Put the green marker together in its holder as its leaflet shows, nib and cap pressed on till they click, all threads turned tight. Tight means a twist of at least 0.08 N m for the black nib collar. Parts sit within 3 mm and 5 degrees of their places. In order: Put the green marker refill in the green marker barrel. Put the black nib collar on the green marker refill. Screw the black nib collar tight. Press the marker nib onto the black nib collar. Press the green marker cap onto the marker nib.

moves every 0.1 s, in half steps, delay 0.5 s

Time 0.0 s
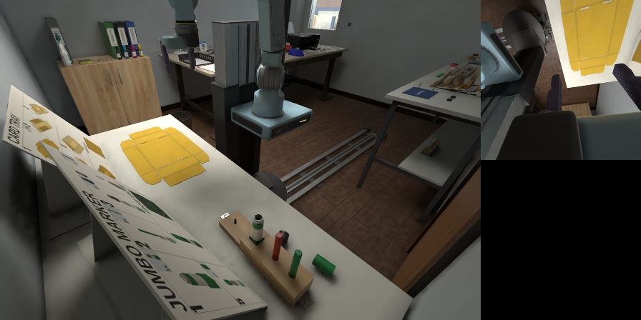C535 R459544439500600500422501437072e522469485

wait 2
R501500498 B500500499
R504500497500498500500 B500500497
R506500496 B500500495
R507500495500498500500 B500500494
R508500493500498500500 B500500493
R509500491500496500500 B500500492
R511500492500496500500 B500500490
R513500491500496500500 B500500489
R514500489500494500500 B500500488
R515500487500494500500 B500500487
R516500486500494500500 B500500485
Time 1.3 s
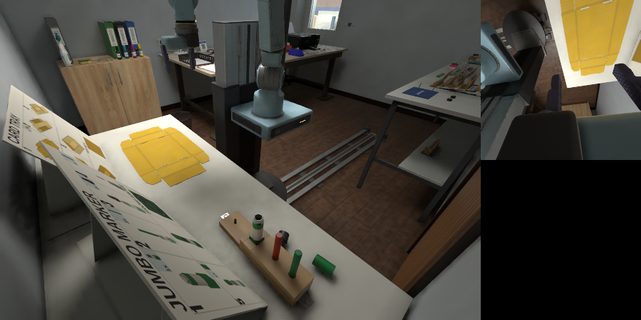C535 R459544439501600500422501438072e522469485

R519500485500494500500 B500500484
R519500485500494500500 B500500483
R521500484500494500500 B500500482
R521500484500492500500 B500500481
R522500482500492500500 B500500480
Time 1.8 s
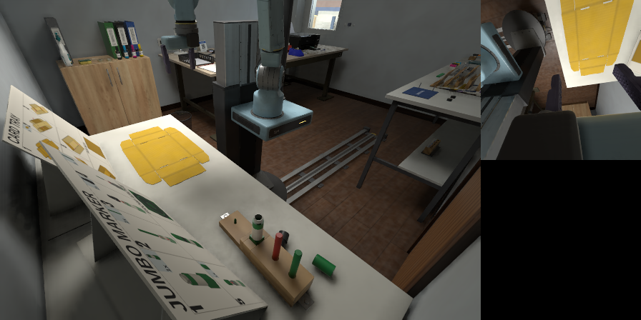C535 R459544439500600500422501437072e522469486

R522500482500492500500 B500500479
R525500481500492500500 B500500479
R526500479500492500500 B500500478
R526500479500490500500 B500500478
R526500479500490500500 B500500477
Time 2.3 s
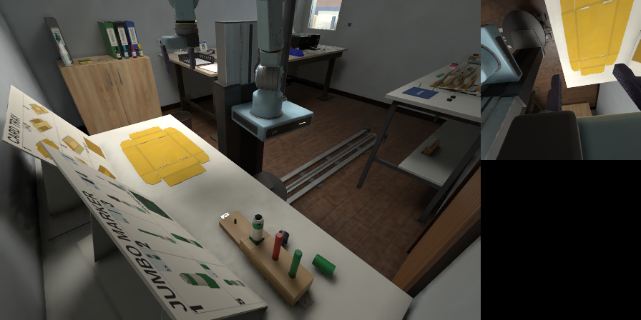C535 R459544439500600501422501437072e521468486

R526500479500490500500 B500500476
R527500477500490500500 B500500476
R528500478500492500500 B500500476
R528500478500492500500 B500500475
R528500478498490499500 B500500475
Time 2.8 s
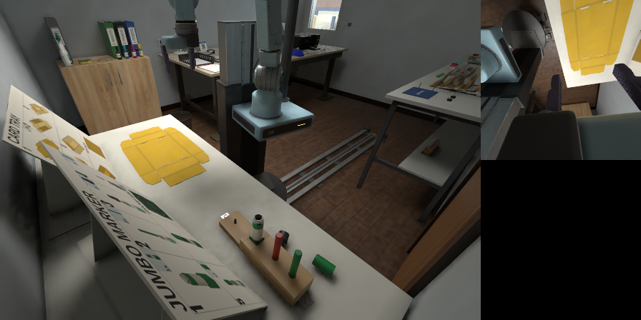C535 R459544439500600501422501437072e520468487

R528500478498490499500 B500500475
R528500478500490500500 B500500476
R527500477500490500500 B500500476
R527500477500490500500 B500500476
R526500479500490500500 B500500475
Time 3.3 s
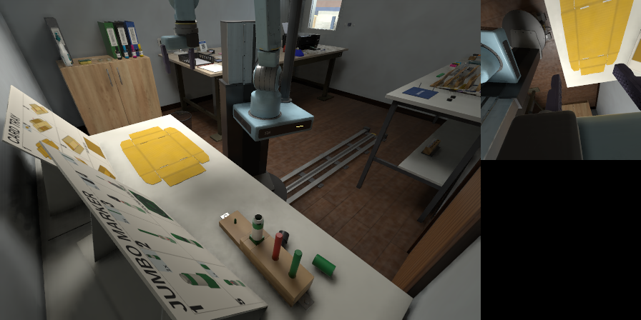C535 R459544439500600501422500438072e519467489

R526500479500490500500 B500500476
R526500479500492500500 B500500477
R526500479500492500500 B500500478
R526500479500492500500 B500500478
R525500481500492500500 B500500478
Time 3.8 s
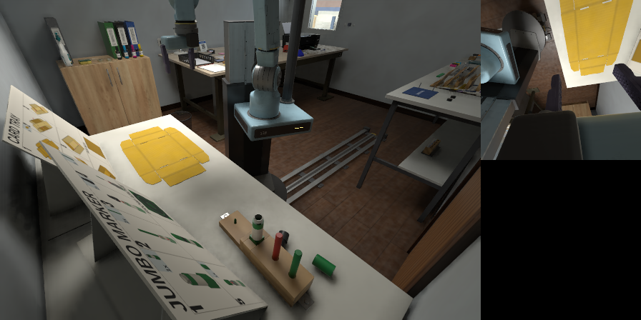C535 R459544439500600500422500438072e518467489

R522500482500492500500 B500500479
R522500482500492500500 B500500480
R522500482500492500500 B500500481
R521500484500492500500 B500500482
R519500485501494498500 B500500483
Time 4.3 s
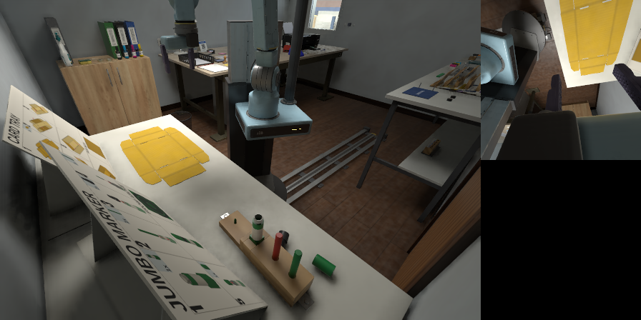C535 R459544439500600500422500438072e517467490

R516500486501494498500 B500500484
R515500487500494500500 B500500485
R515500487500494500500 B500500486
R515500487500496500500 B500500487
R512500488500496500500 B500500489
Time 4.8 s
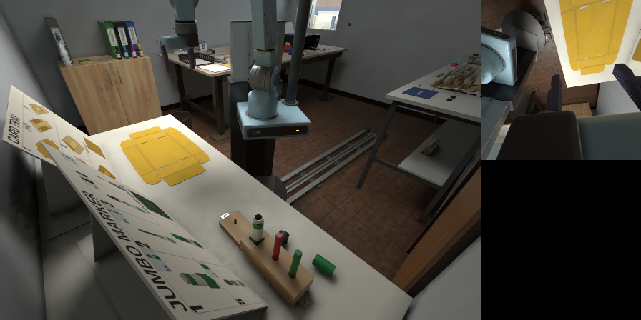C535 R459544439500600500422500438072e516467491

R511500492500496500500 B500500490
R510500494500496500500 B500500491
R508500493 B500500493
R507500495500498500500 B500500494
R504500495 B500500495
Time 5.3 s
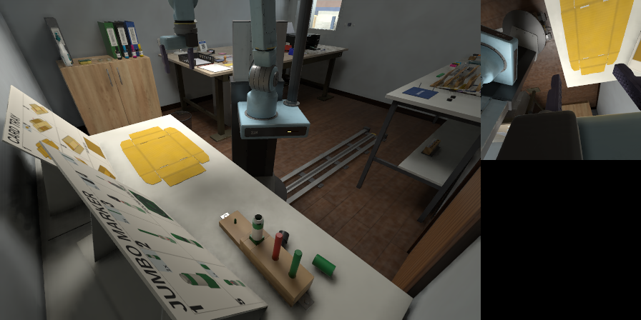C535 R459544439501600501421501438072e515467492

R504500497500498500500 B500500497
B500500498
hold
hold
hold
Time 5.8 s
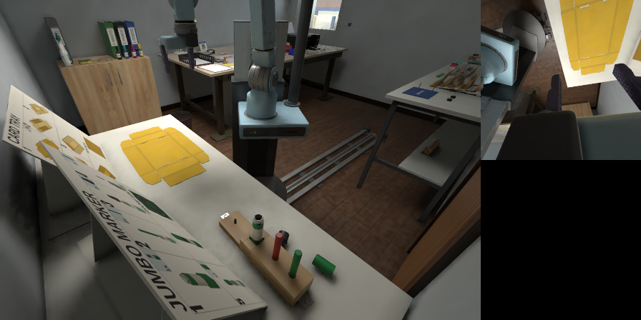C535 R459544440500600501421501438072e515467492

hold
R500502500
Re497488496
Re495478493
Re494472490
Re495472488
Re493468488
Re492464485
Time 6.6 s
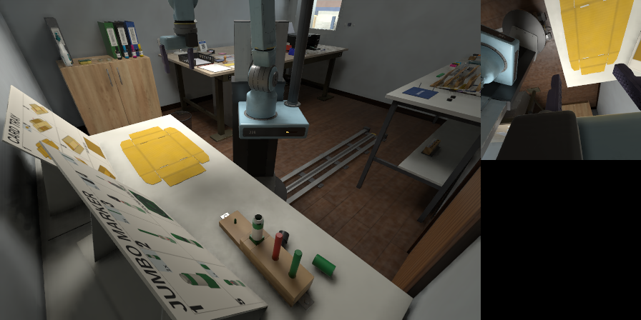C535 R459544440500600501421501438072e515467492

Re491464482
Re489464481
Re488464483
Re488466483
R500500500e490470484
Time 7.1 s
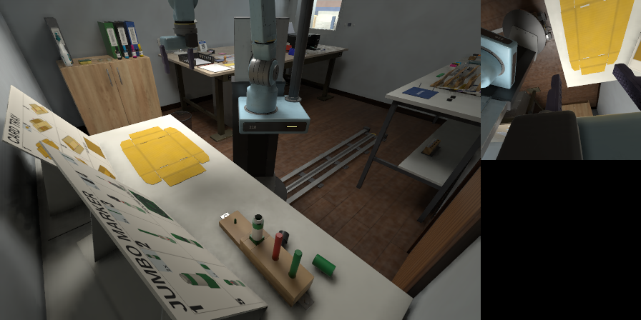C535 R459544440501600501421501438072e513459489

Re491476487
Re493480488
R500498500
Re497492496
hold
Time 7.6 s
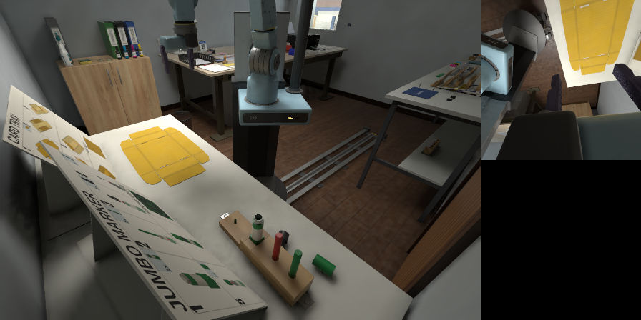C535 R459544440501600501421501438072e511450484

hold
hold
hold
R507502486
R518508469498502499500
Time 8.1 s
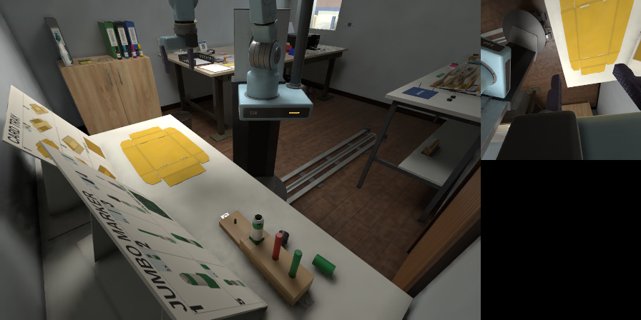C535 R459544440501600501421501438072e509445482

R532514440496506498500
R544516419495510497500
R554516402494516495500
R560516396490520493500
R562516392487520494500
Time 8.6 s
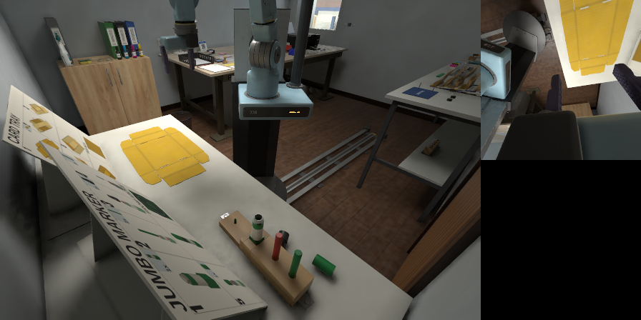C535 R460545438501600501421501438072e509445481

R562516392487520494500
R562516392487520494500
R560518391489520495500
R560516391489520495500
R560516391488518497460
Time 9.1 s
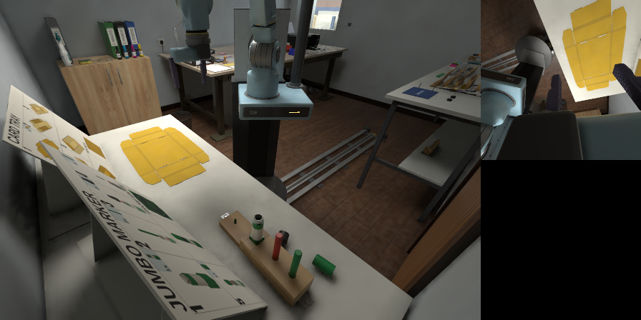C535 R473549414504600494414501449072e510448470

R560518391488518497460
R559520393487518498460
R556520394487518498500e540542437
R557520392487520498500
R558524390487520498460
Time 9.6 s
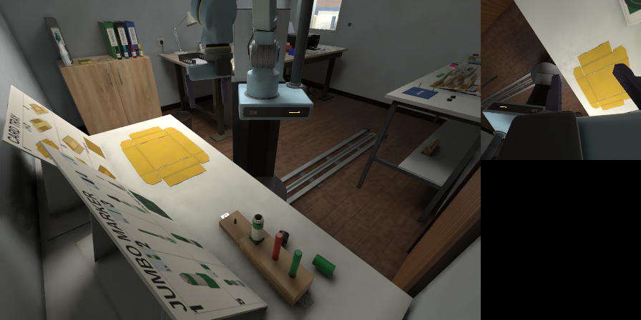C535 R490554384507598483406501466072e513455455

R556524394487518498466
R554526393487520498500
R553530390487520500500
R551534391486522502500
R549536395487522500500
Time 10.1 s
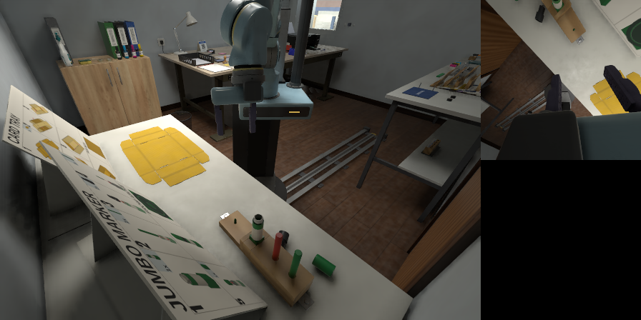C535 R507559355505596472401500483053e523466438

R543542403487518500500
R535546410488516501500
R526548424493510501500
R515552436495504502500
R503544457497502501500
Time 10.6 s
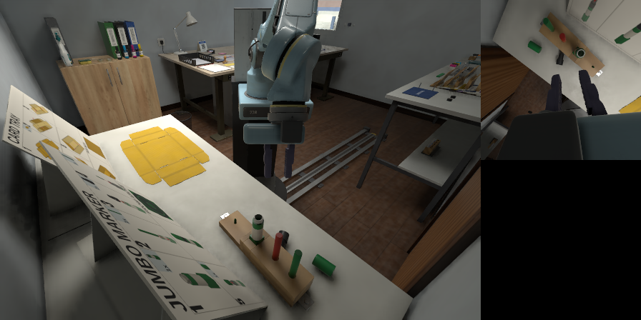C535 R522568326499592461400500502026e535485421

R498532477
R496516489
hold
hold
hold
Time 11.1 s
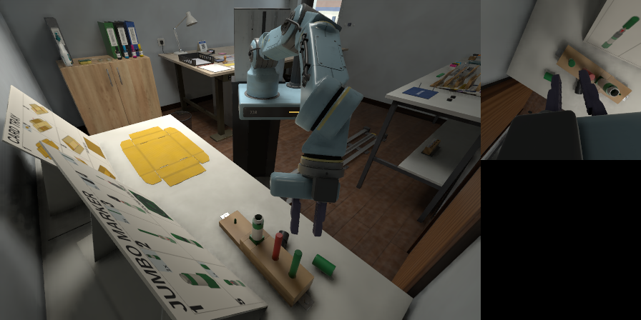C535 R530582304494589455401500512026e539519407

hold
R500500500
R497502501
R491512500500502500500
R485520499
R484524497
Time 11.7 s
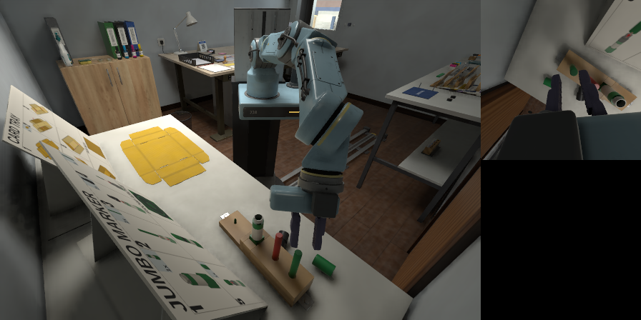C535 R530584303494589455401500512026e538522406

R487522494
R491516496
R495508496
hold
R500502500
R500498500500500500483
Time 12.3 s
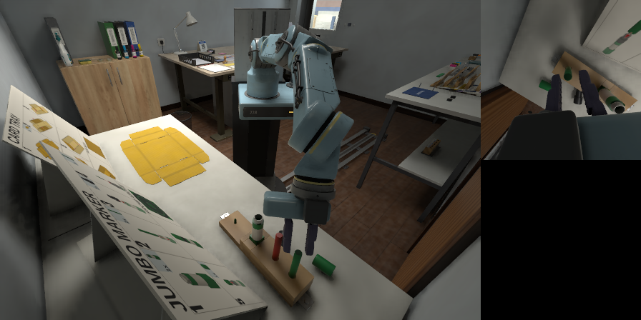C535 R527588303494589455401500513026e536524405

hold
hold
hold
hold
hold
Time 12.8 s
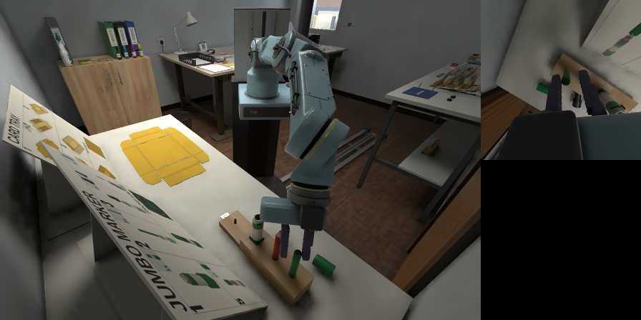C535 R526590302494589455401500513026e535528405

hold
R500500500500500500490
hold
hold
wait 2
R500484500
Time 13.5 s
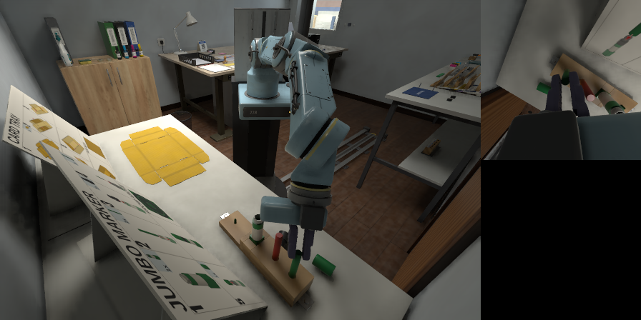C535 R526590302494589455401500513012e535528405

R500464500
R501442503
R499426502
R497408505
R489396513
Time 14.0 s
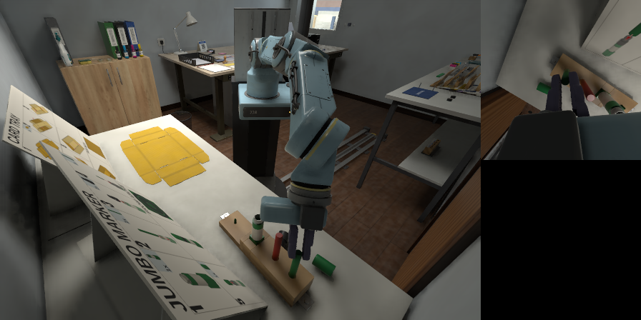C535 R526589302494589455401500513012e535527405

R476394531
R462400546
R453430560e504394546
R447466568
R453508560
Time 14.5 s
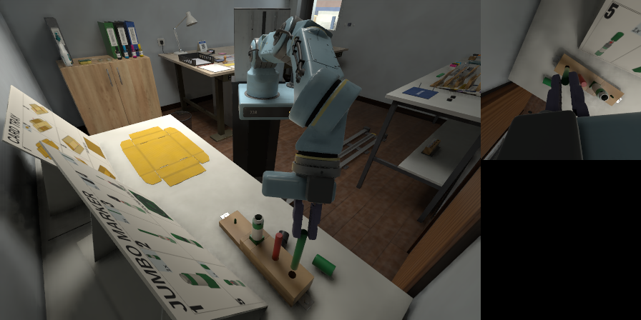C535 R526573302494589455401500513012e535519406

R462540546
R479552525
R492540512
R498520504
R500508500
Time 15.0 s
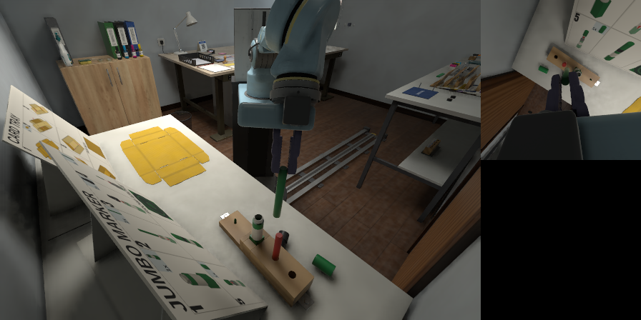C535 R516552315494589455401500513012e535492417

hold
hold
R498506499
R499512497
R499522497
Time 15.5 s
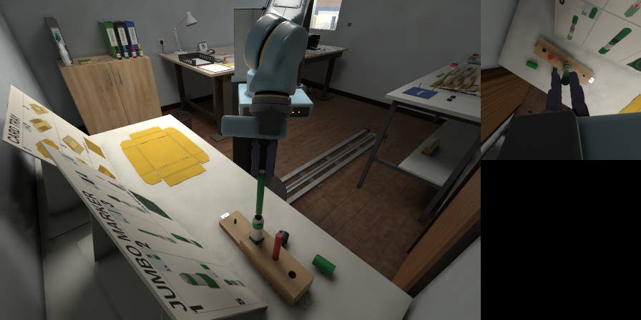C535 R510561322494589455401500513012e533488419

R500532500
R499550502
R500562500
R501574498
R500576500
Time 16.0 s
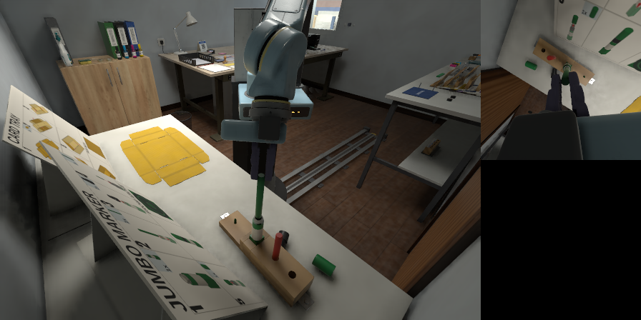C535 R510563322494589455401500513012e533489419

R500562500
R500546500
R500526500
R500512500
R500504500
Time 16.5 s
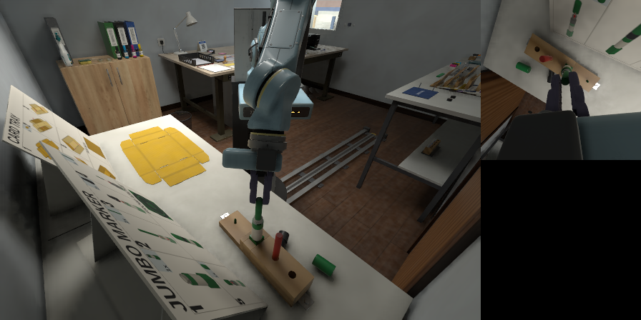C535 R510581322494589455401500513012e531497414

R500502500500500500512
hold
hold
hold
hold
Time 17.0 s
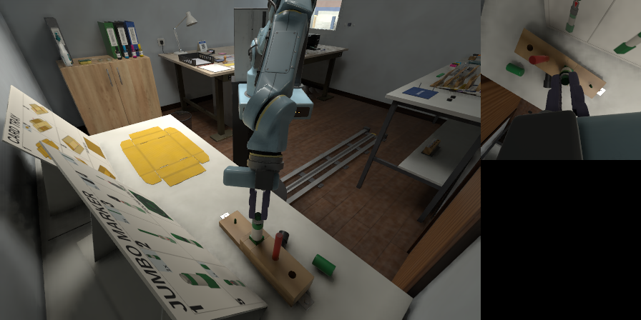C535 R510588322494589455401500513012e531500413

hold
R504490502
R509478504500502500511
R520458510503504499500
R531444515509508500500
R551462518517516497500
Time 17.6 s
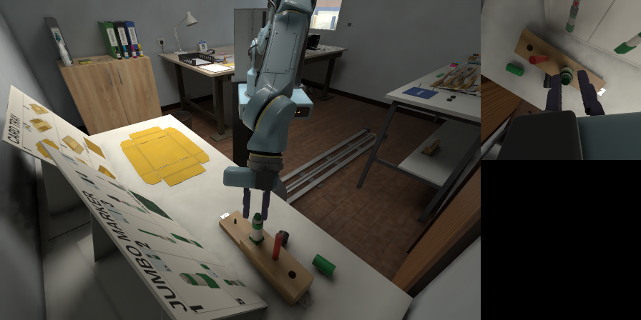C535 R510588322494589455401500513024e530500412

R571498519523522494500
R575550514525524494500
R565586512523522494500
R546596507516514494500
R522584504508508497500
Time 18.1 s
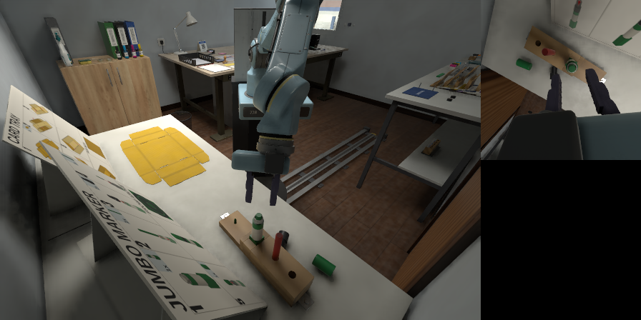C535 R515578324492591459402500518035e535495415

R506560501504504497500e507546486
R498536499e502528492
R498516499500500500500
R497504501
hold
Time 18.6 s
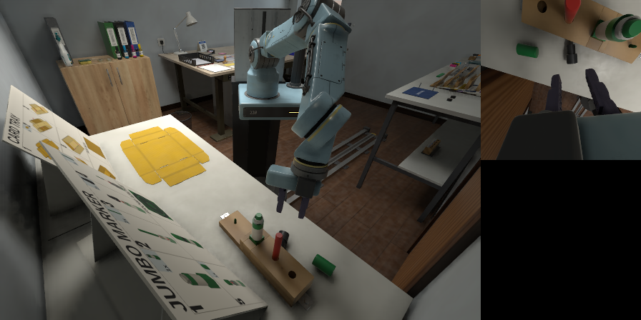C535 R531597328491597479407500536035e548511411

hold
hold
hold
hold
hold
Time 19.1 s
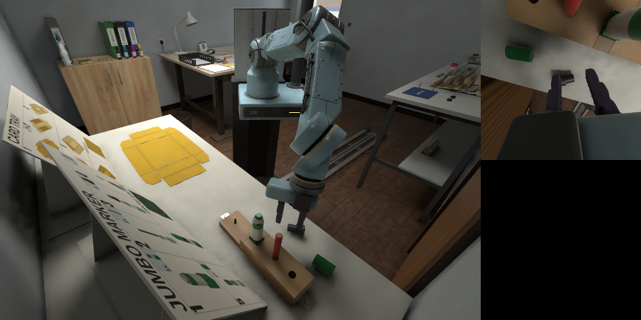C535 R531602328492598480407500537035e549515410

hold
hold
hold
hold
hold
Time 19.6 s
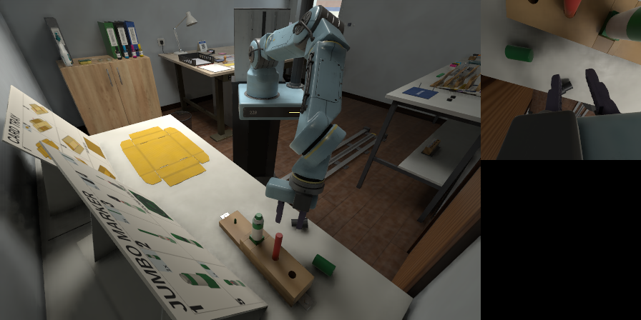C535 R531602328492598480407500537035e549515410

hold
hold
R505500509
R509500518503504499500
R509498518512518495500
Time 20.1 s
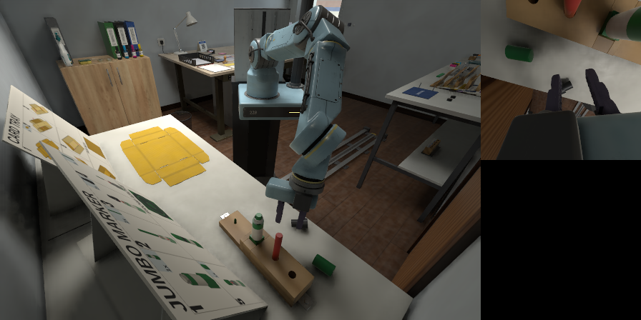C535 R531602328492598480407500537035e549515410

R505498512521534488500
R502500510533552478500e443542476
R502500510540564468500e406558470
R498498508540574459500e399568475
R500498509534578452500
R501498507527576449500
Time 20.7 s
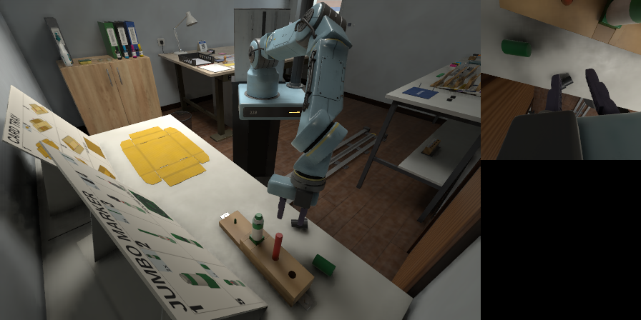C535 R532602331493598483409500542035e550514410

R500500504519572447500
R500500504512568448500
R500500504506562452500
R501502503501550462500
R502504501498536472500
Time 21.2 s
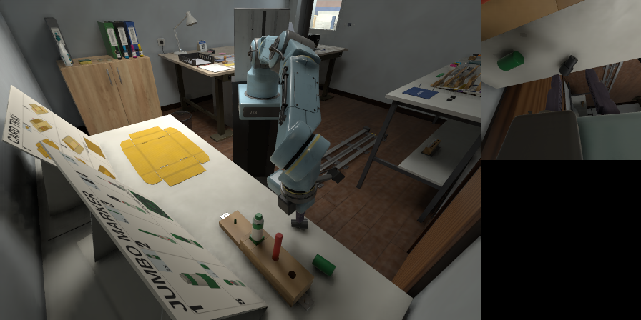C535 R533601333523597513450501587035e530528404

R505508503497522483500
R507516504
R506512501
hold
hold
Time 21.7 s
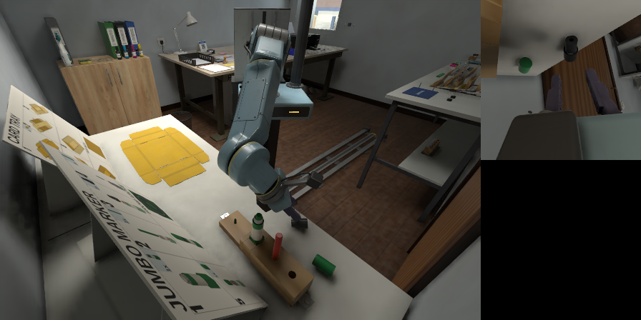C535 R533602334565576495507500600035e517522406

hold
R502510501
R508520502
R514534503
R519540502
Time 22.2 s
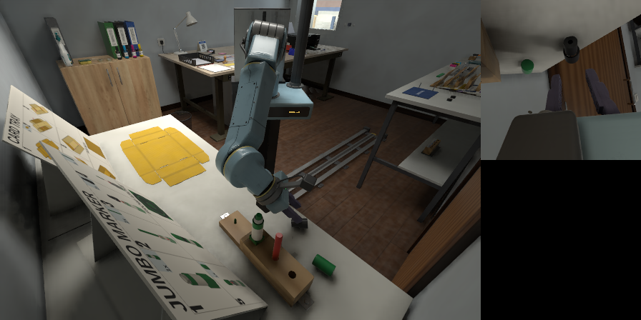C535 R535604335569571488517500599035e515521406

R520536501
R520528501
R513518502
R507508504
hold
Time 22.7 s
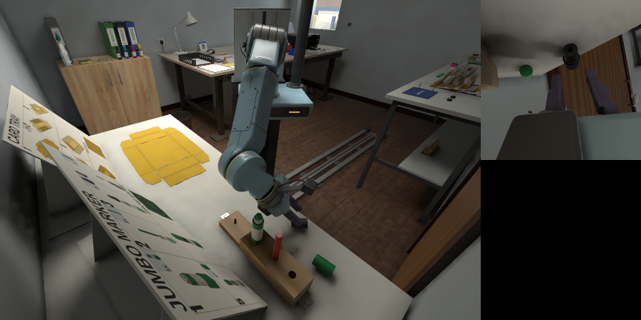C535 R536608335569571488517500599035e516524405

hold
hold
R500500500500500500484
hold
hold
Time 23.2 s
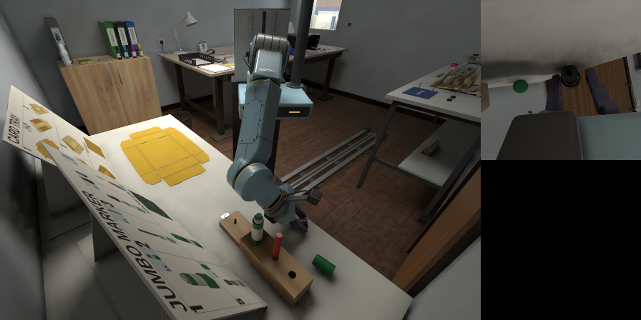C535 R540615336569571488517500599035e518528405

hold
hold
hold
hold
R500500500500500500490
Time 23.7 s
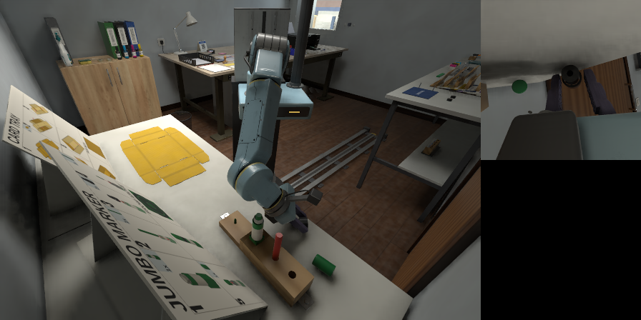C535 R541615336569571488517500599025e518528405

hold
hold
hold
hold
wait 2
R496484500
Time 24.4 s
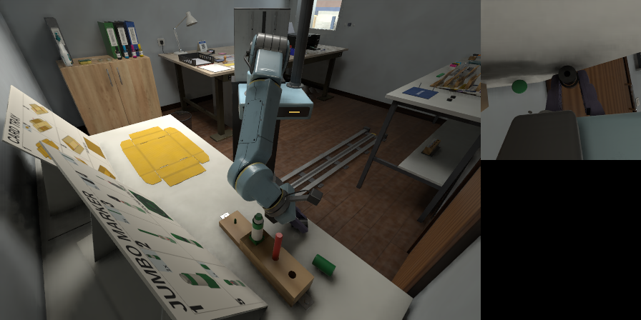C535 R541615336569571488517500599024e518528405

R488466501501500503500
R479448498504494520500
R474436494506488538500
R469436490507486554500
R467442486507484563500
R464446482505482567500
R462448482503482566500
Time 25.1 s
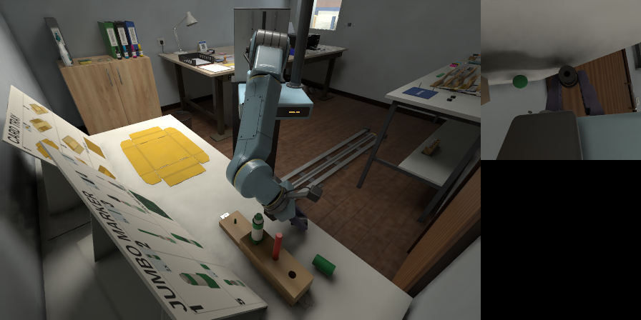C535 R539611336569572488517500599024e517525405

R459450480501482567500
R458452477498482568500
R459456475495482569500
R459462475492482567500
R462468477490482566500
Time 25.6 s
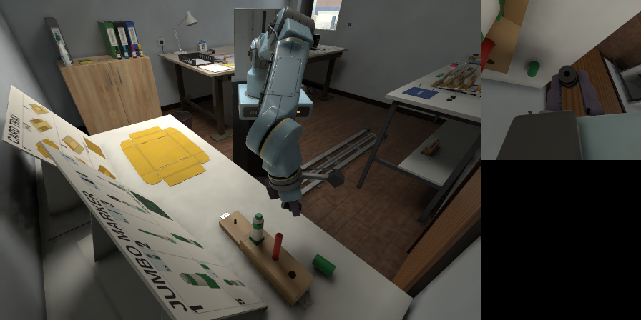C535 R529594332522598500501500600024e535515407

R464472478487482567500
R466482479485482566500e577542515
R469492481485484562500e570556512
R475506483486486551500
R480520486489488537500
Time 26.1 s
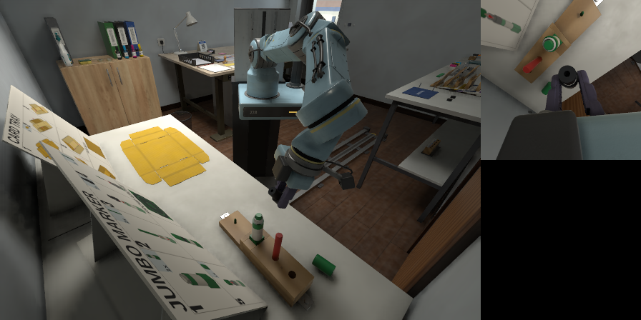C535 R519583327468594495486500599024e546519408

R489528490493494519500
R497528496
R500518500
hold
hold
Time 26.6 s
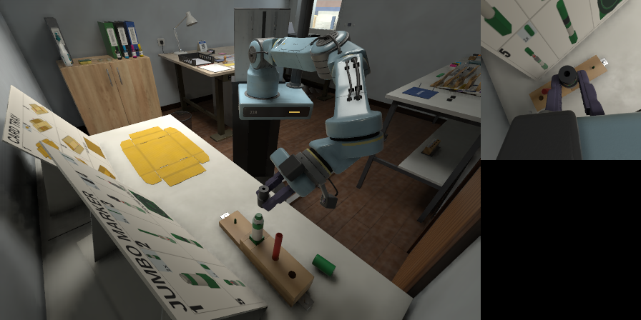C535 R510579321425562477471500596024e563530411

hold
R500502500
R500504500502500496500
R500508500503500495500
R500510500503500495500
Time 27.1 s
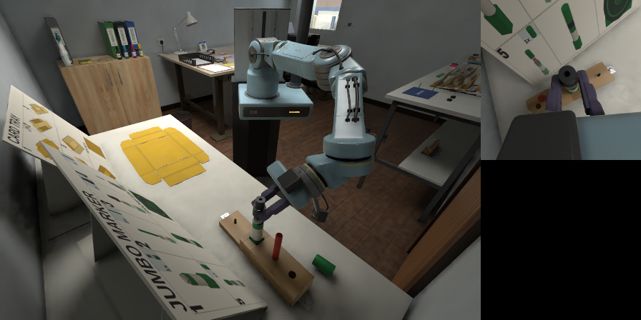C535 R508584320421555473468500595024e565536411

R500512500502500496500
R500510500
R500510500
R502508501
R500506500
hold
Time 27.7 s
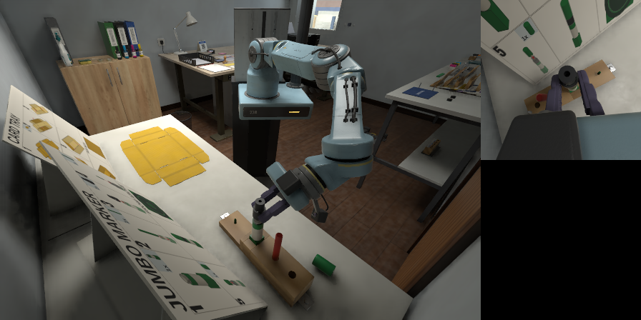C535 R509586320422557474468500595024e564536411

R501502498
hold
hold
R500502500500500500511
hold
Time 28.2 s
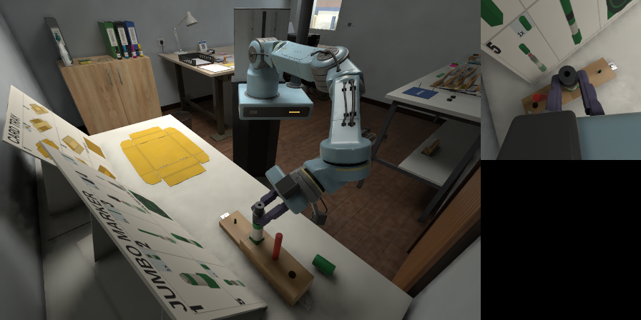C535 R508588320423558474468500595024e563537411

hold
hold
R502500496499494497500
R505500494501486494500
R505498494504474491500
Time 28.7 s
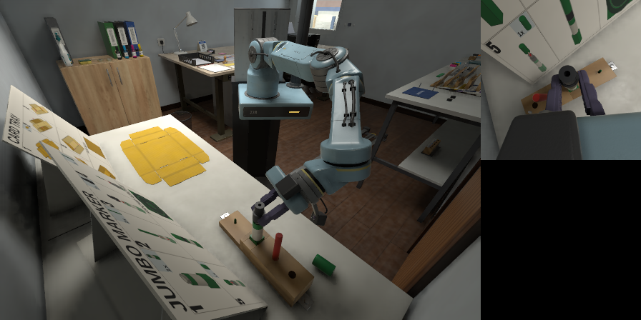C535 R509588320422558475468499595027e563537411

R505498498508460488500
R508498502509450486500
R509500504510442485500
R508502506514436485500
R507500508516434486500e400396505
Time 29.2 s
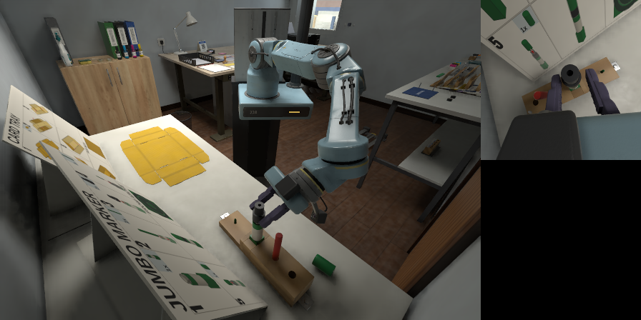C535 R509589319426560469461500592035e564535411

R507498508517438488500e385416504
R505498507518442491500e376438504
R504498506519442494500e369456505
R501500507518442495500
R499498506519442498500e382492505
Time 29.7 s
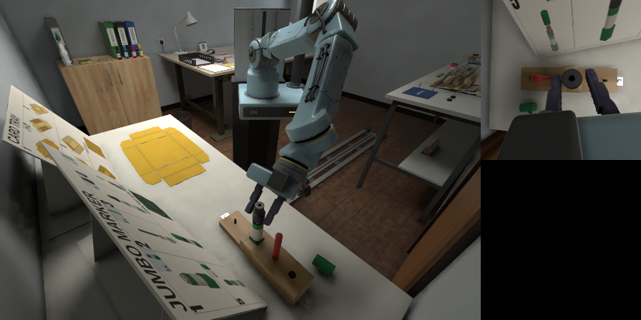C535 R511589320458573446420499560035e557511413

R496498507521442499500
R499500511522438500500
R495502511522430504500
R492502512525424508500
R492502512525420512500
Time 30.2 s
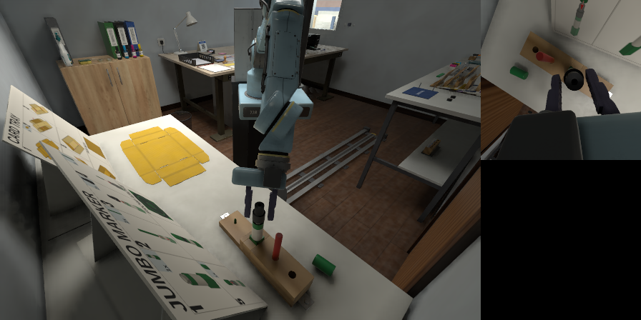C535 R513589322494584446400499510035e525496414

R489502513523416516500
R488502510521416521500
R489502508517414524500
R489500508514414527500
R488500505508426524500
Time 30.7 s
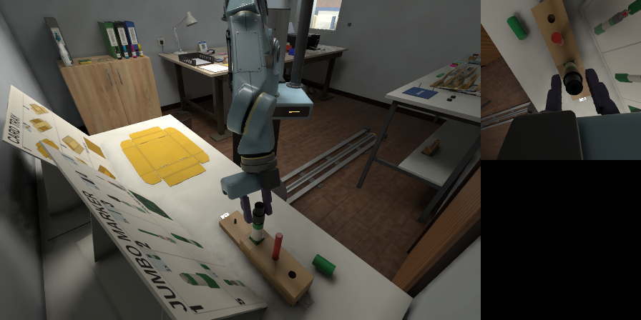C535 R513588325518594470415499447035e503503414

R492500503504440520500
R493502501502458514500
R496500500501476507500
R498500499500488504500
hold
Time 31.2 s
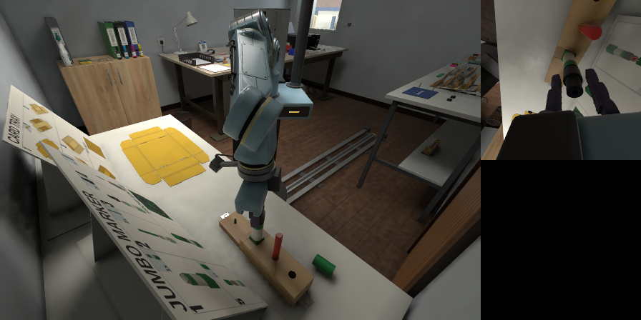C535 R510588327509600497478499402035e506517408

hold
R500498496
R503498490500500500487
hold
hold
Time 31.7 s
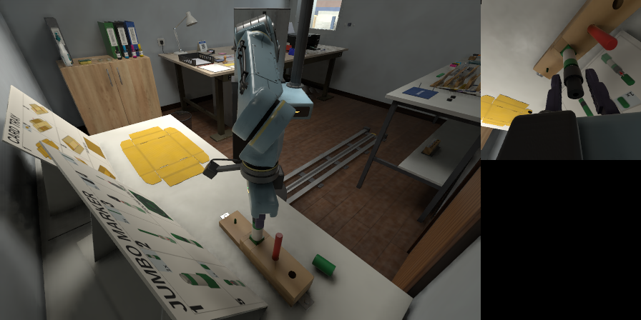C535 R509588328500600500507500400035e509519407

hold
R500500500500500500493
hold
R500500500500506500500
R503500499500530500500
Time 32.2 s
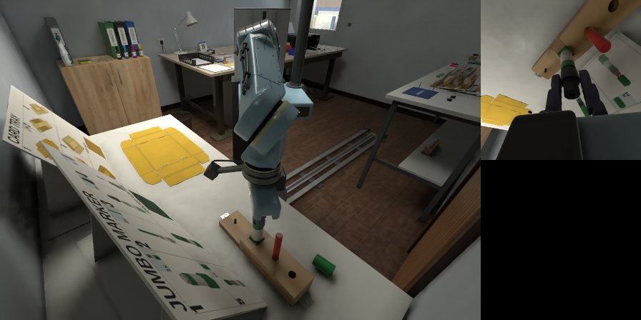C535 R509588326500600500507500400025e511521406

R507500499500558500500
R508502497500580500500
R509500495498594499500
R510500494498602499500
R509500491498606499500
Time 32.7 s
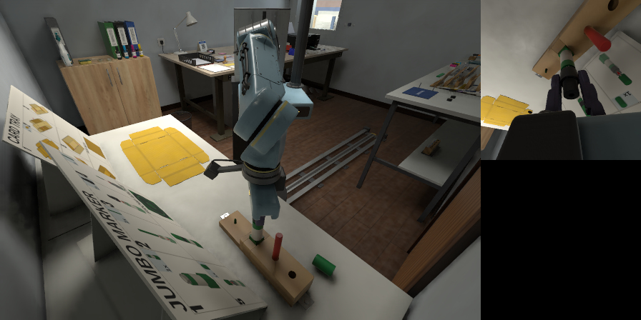C535 R509588326500600500502500400024e511521407

R507502490500606500500
R505500489500608500500
R503500488498604499500
R501500489498598499500
R498502490501588498500
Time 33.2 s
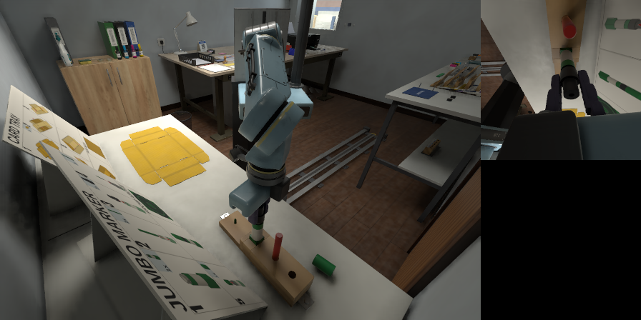C535 R511588325500600500428500431024e514522406

R501502494501568498500e504574497
R501502498500550500500
R500502500498538499500e498482499
R499502502499520497500
R499500502
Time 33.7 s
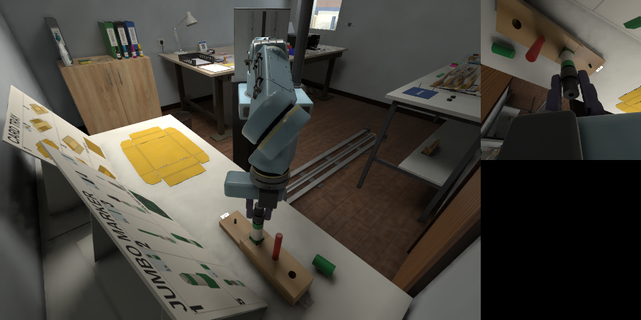C535 R512588323500600500402500521024e518530404

hold
hold
R500500500500500500510
R500500500500500500507
hold
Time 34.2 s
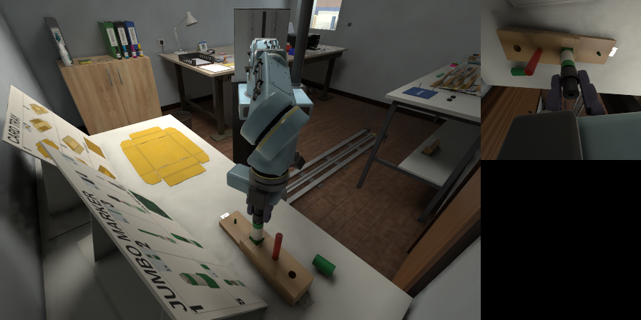C535 R512588322500600499416500554024e518536404

R500500500
R500500500500490500500e500522496
R499500497500464500500e502538501
R500502496499442502500
R497500496497454501500
hold
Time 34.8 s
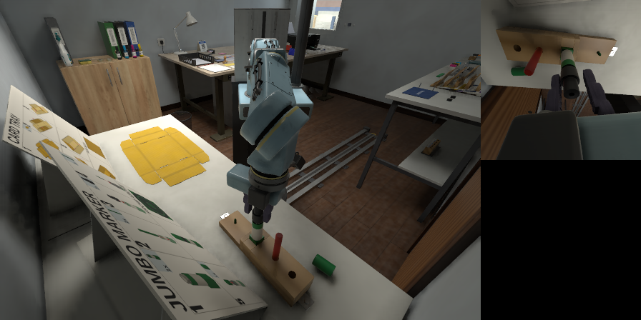C535 R512588322500600499416500554032e518535404

R498500499500496500500
hold
hold
R506500505502480501503e501464503
R510500512504456502500
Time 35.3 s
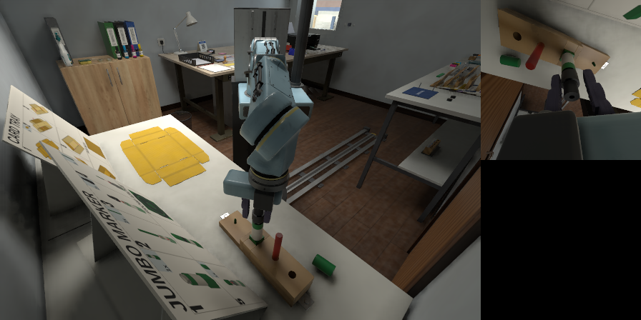C535 R511589322500600499403500526032e518538404

R511496514502436501500
R505498513502418501500
R498500513500408500500
R494500513500404500500
R492498512500404500500
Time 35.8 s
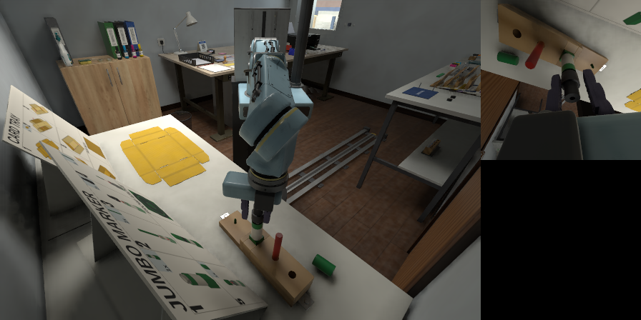C535 R512589322500600499401500513035e518532404

R491498509499404502500
R488502507499404502500
R487500505500404500500
R488500503500418500500
R490500502500436500500
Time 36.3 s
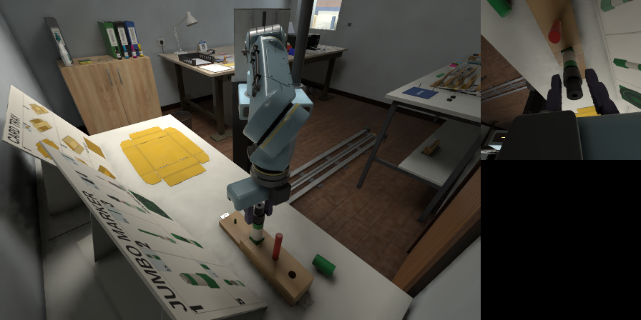C535 R512589326500600500417500445035e515522406

R496500500500462500500
R498500499500486500500
hold
hold
hold
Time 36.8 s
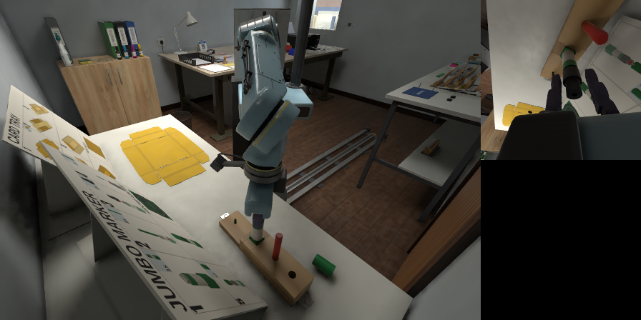C535 R509589327500600500488500401035e511519407

R503500504 B501499500
R508500506 B503496500
R513500511 B505493500
R516502512 B506492500
R516500512 B507491500
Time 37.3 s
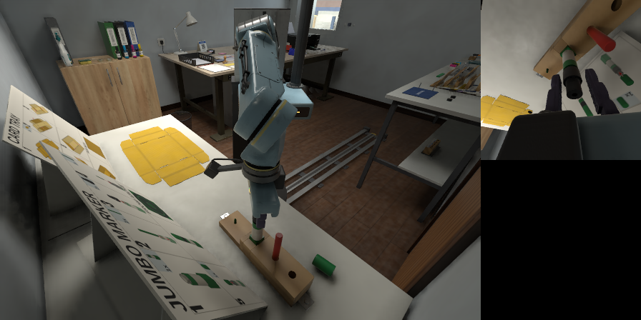C535 R509588327500600500506500400035e510519407

R516500512 B507492500
R512500508 B505494500
Re495496502 B502497500
R503498504
hold
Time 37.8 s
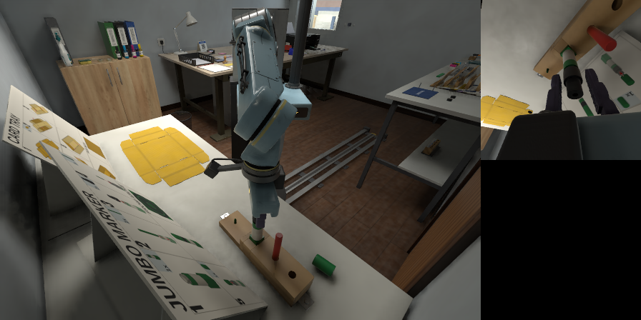C535 R509588328500600500506500400035e507514406

hold
hold
hold
R500500496
R499502493500498500487
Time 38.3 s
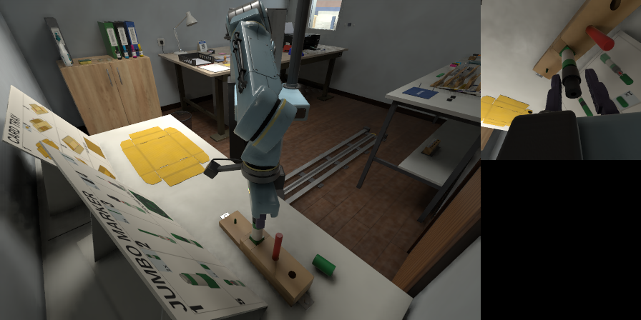C535 R509588327500600500505500400035e504512405

hold
hold
R500498500
hold
hold
hold
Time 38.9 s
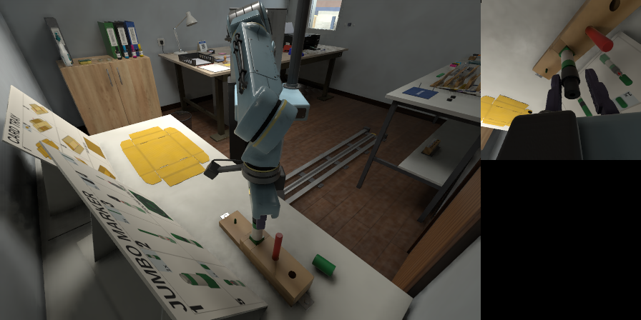C535 R509589327500600500506500400035e505513405

R500500500500500500493
hold
hold
R500500500500506500500
R503500499500528500500
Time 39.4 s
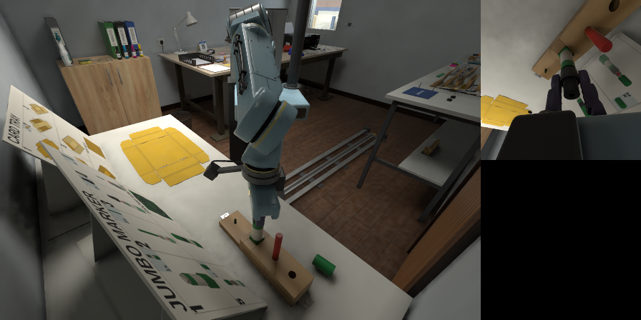C535 R509589326500600500506500400025e505513405

R505500498500556500500
R508500497500580500500
R511500496500596500500
R510500494500604500500
R509500491500608500500
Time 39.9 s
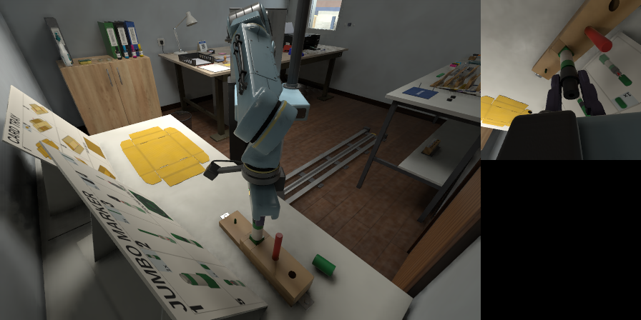C535 R509589326500600500505500400024e505513405

R507500490498608499500
R505500489498606499500
R503500488498608499500
R499500488501610498500
R497500488501608498500
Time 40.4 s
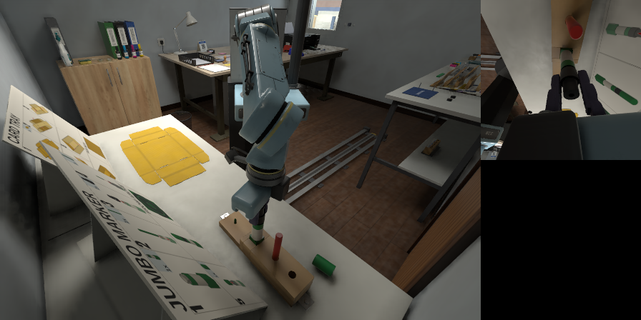C535 R511589326500600500435500424024e510514404

R496502489500608500500
R495502491500608500500
R493500492498608499500
R490500493498606499500
R489500495499604497500
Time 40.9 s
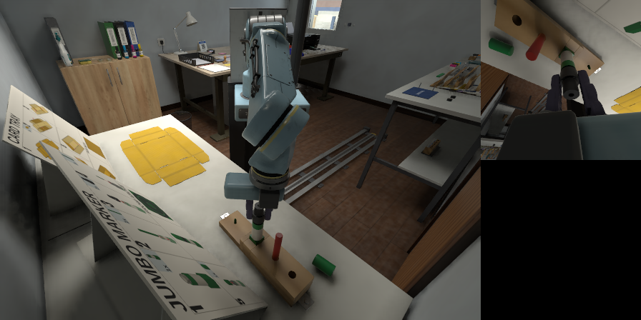C535 R512588323500600500401500517024e515518402

R490500497499602497500
R489500499498604499500
R490500502498604499500
R489500504498604499500
R491500505500592500500
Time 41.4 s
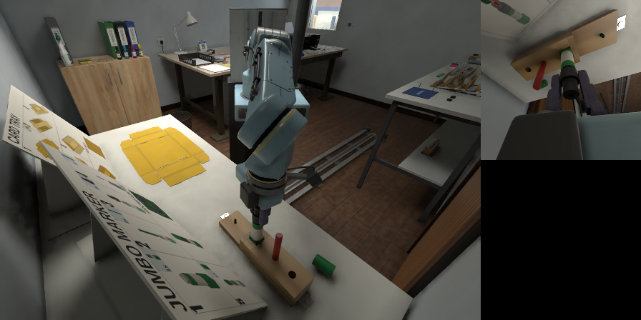C535 R510589320499600501472499596024e517526401

R494500504500572500500
R496500503498544499500
R499500502498518499500
hold
R500500500500500500500
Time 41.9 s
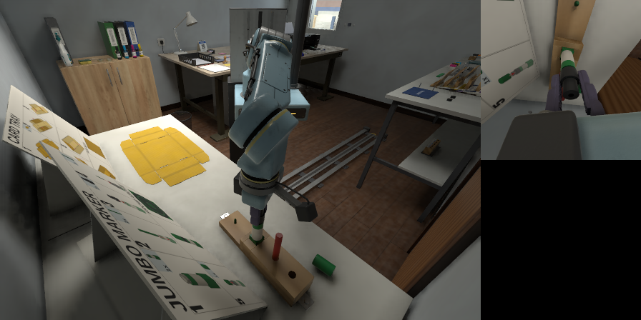C535 R507589321500600500563500577024e518524401

R500500500500500500510
R500500500500500500507
hold
hold
hold
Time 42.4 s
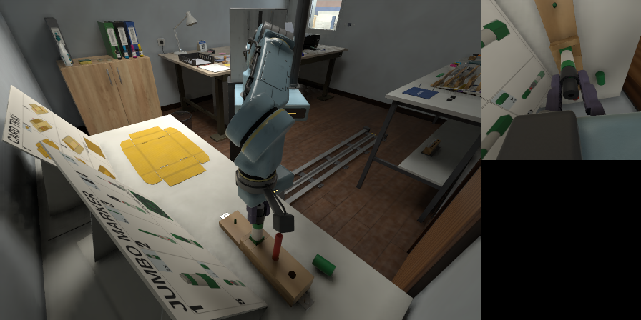C535 R506589322500600500582500557024e518523401

R500500496500482500500
R501500494500454500500
R504500493497428501500
R508500493497410501500
R512500495498400504500
R512502497498394504500
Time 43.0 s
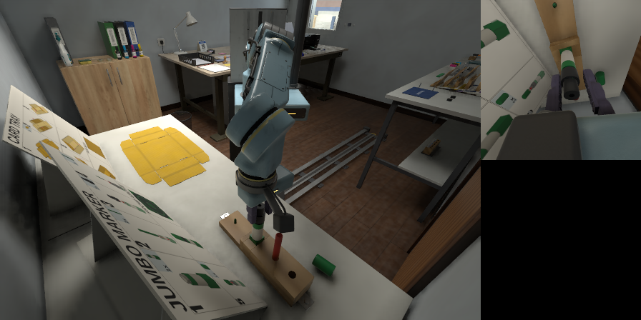C535 R506589322500600500582500557031e518523401

R513498500499392502500
R513498502501392503500
R512500503501390503500
R513500506501390503500
R509500509501392503500
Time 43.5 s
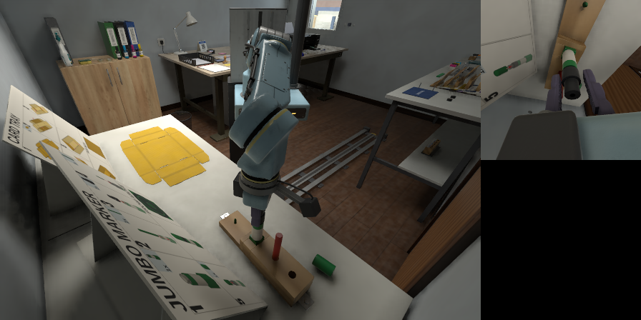C535 R508589320500600498517502599031e517524401

R507502512501392503500
R505500513501392503500e483474507
R503498512501392503500
R500500513501392503500
R498500513501392503500
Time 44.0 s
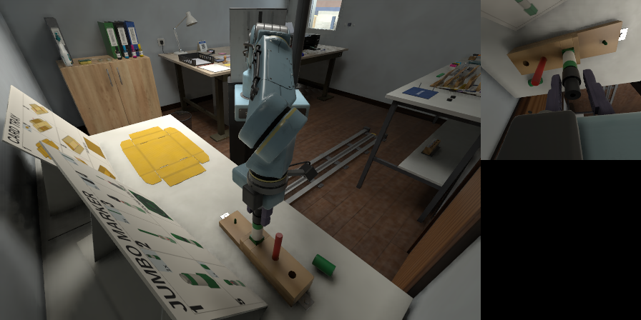C535 R511589321500600498431502573031e517521401

R494500513502394501500
R490500511502396501500
R489500508500396500500
R488498505500396500500
R489500504500404500500
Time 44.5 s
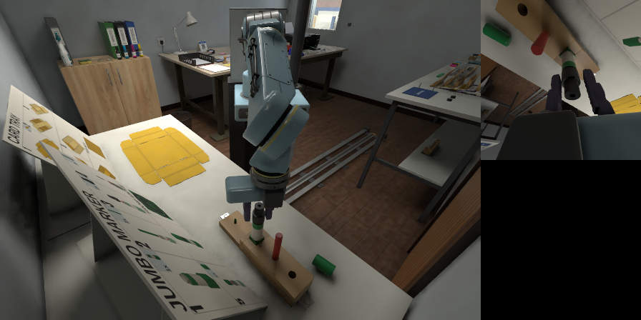C535 R513589324500600499405499469031e512514403

R491500500500424500500
R492500498499446502500
R496500498500474500500
hold
R500500500500500500500
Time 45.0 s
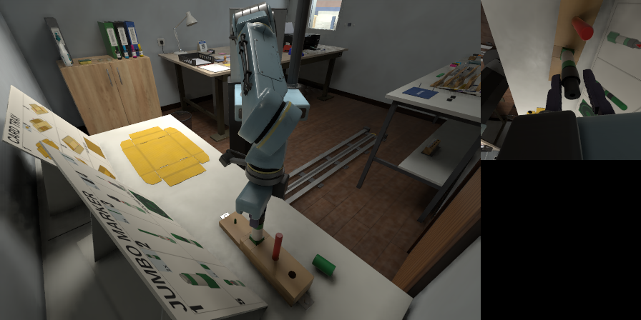C535 R510589327500600500465500406031e507513404

hold
R500500500500500500490
hold
R503502499500510500500
R504502500500536500493
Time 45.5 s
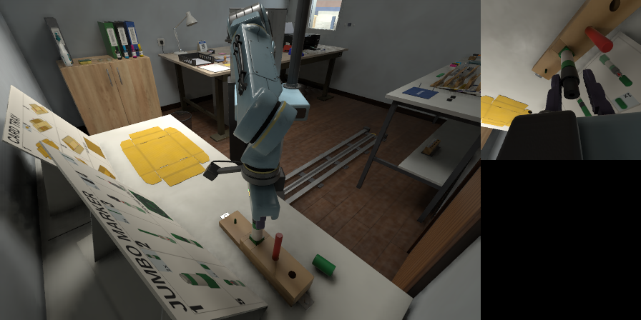C535 R509589326500600500506500400031e505514404

R507502499500564500500
R508502497500586500500
R509502495500600500500
R510502494500606500500
R509502491500608500500
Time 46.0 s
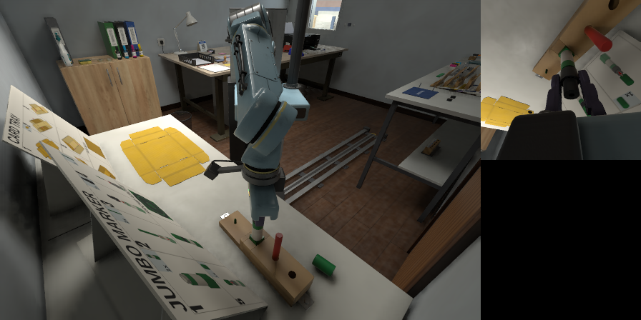C535 R509589326500600500500500400025e505514404

R505502489500608500500
R503502488500608500500
R502502487500606500500
R500502487498608499500
R497502488498608499500
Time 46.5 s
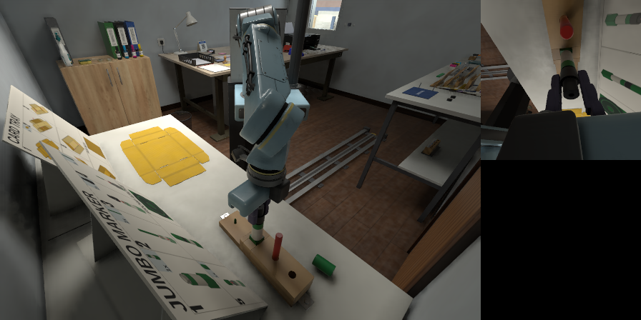C535 R511589325500600500423500436024e510514404

R495500488499608497500
R494502490499608497500
R493502492500606500500
R491502496500606500500
R490502497499604497500
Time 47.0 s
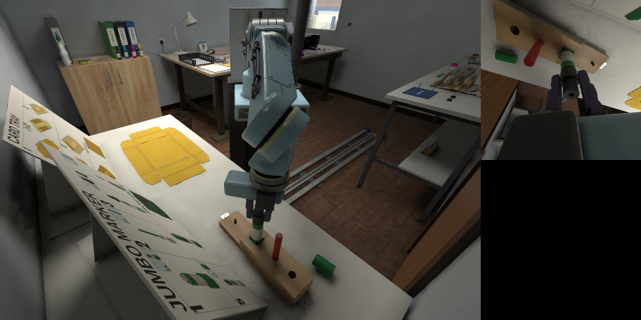C535 R512589322500600500409500542024e516520402

R489500499499604497500
R489502499498604499500
R490502502500602500500
R491502505498600499500
R493502505498586499500e499482502
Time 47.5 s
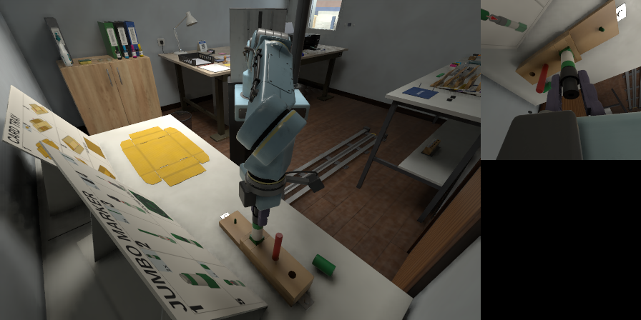C535 R510589320500600500477500597024e517525401

R494502504498566499500e496486503
R496502503501538498500
R500500500500514500500
R500500500
hold
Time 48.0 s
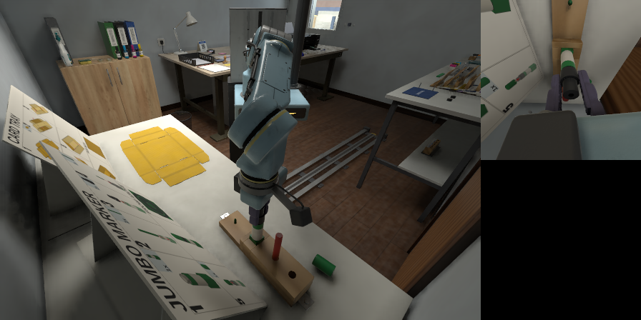C535 R507589321500600500571500570024e518523401

R500500500500500500510
R500500500500500500507
hold
hold
R499500497500496500500
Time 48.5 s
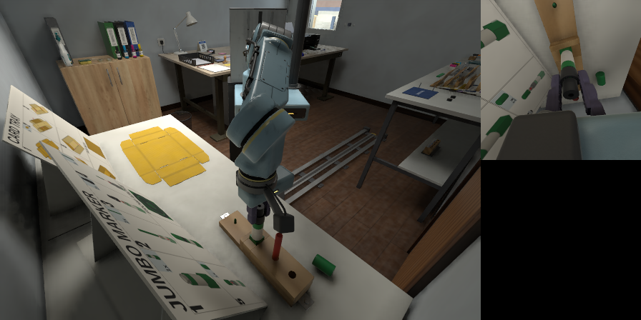C535 R507589322500600500582500557024e518522401

R500500496500474500500
R501500494498446499500
R506500492497422501500
R508500493496406503500
R512502495499396502500
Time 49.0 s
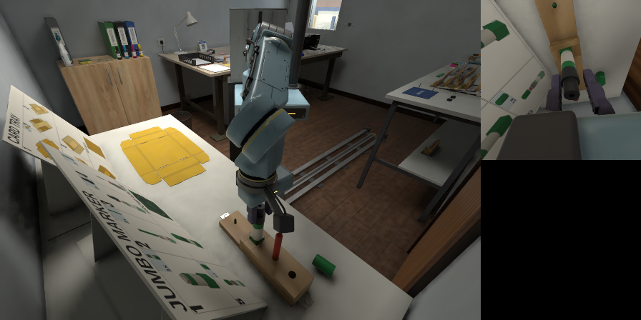C535 R507589322500600500582500557032e518522401

R512500497501392503500
R513500500500392504500
R513500504498392504500
R513500506501392503500
R512500508501394503500
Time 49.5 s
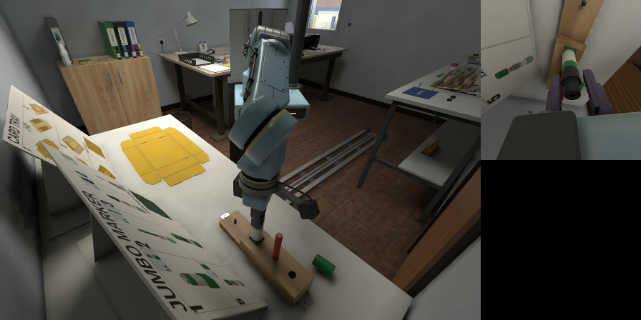C535 R508589320500600498530502595032e516524401

R511502510501392503500
R507498512501390503500
R503498512503390504500
R500500513501392503500
R497500514502392501500
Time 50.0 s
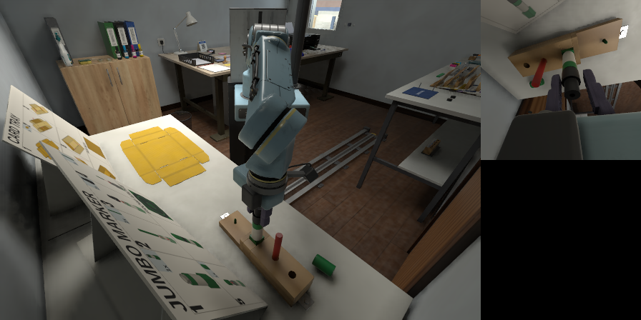C535 R511589320500600498435501576032e516522401

R496500513502392501500
R495502511502392501500
R493500510502392501500
R489498508499394502500
R487498505500396500500
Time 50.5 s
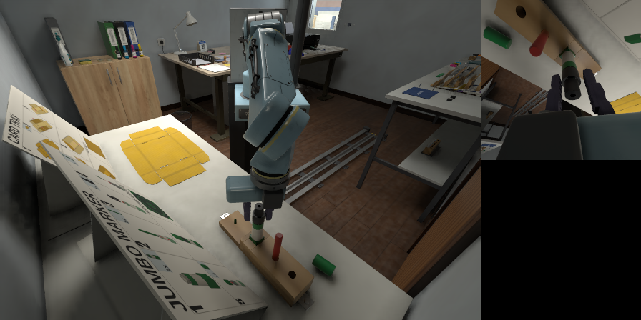C535 R512589324500600499402500483032e514516403

R488500501500410500500
R492502498500430500500
R496500498500458500500
R496500498500484500500
R498500499
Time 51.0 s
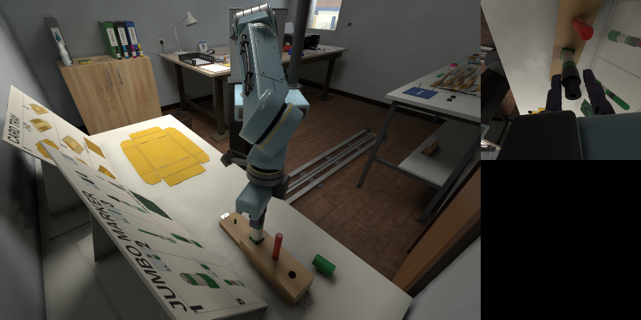C535 R510589327500600500463500407032e508513404

hold
hold
R502500501500500500490
R502500501500506500500
R503500499500530500500
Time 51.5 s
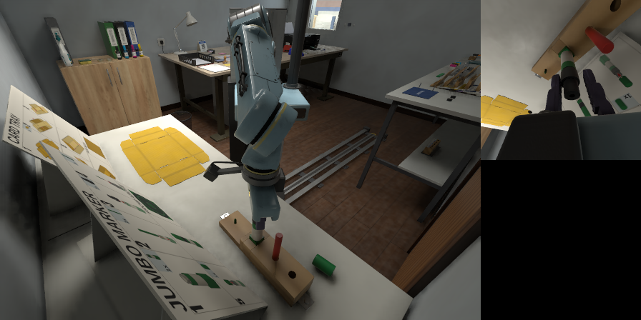C535 R509589326500600500507500400032e505514404

R505500498500556500493
R508500497500580500500
R511500496500596500500e512504497
R510500494500604500500
R508500493498606499500
R507500490498608499500
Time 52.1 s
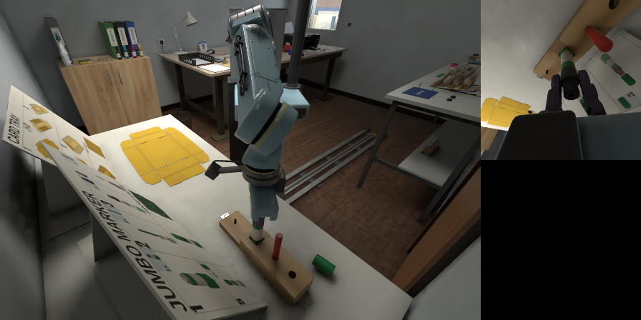C535 R509589326500600500497500400025e506514404

R505500489500608500500
R503502488500608500500
R502500487500608500500
R497500488499608497500
R496502489498608499500
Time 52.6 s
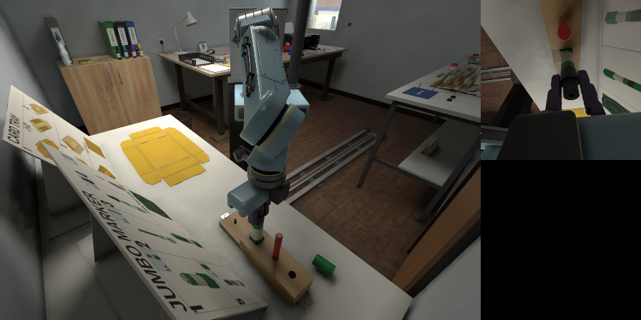C535 R511589325500600500420500439024e510515404

R494500490498608499500
R493500492500608500500
R492500494499606497500
R491500496499604497500
R490500497499604497500
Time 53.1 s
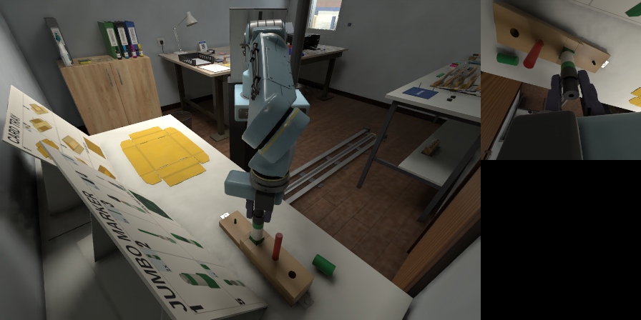C535 R512589322500600501407500537024e515520402

R489502499500604500500
R490500502500604500500
R489500504498602499500
R491500505498590499500
R496500505498572499500
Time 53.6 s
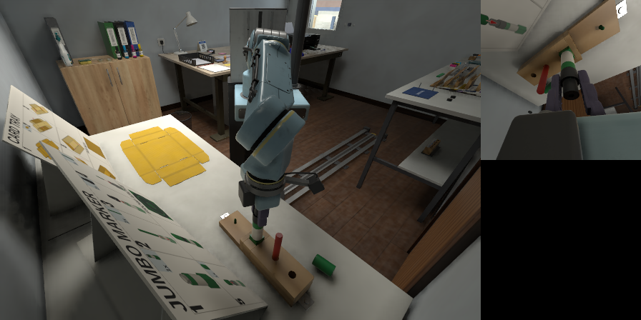C535 R510589320500600500482500598024e516525401

R496500503500546500500
R499500502500520500500
hold
R500500500
R500500500500498500510
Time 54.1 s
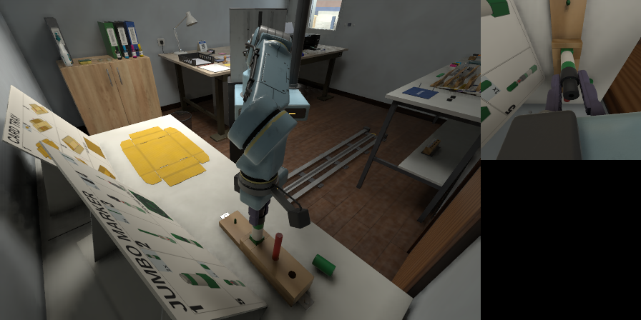C535 R507589321500600500573500568024e518523401

R500500500500500500507
hold
hold
hold
R499500497498482499500
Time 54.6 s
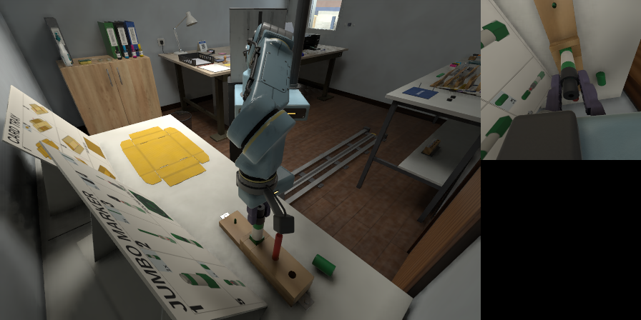C535 R507589322500600500582500557024e518523401

R499500493498454499500
R504500493500428500500
R508500493499408502500
R512500495498398504500
R513500495498394504500
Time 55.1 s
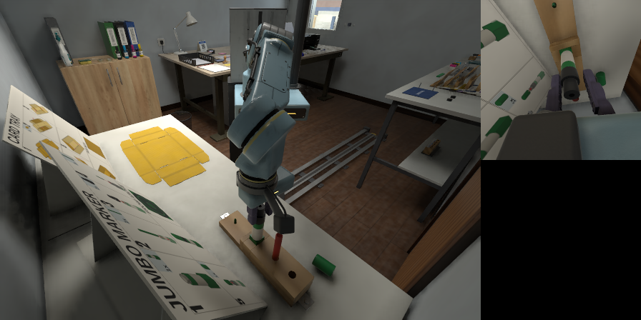C535 R507589322500600500582500557032e518523401

R514500498499392502500
R513500502501392503500
R513500506501394503500
R512500508501392503500
R509500509501392503500
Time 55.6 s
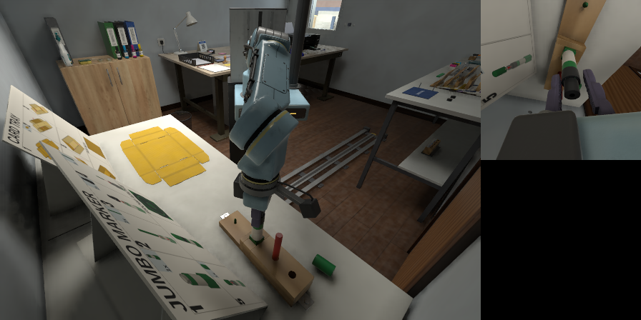C535 R508589320500600498517502599032e517524401

R507500512501392503500
R505500513501392503500e483474507
R503498512501392503500e479478507
R498502513502392501500
R498500513502392501500
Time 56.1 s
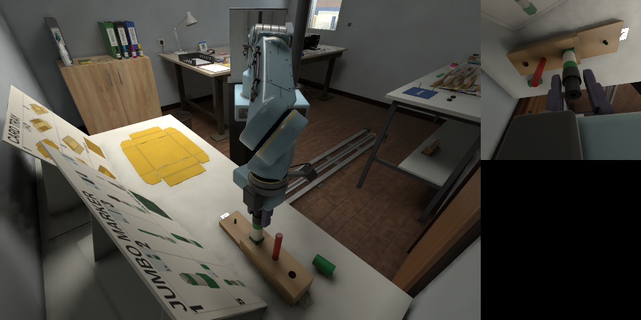C535 R512589321500600498432501573032e516522401

R494500513501394503500
R493500510501396503500
R489500508500396500500
R488498505500396500500
R488500503500404500500
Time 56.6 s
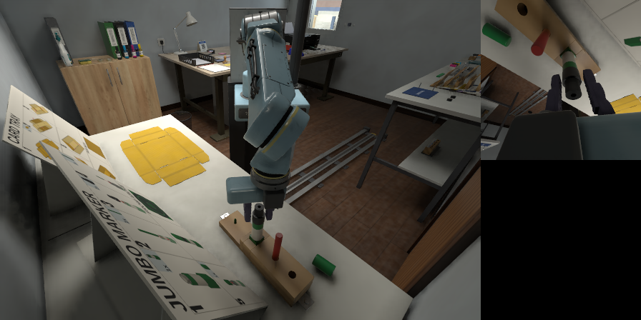C535 R513590324500600499402500479032e512516403

R491500500502422501500
R492500498500446500500
R498500499500474500500
hold
hold
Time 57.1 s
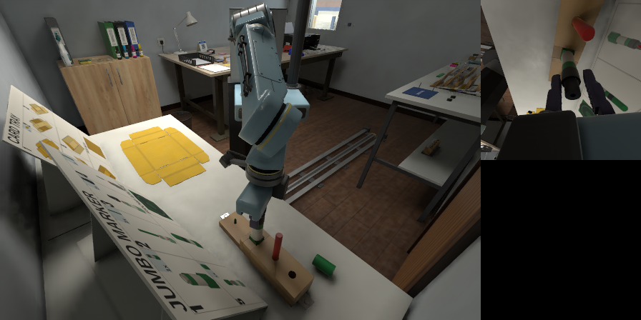C535 R510589327500600500465500406032e507513404

R500500500
R500500500500500500490
hold
R501500498500512500500
R503500499498538499493
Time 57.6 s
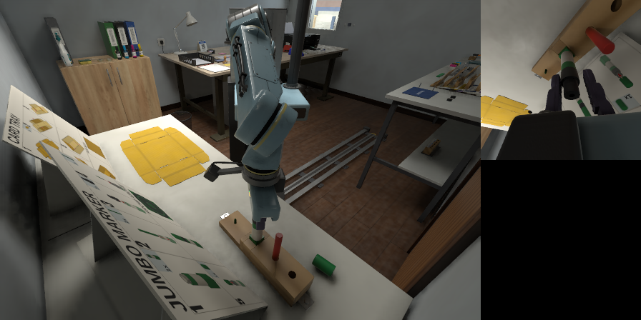C535 R509589327500600500507500400032e505514404

R505500498498564499500
R508500497500586500500
R510500494500598500500
R508500493500604500500
R506500492500604500500
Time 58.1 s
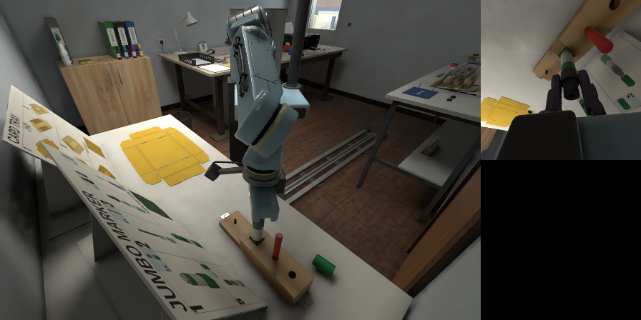C535 R509590326500600500494500400025e505514404

R507500490500604500500
R505500489500606500500
R502500487498608499500
R499500488498608499500
R496500489500610500500
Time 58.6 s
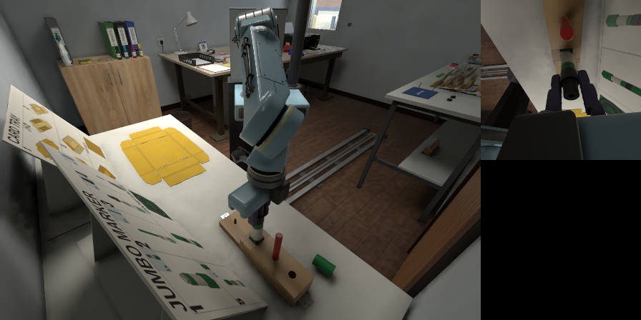C535 R511590325500600500423500436024e509515404

R496502489500612500500
R494500490500610500500
R493500492498608499500
R491500496499606497500
R490500497499604497500
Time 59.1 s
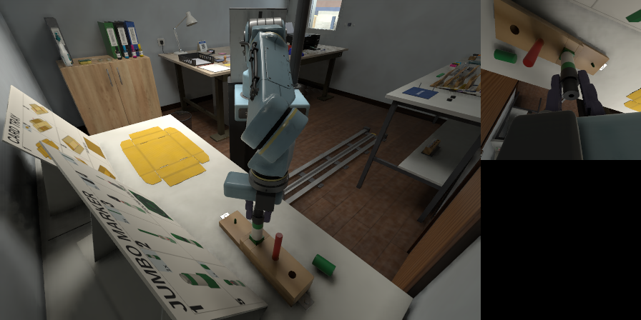C535 R512590322500600500405500531024e514519402

R489502499501604498500
R489502499500604500500
R490500502498596499500
R492500503498586499500
R494500504498572499500e497486501
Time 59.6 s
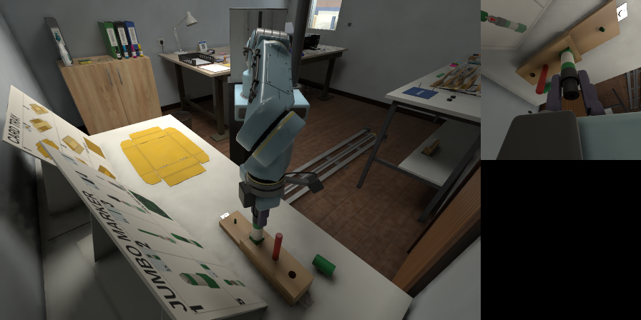C535 R510590321500600500478500597024e517525401

R496500503500556500500
R496500503500542500500
R499500502500530500500
R499500502498518499500
R500500500
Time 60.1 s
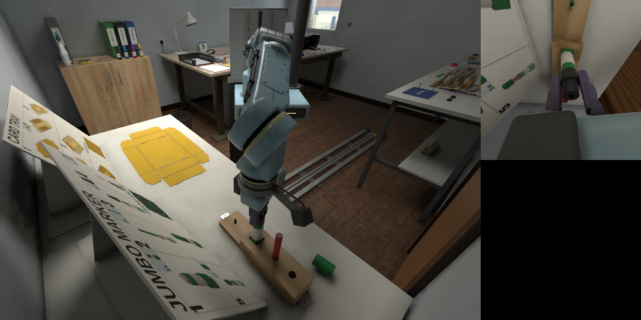C535 R507590321500600500562500579024e517525401

hold
hold
R500500500500506500500
R500500500500512500500
R500500500500514500500
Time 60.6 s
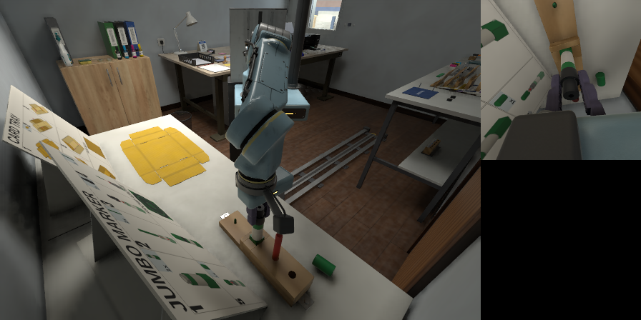C535 R506590322500600500582500557024e517523401

R497500501500514500500
R497500501500512500500
R499500502500510500500
R500500500500508500500
hold
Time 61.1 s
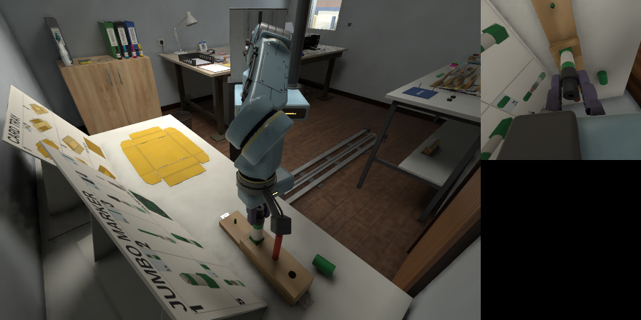C535 R506590322500600500585500552024e517523401

hold
R500500500500502500510
R500500500500502500508
hold
hold
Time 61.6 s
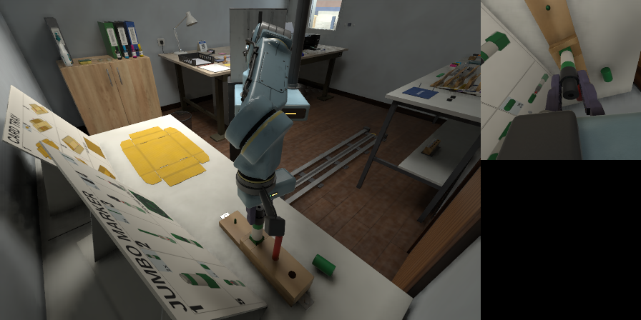C535 R506590322500600500589500545024e517523401

R498496499
R496484498
R496470500
R494456504
R490452511
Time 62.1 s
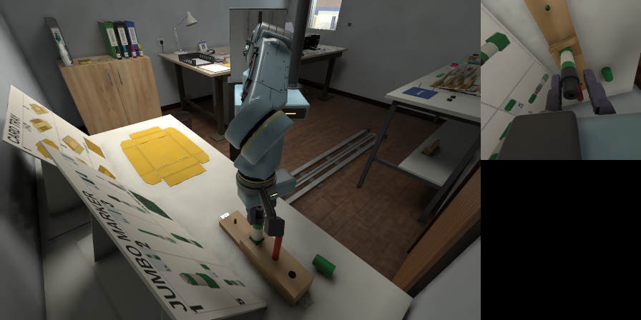C535 R506590322500600500590500544032e517523401

R478478527500506500500
R470516543500510500484
R465554554500522500500
R460580559500534500500
R466586548500534500500
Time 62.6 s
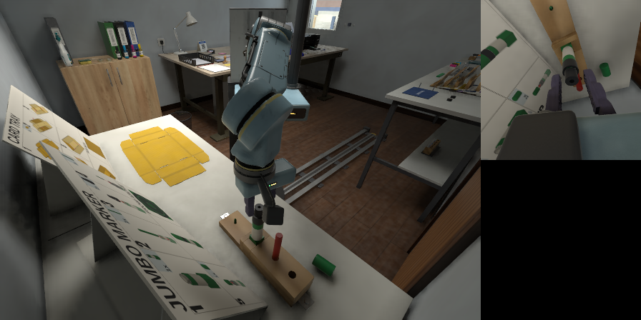C535 R505582322500600500590500544032e517520402

R478576532500528500500
R490558515500518500500
R496540507
R499522502
hold
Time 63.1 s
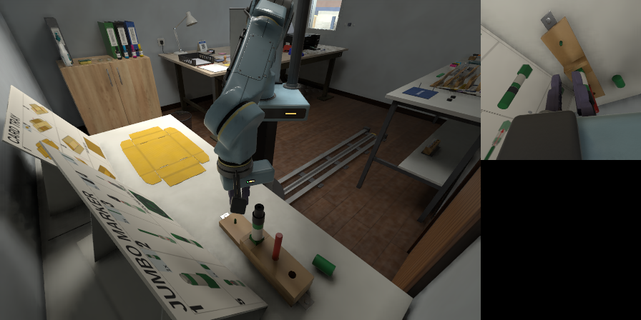C535 R495596336500600500597500523016e516507406

hold
hold
R504510502
R505520503
R508526502
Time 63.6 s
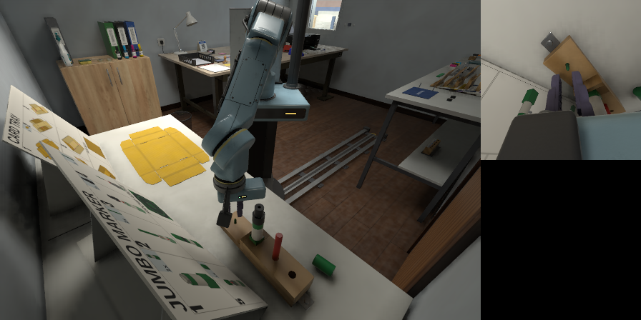C535 R494605338500600500599500515016e516511404

R506526501
R506520501
R504510500
hold
hold
R500500500500500500484
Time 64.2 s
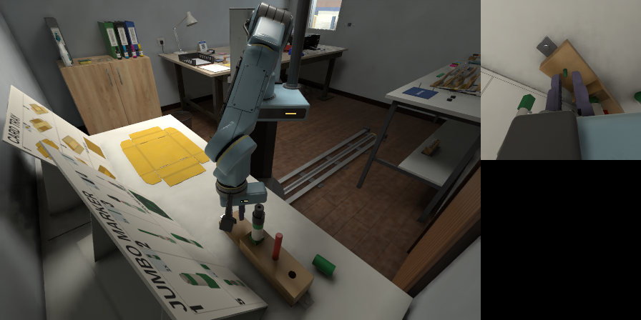C535 R495609338500600500599500515016e517513404

hold
hold
hold
hold
hold
hold
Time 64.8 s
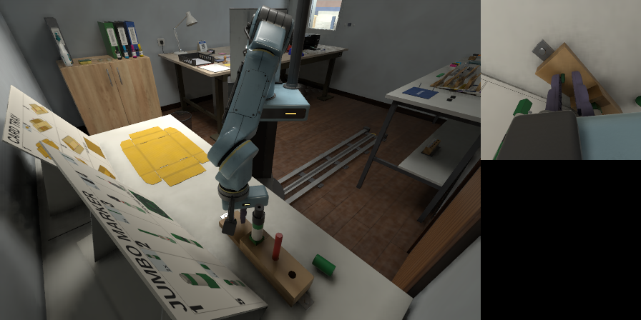C535 R496611338500600500599500515016e517515403

hold
R500484500
R500462500
R500430500e497454514
R501406498
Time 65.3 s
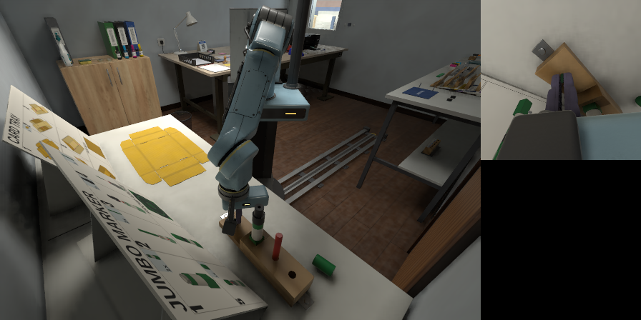C535 R496611338500600500599500515004e517515403

R511390487
R525386472
R535396455502500501500
R543414443
R543450443
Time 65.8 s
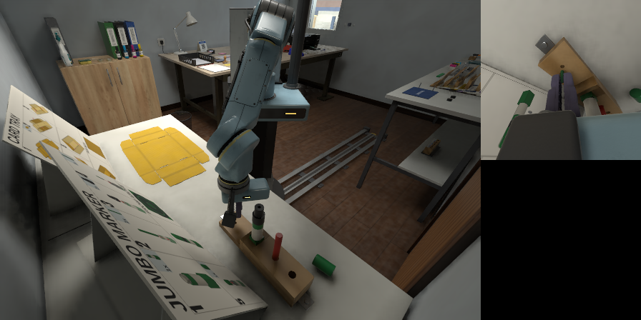C535 R496603338500600499599500515004e517509405

R535486455
R521512475
R507524490
R502518496
hold
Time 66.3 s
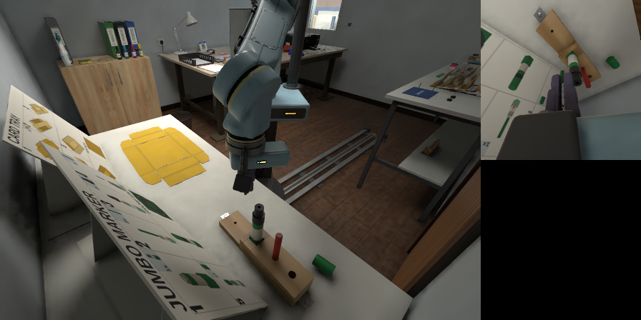C535 R504573328500600500599500515004e521507405

hold
hold
R500502500
R500504500
R502506501
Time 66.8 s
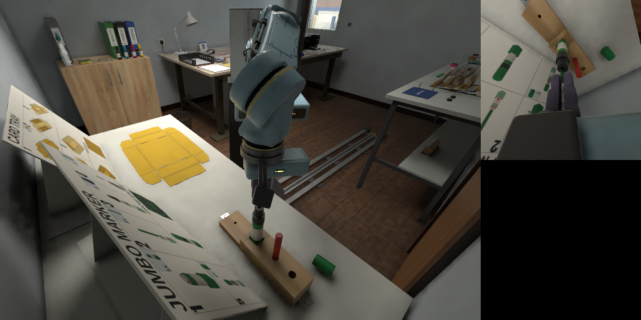C535 R508576323500600500599500515004e520514403

R502508501
R500508500
R500508500
R500508500
R500510500
R500512500
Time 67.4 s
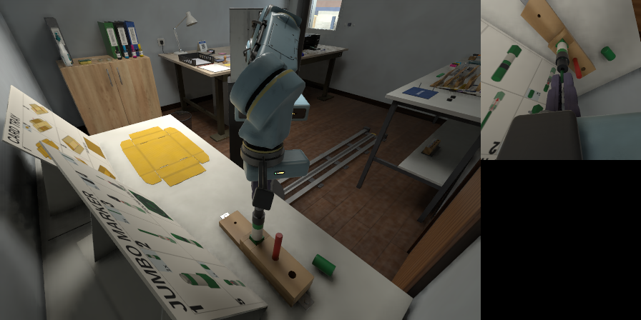C535 R508577323500600500599500515004e521514403

R500510500
R500508500
R500508500
R500508500
R500512500
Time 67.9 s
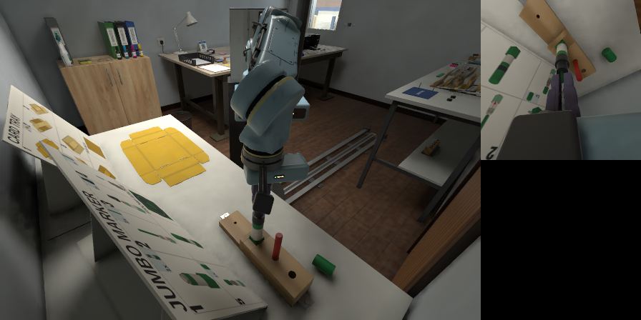C535 R508579323500600500599500515004e521515403

R500514500
R500518500
R500520500
R500522500
R500502500
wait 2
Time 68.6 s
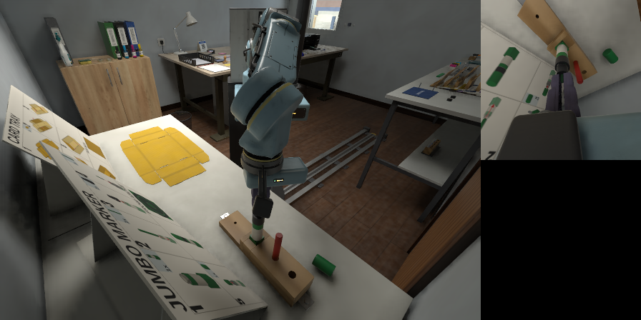C535 R508581323500600499599500515004e521516403

R500502500
hold
hold
R500500500
R500496500
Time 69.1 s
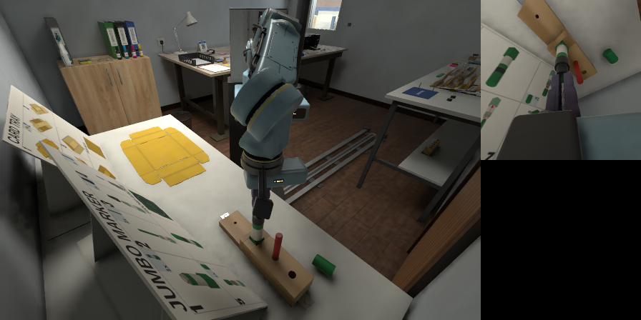C535 R508581323500600500599500515004e521516403

hold
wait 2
R500502500
hold
hold
R500500500500500500510
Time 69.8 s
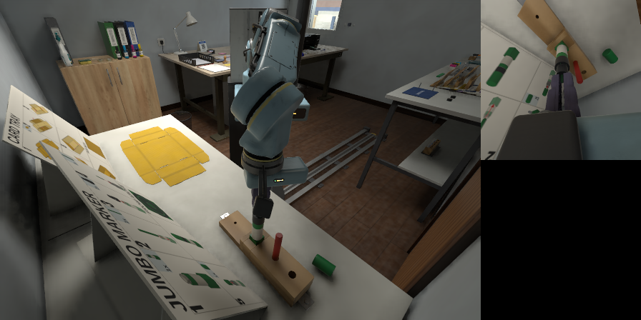C535 R508580323500600500599500515004e521516403

hold
hold
hold
hold
hold
R497486501500500500521
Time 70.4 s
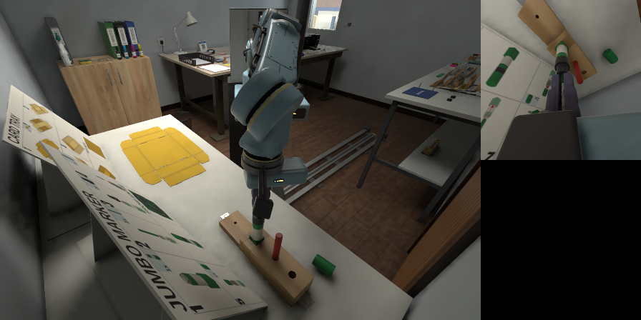C535 R508581323500600500599500515008e521516403

R496472498
R508464493
R524470487498496499500
R542492478492482498500
R557518470484466497500
R574550463477454493500
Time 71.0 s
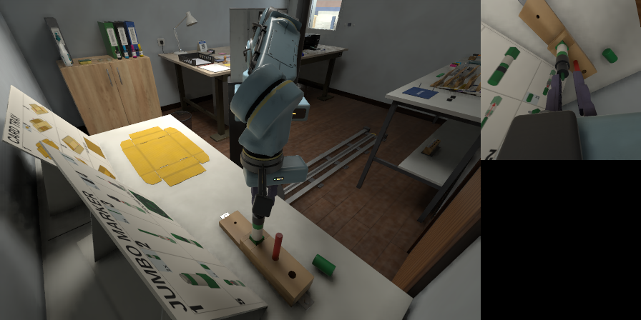C535 R508579323500600500599500515022e521515403

R585568462472446489500
R579578465474446485500
R568578471477450484500
R553574479482460487500
R537562487486474491500
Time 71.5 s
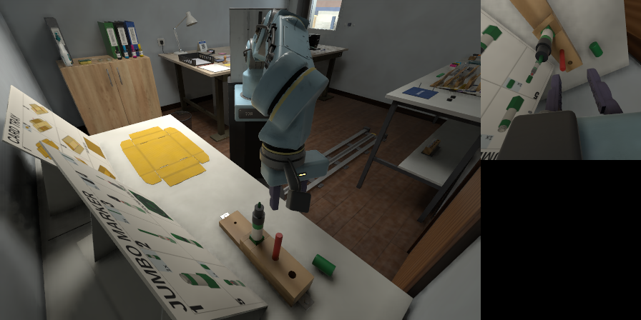C535 R521579316504599489593500537037e525517402

R521546493494486495500
R510532498
R504516500
hold
hold
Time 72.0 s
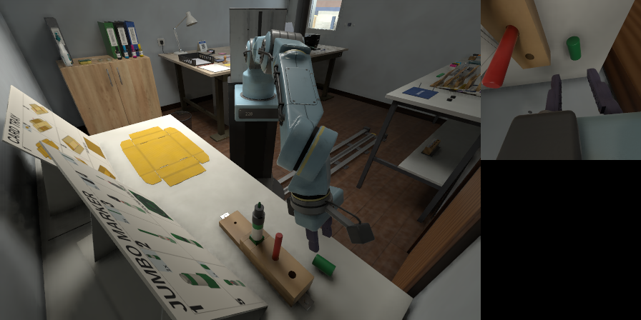C535 R537597310522595477572500569037e525525401

hold
R502510501
R504522500500498500500
R509538500
R512548499500498500500
R512546499500498500500
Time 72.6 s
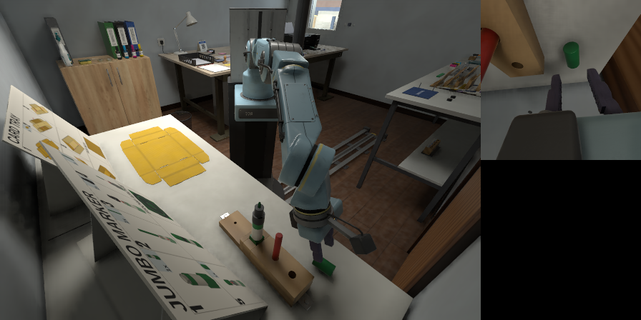C535 R539603310525594477569500572037e525531400

R510538498
R507522499
R504512500
hold
R500502500
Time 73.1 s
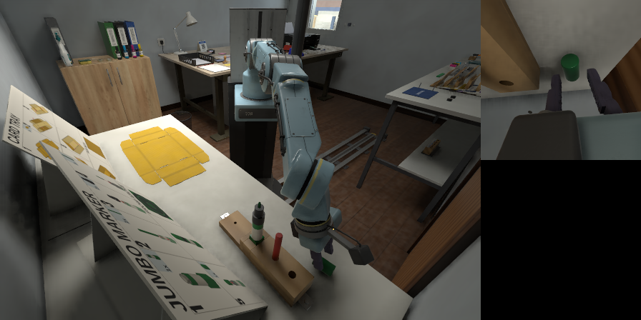C535 R541613310525594477568500573037e526540399

R500500500500500500481
hold
R500500500
hold
hold
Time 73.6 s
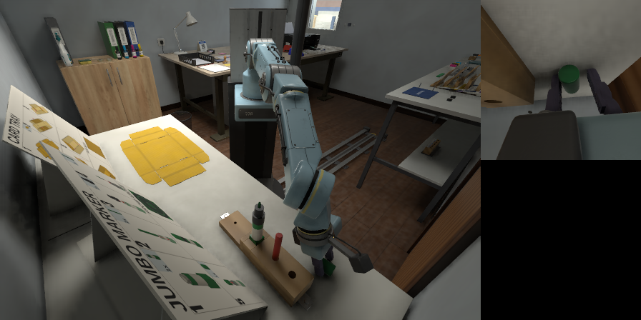C535 R543616309525594477568500573037e527544399

hold
hold
R500500500500500500490
hold
hold
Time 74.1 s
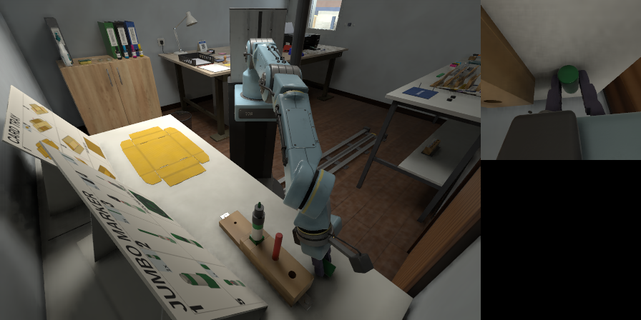C535 R543616310525594477568500573024e527544399

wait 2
R499486502
R496468505502498501500
R488442516507492508500
R479428530514486518500
R470414543524476532500
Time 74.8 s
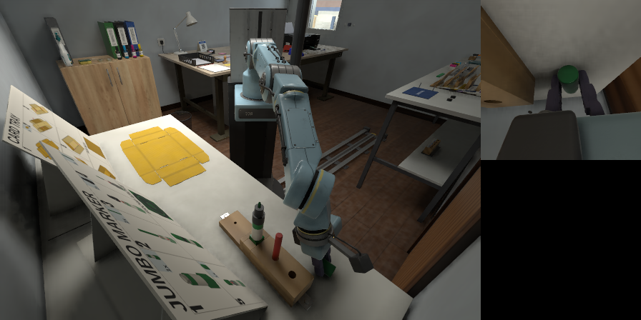C535 R543616310525594477568500573024e527544399

R459410553532466544500
R451410554535462552500
R447410550530462557500
R443416539527462560500
R441422529522462560500
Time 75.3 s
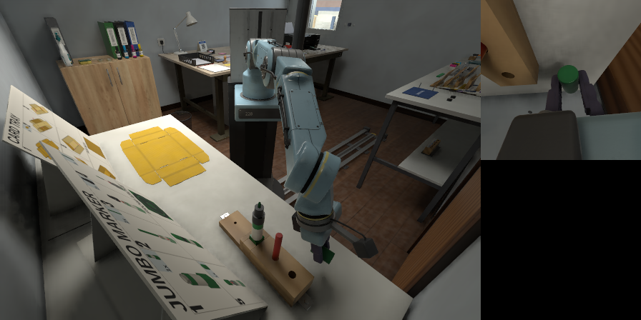C535 R540605313520596483564500577024e528532400

R441434516518462560500
R443440503512462562500
R449454491508464562500
R454466480502464559500
R460486472499466553500
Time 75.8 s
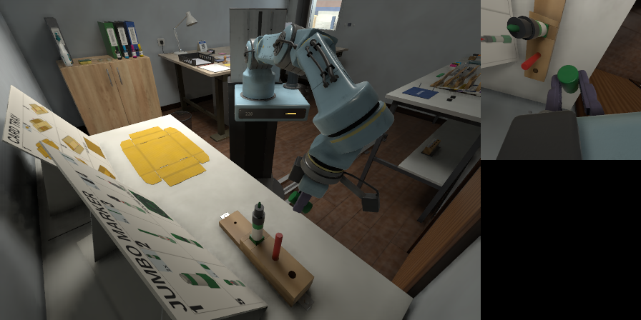C535 R526581325474596508533501594024e536523402

R467504471497472543500
R478526476498484528500
R489540486
R495538493498498504500
R499528497
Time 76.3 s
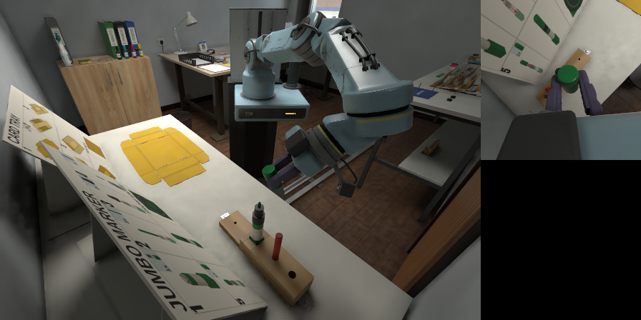C535 R512567325427568499499500600024e548518406

R501514498
hold
R500500500
hold
hold
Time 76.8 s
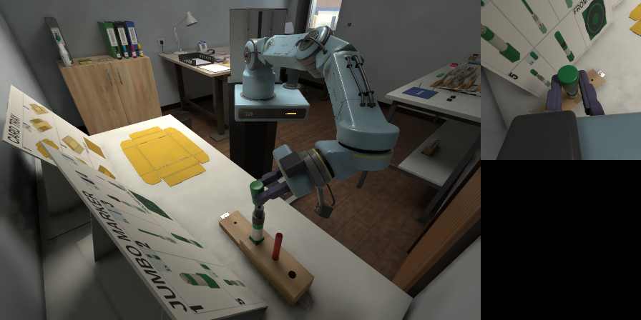C535 R506573320415550487485500599024e551526405

hold
R500502500
R500504500503500499500
R500508500
R500508500
R502506501
R504504502
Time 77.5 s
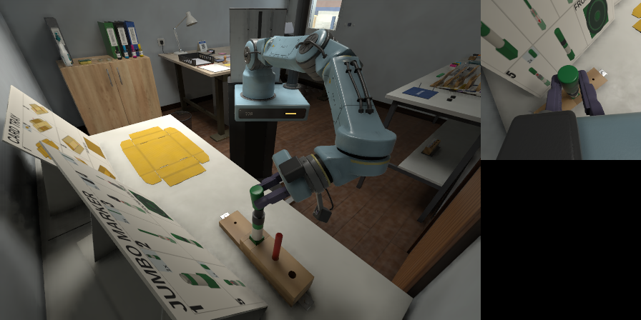C535 R506575320415550487485500599024e551527405

R506502501499500502500
R506502501500500504500
R504502500498500508500
R502502501498500513500
R500502500499500515500
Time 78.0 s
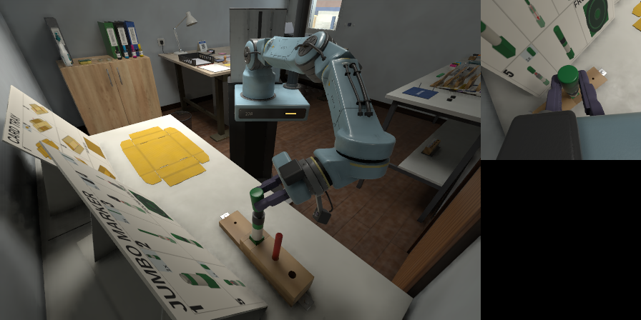C535 R506577320415551488485499599024e551528405

R500506500497500514500
R500510500498500513500
R500508500497500510500
R500510500499500506500
R500510500
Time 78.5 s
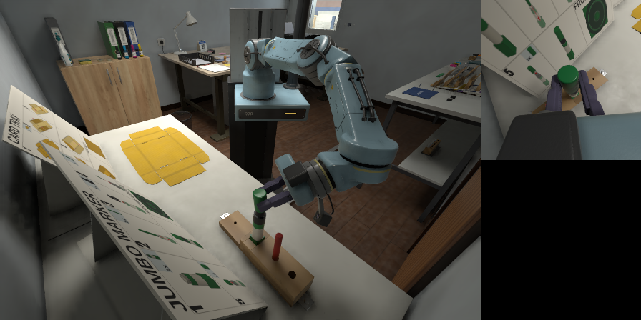C535 R508577320412546487485499599024e553531405

R498510499
R498508499
R500508500
R500508500
R500510500
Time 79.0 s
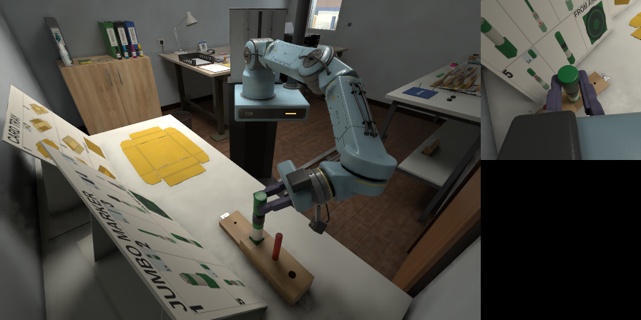C535 R508579320408536487485499599024e555537405

R500512500500500500500
R500516500
R500516500
R499520502
R500502500
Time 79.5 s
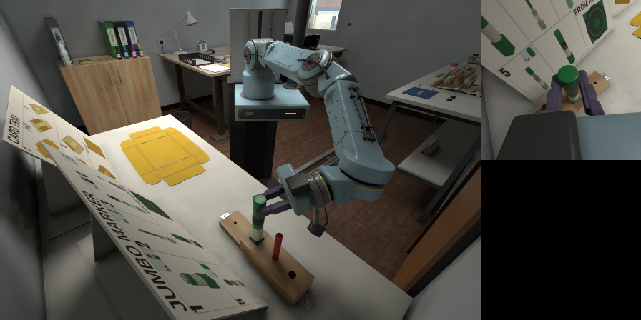C535 R507581320407535486485499599024e554539405

hold
hold
hold
R500502500500500500500
hold
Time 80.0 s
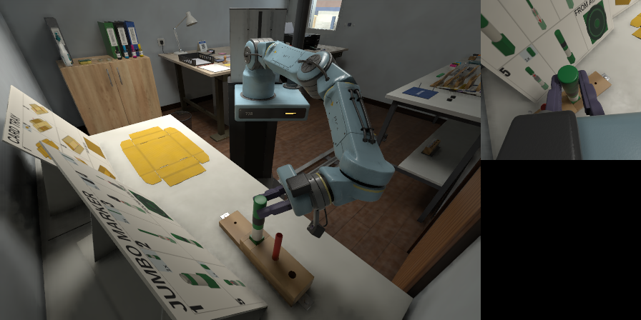C535 R508581320407534486485499599024e554539405

R500500500
R500498500
R500496500
hold
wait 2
R500502500
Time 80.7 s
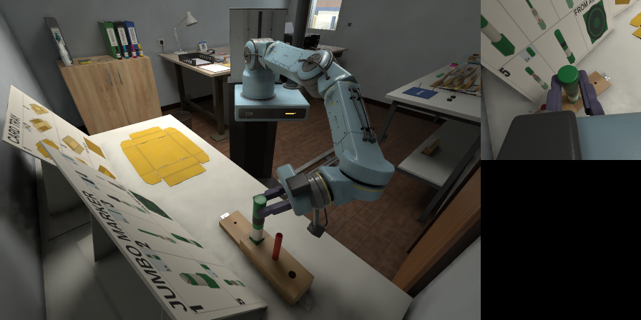C535 R507581320407535486485499599024e554539405

R500504500
hold
R500500500500500500513
hold
hold
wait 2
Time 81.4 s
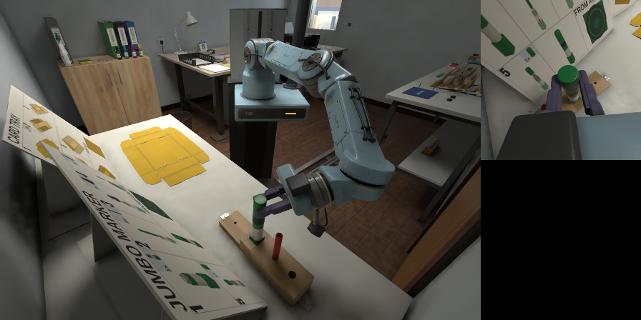C535 R507581320407535486485499599024e554539405

hold
R505496498
R514486498
R531468504
R549450513
R558440528
R556440536
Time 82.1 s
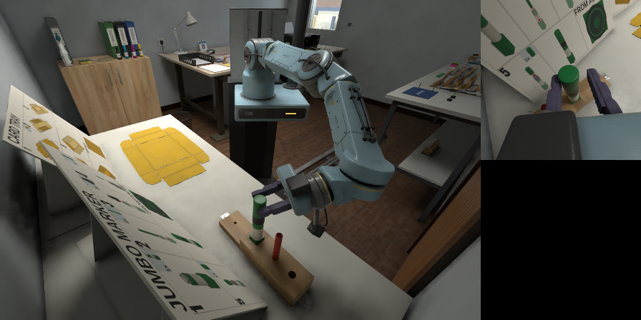C535 R508581320407535486485499599037e554539405

R543454530
R527472518
R512488508
hold
hold
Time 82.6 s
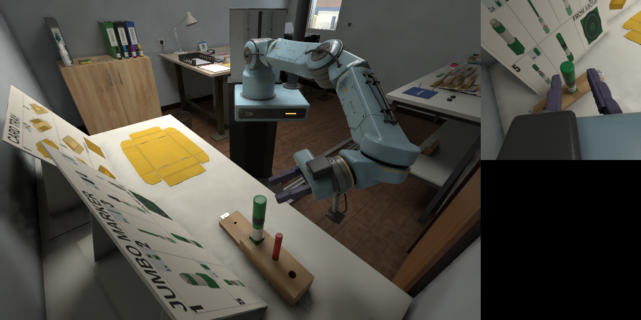C535 R519570324407535486485499599037e565527410

hold
hold
hold
hold
hold
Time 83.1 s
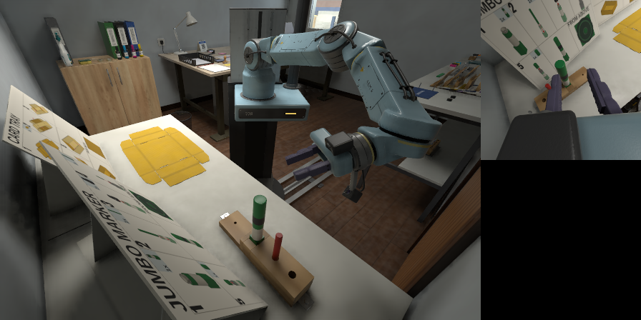C535 R524564328407535486485499599037e568523413

hold
hold
hold
hold
hold
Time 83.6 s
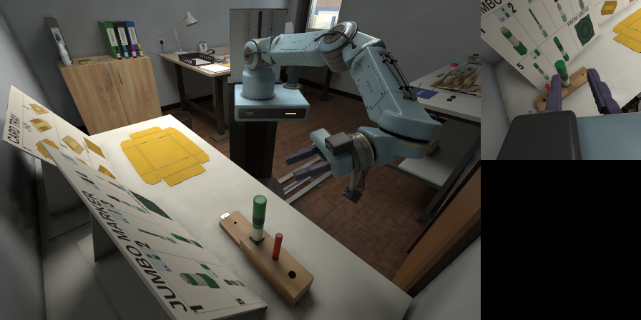C535 R524564328407535486485499599037e568523413

hold
hold
hold
hold
hold
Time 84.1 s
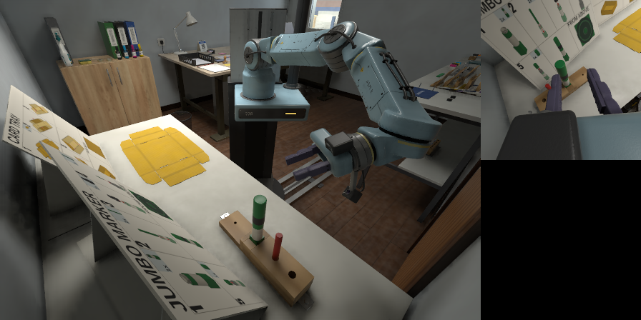C535 R524564328407535486485499599037e568523413

done
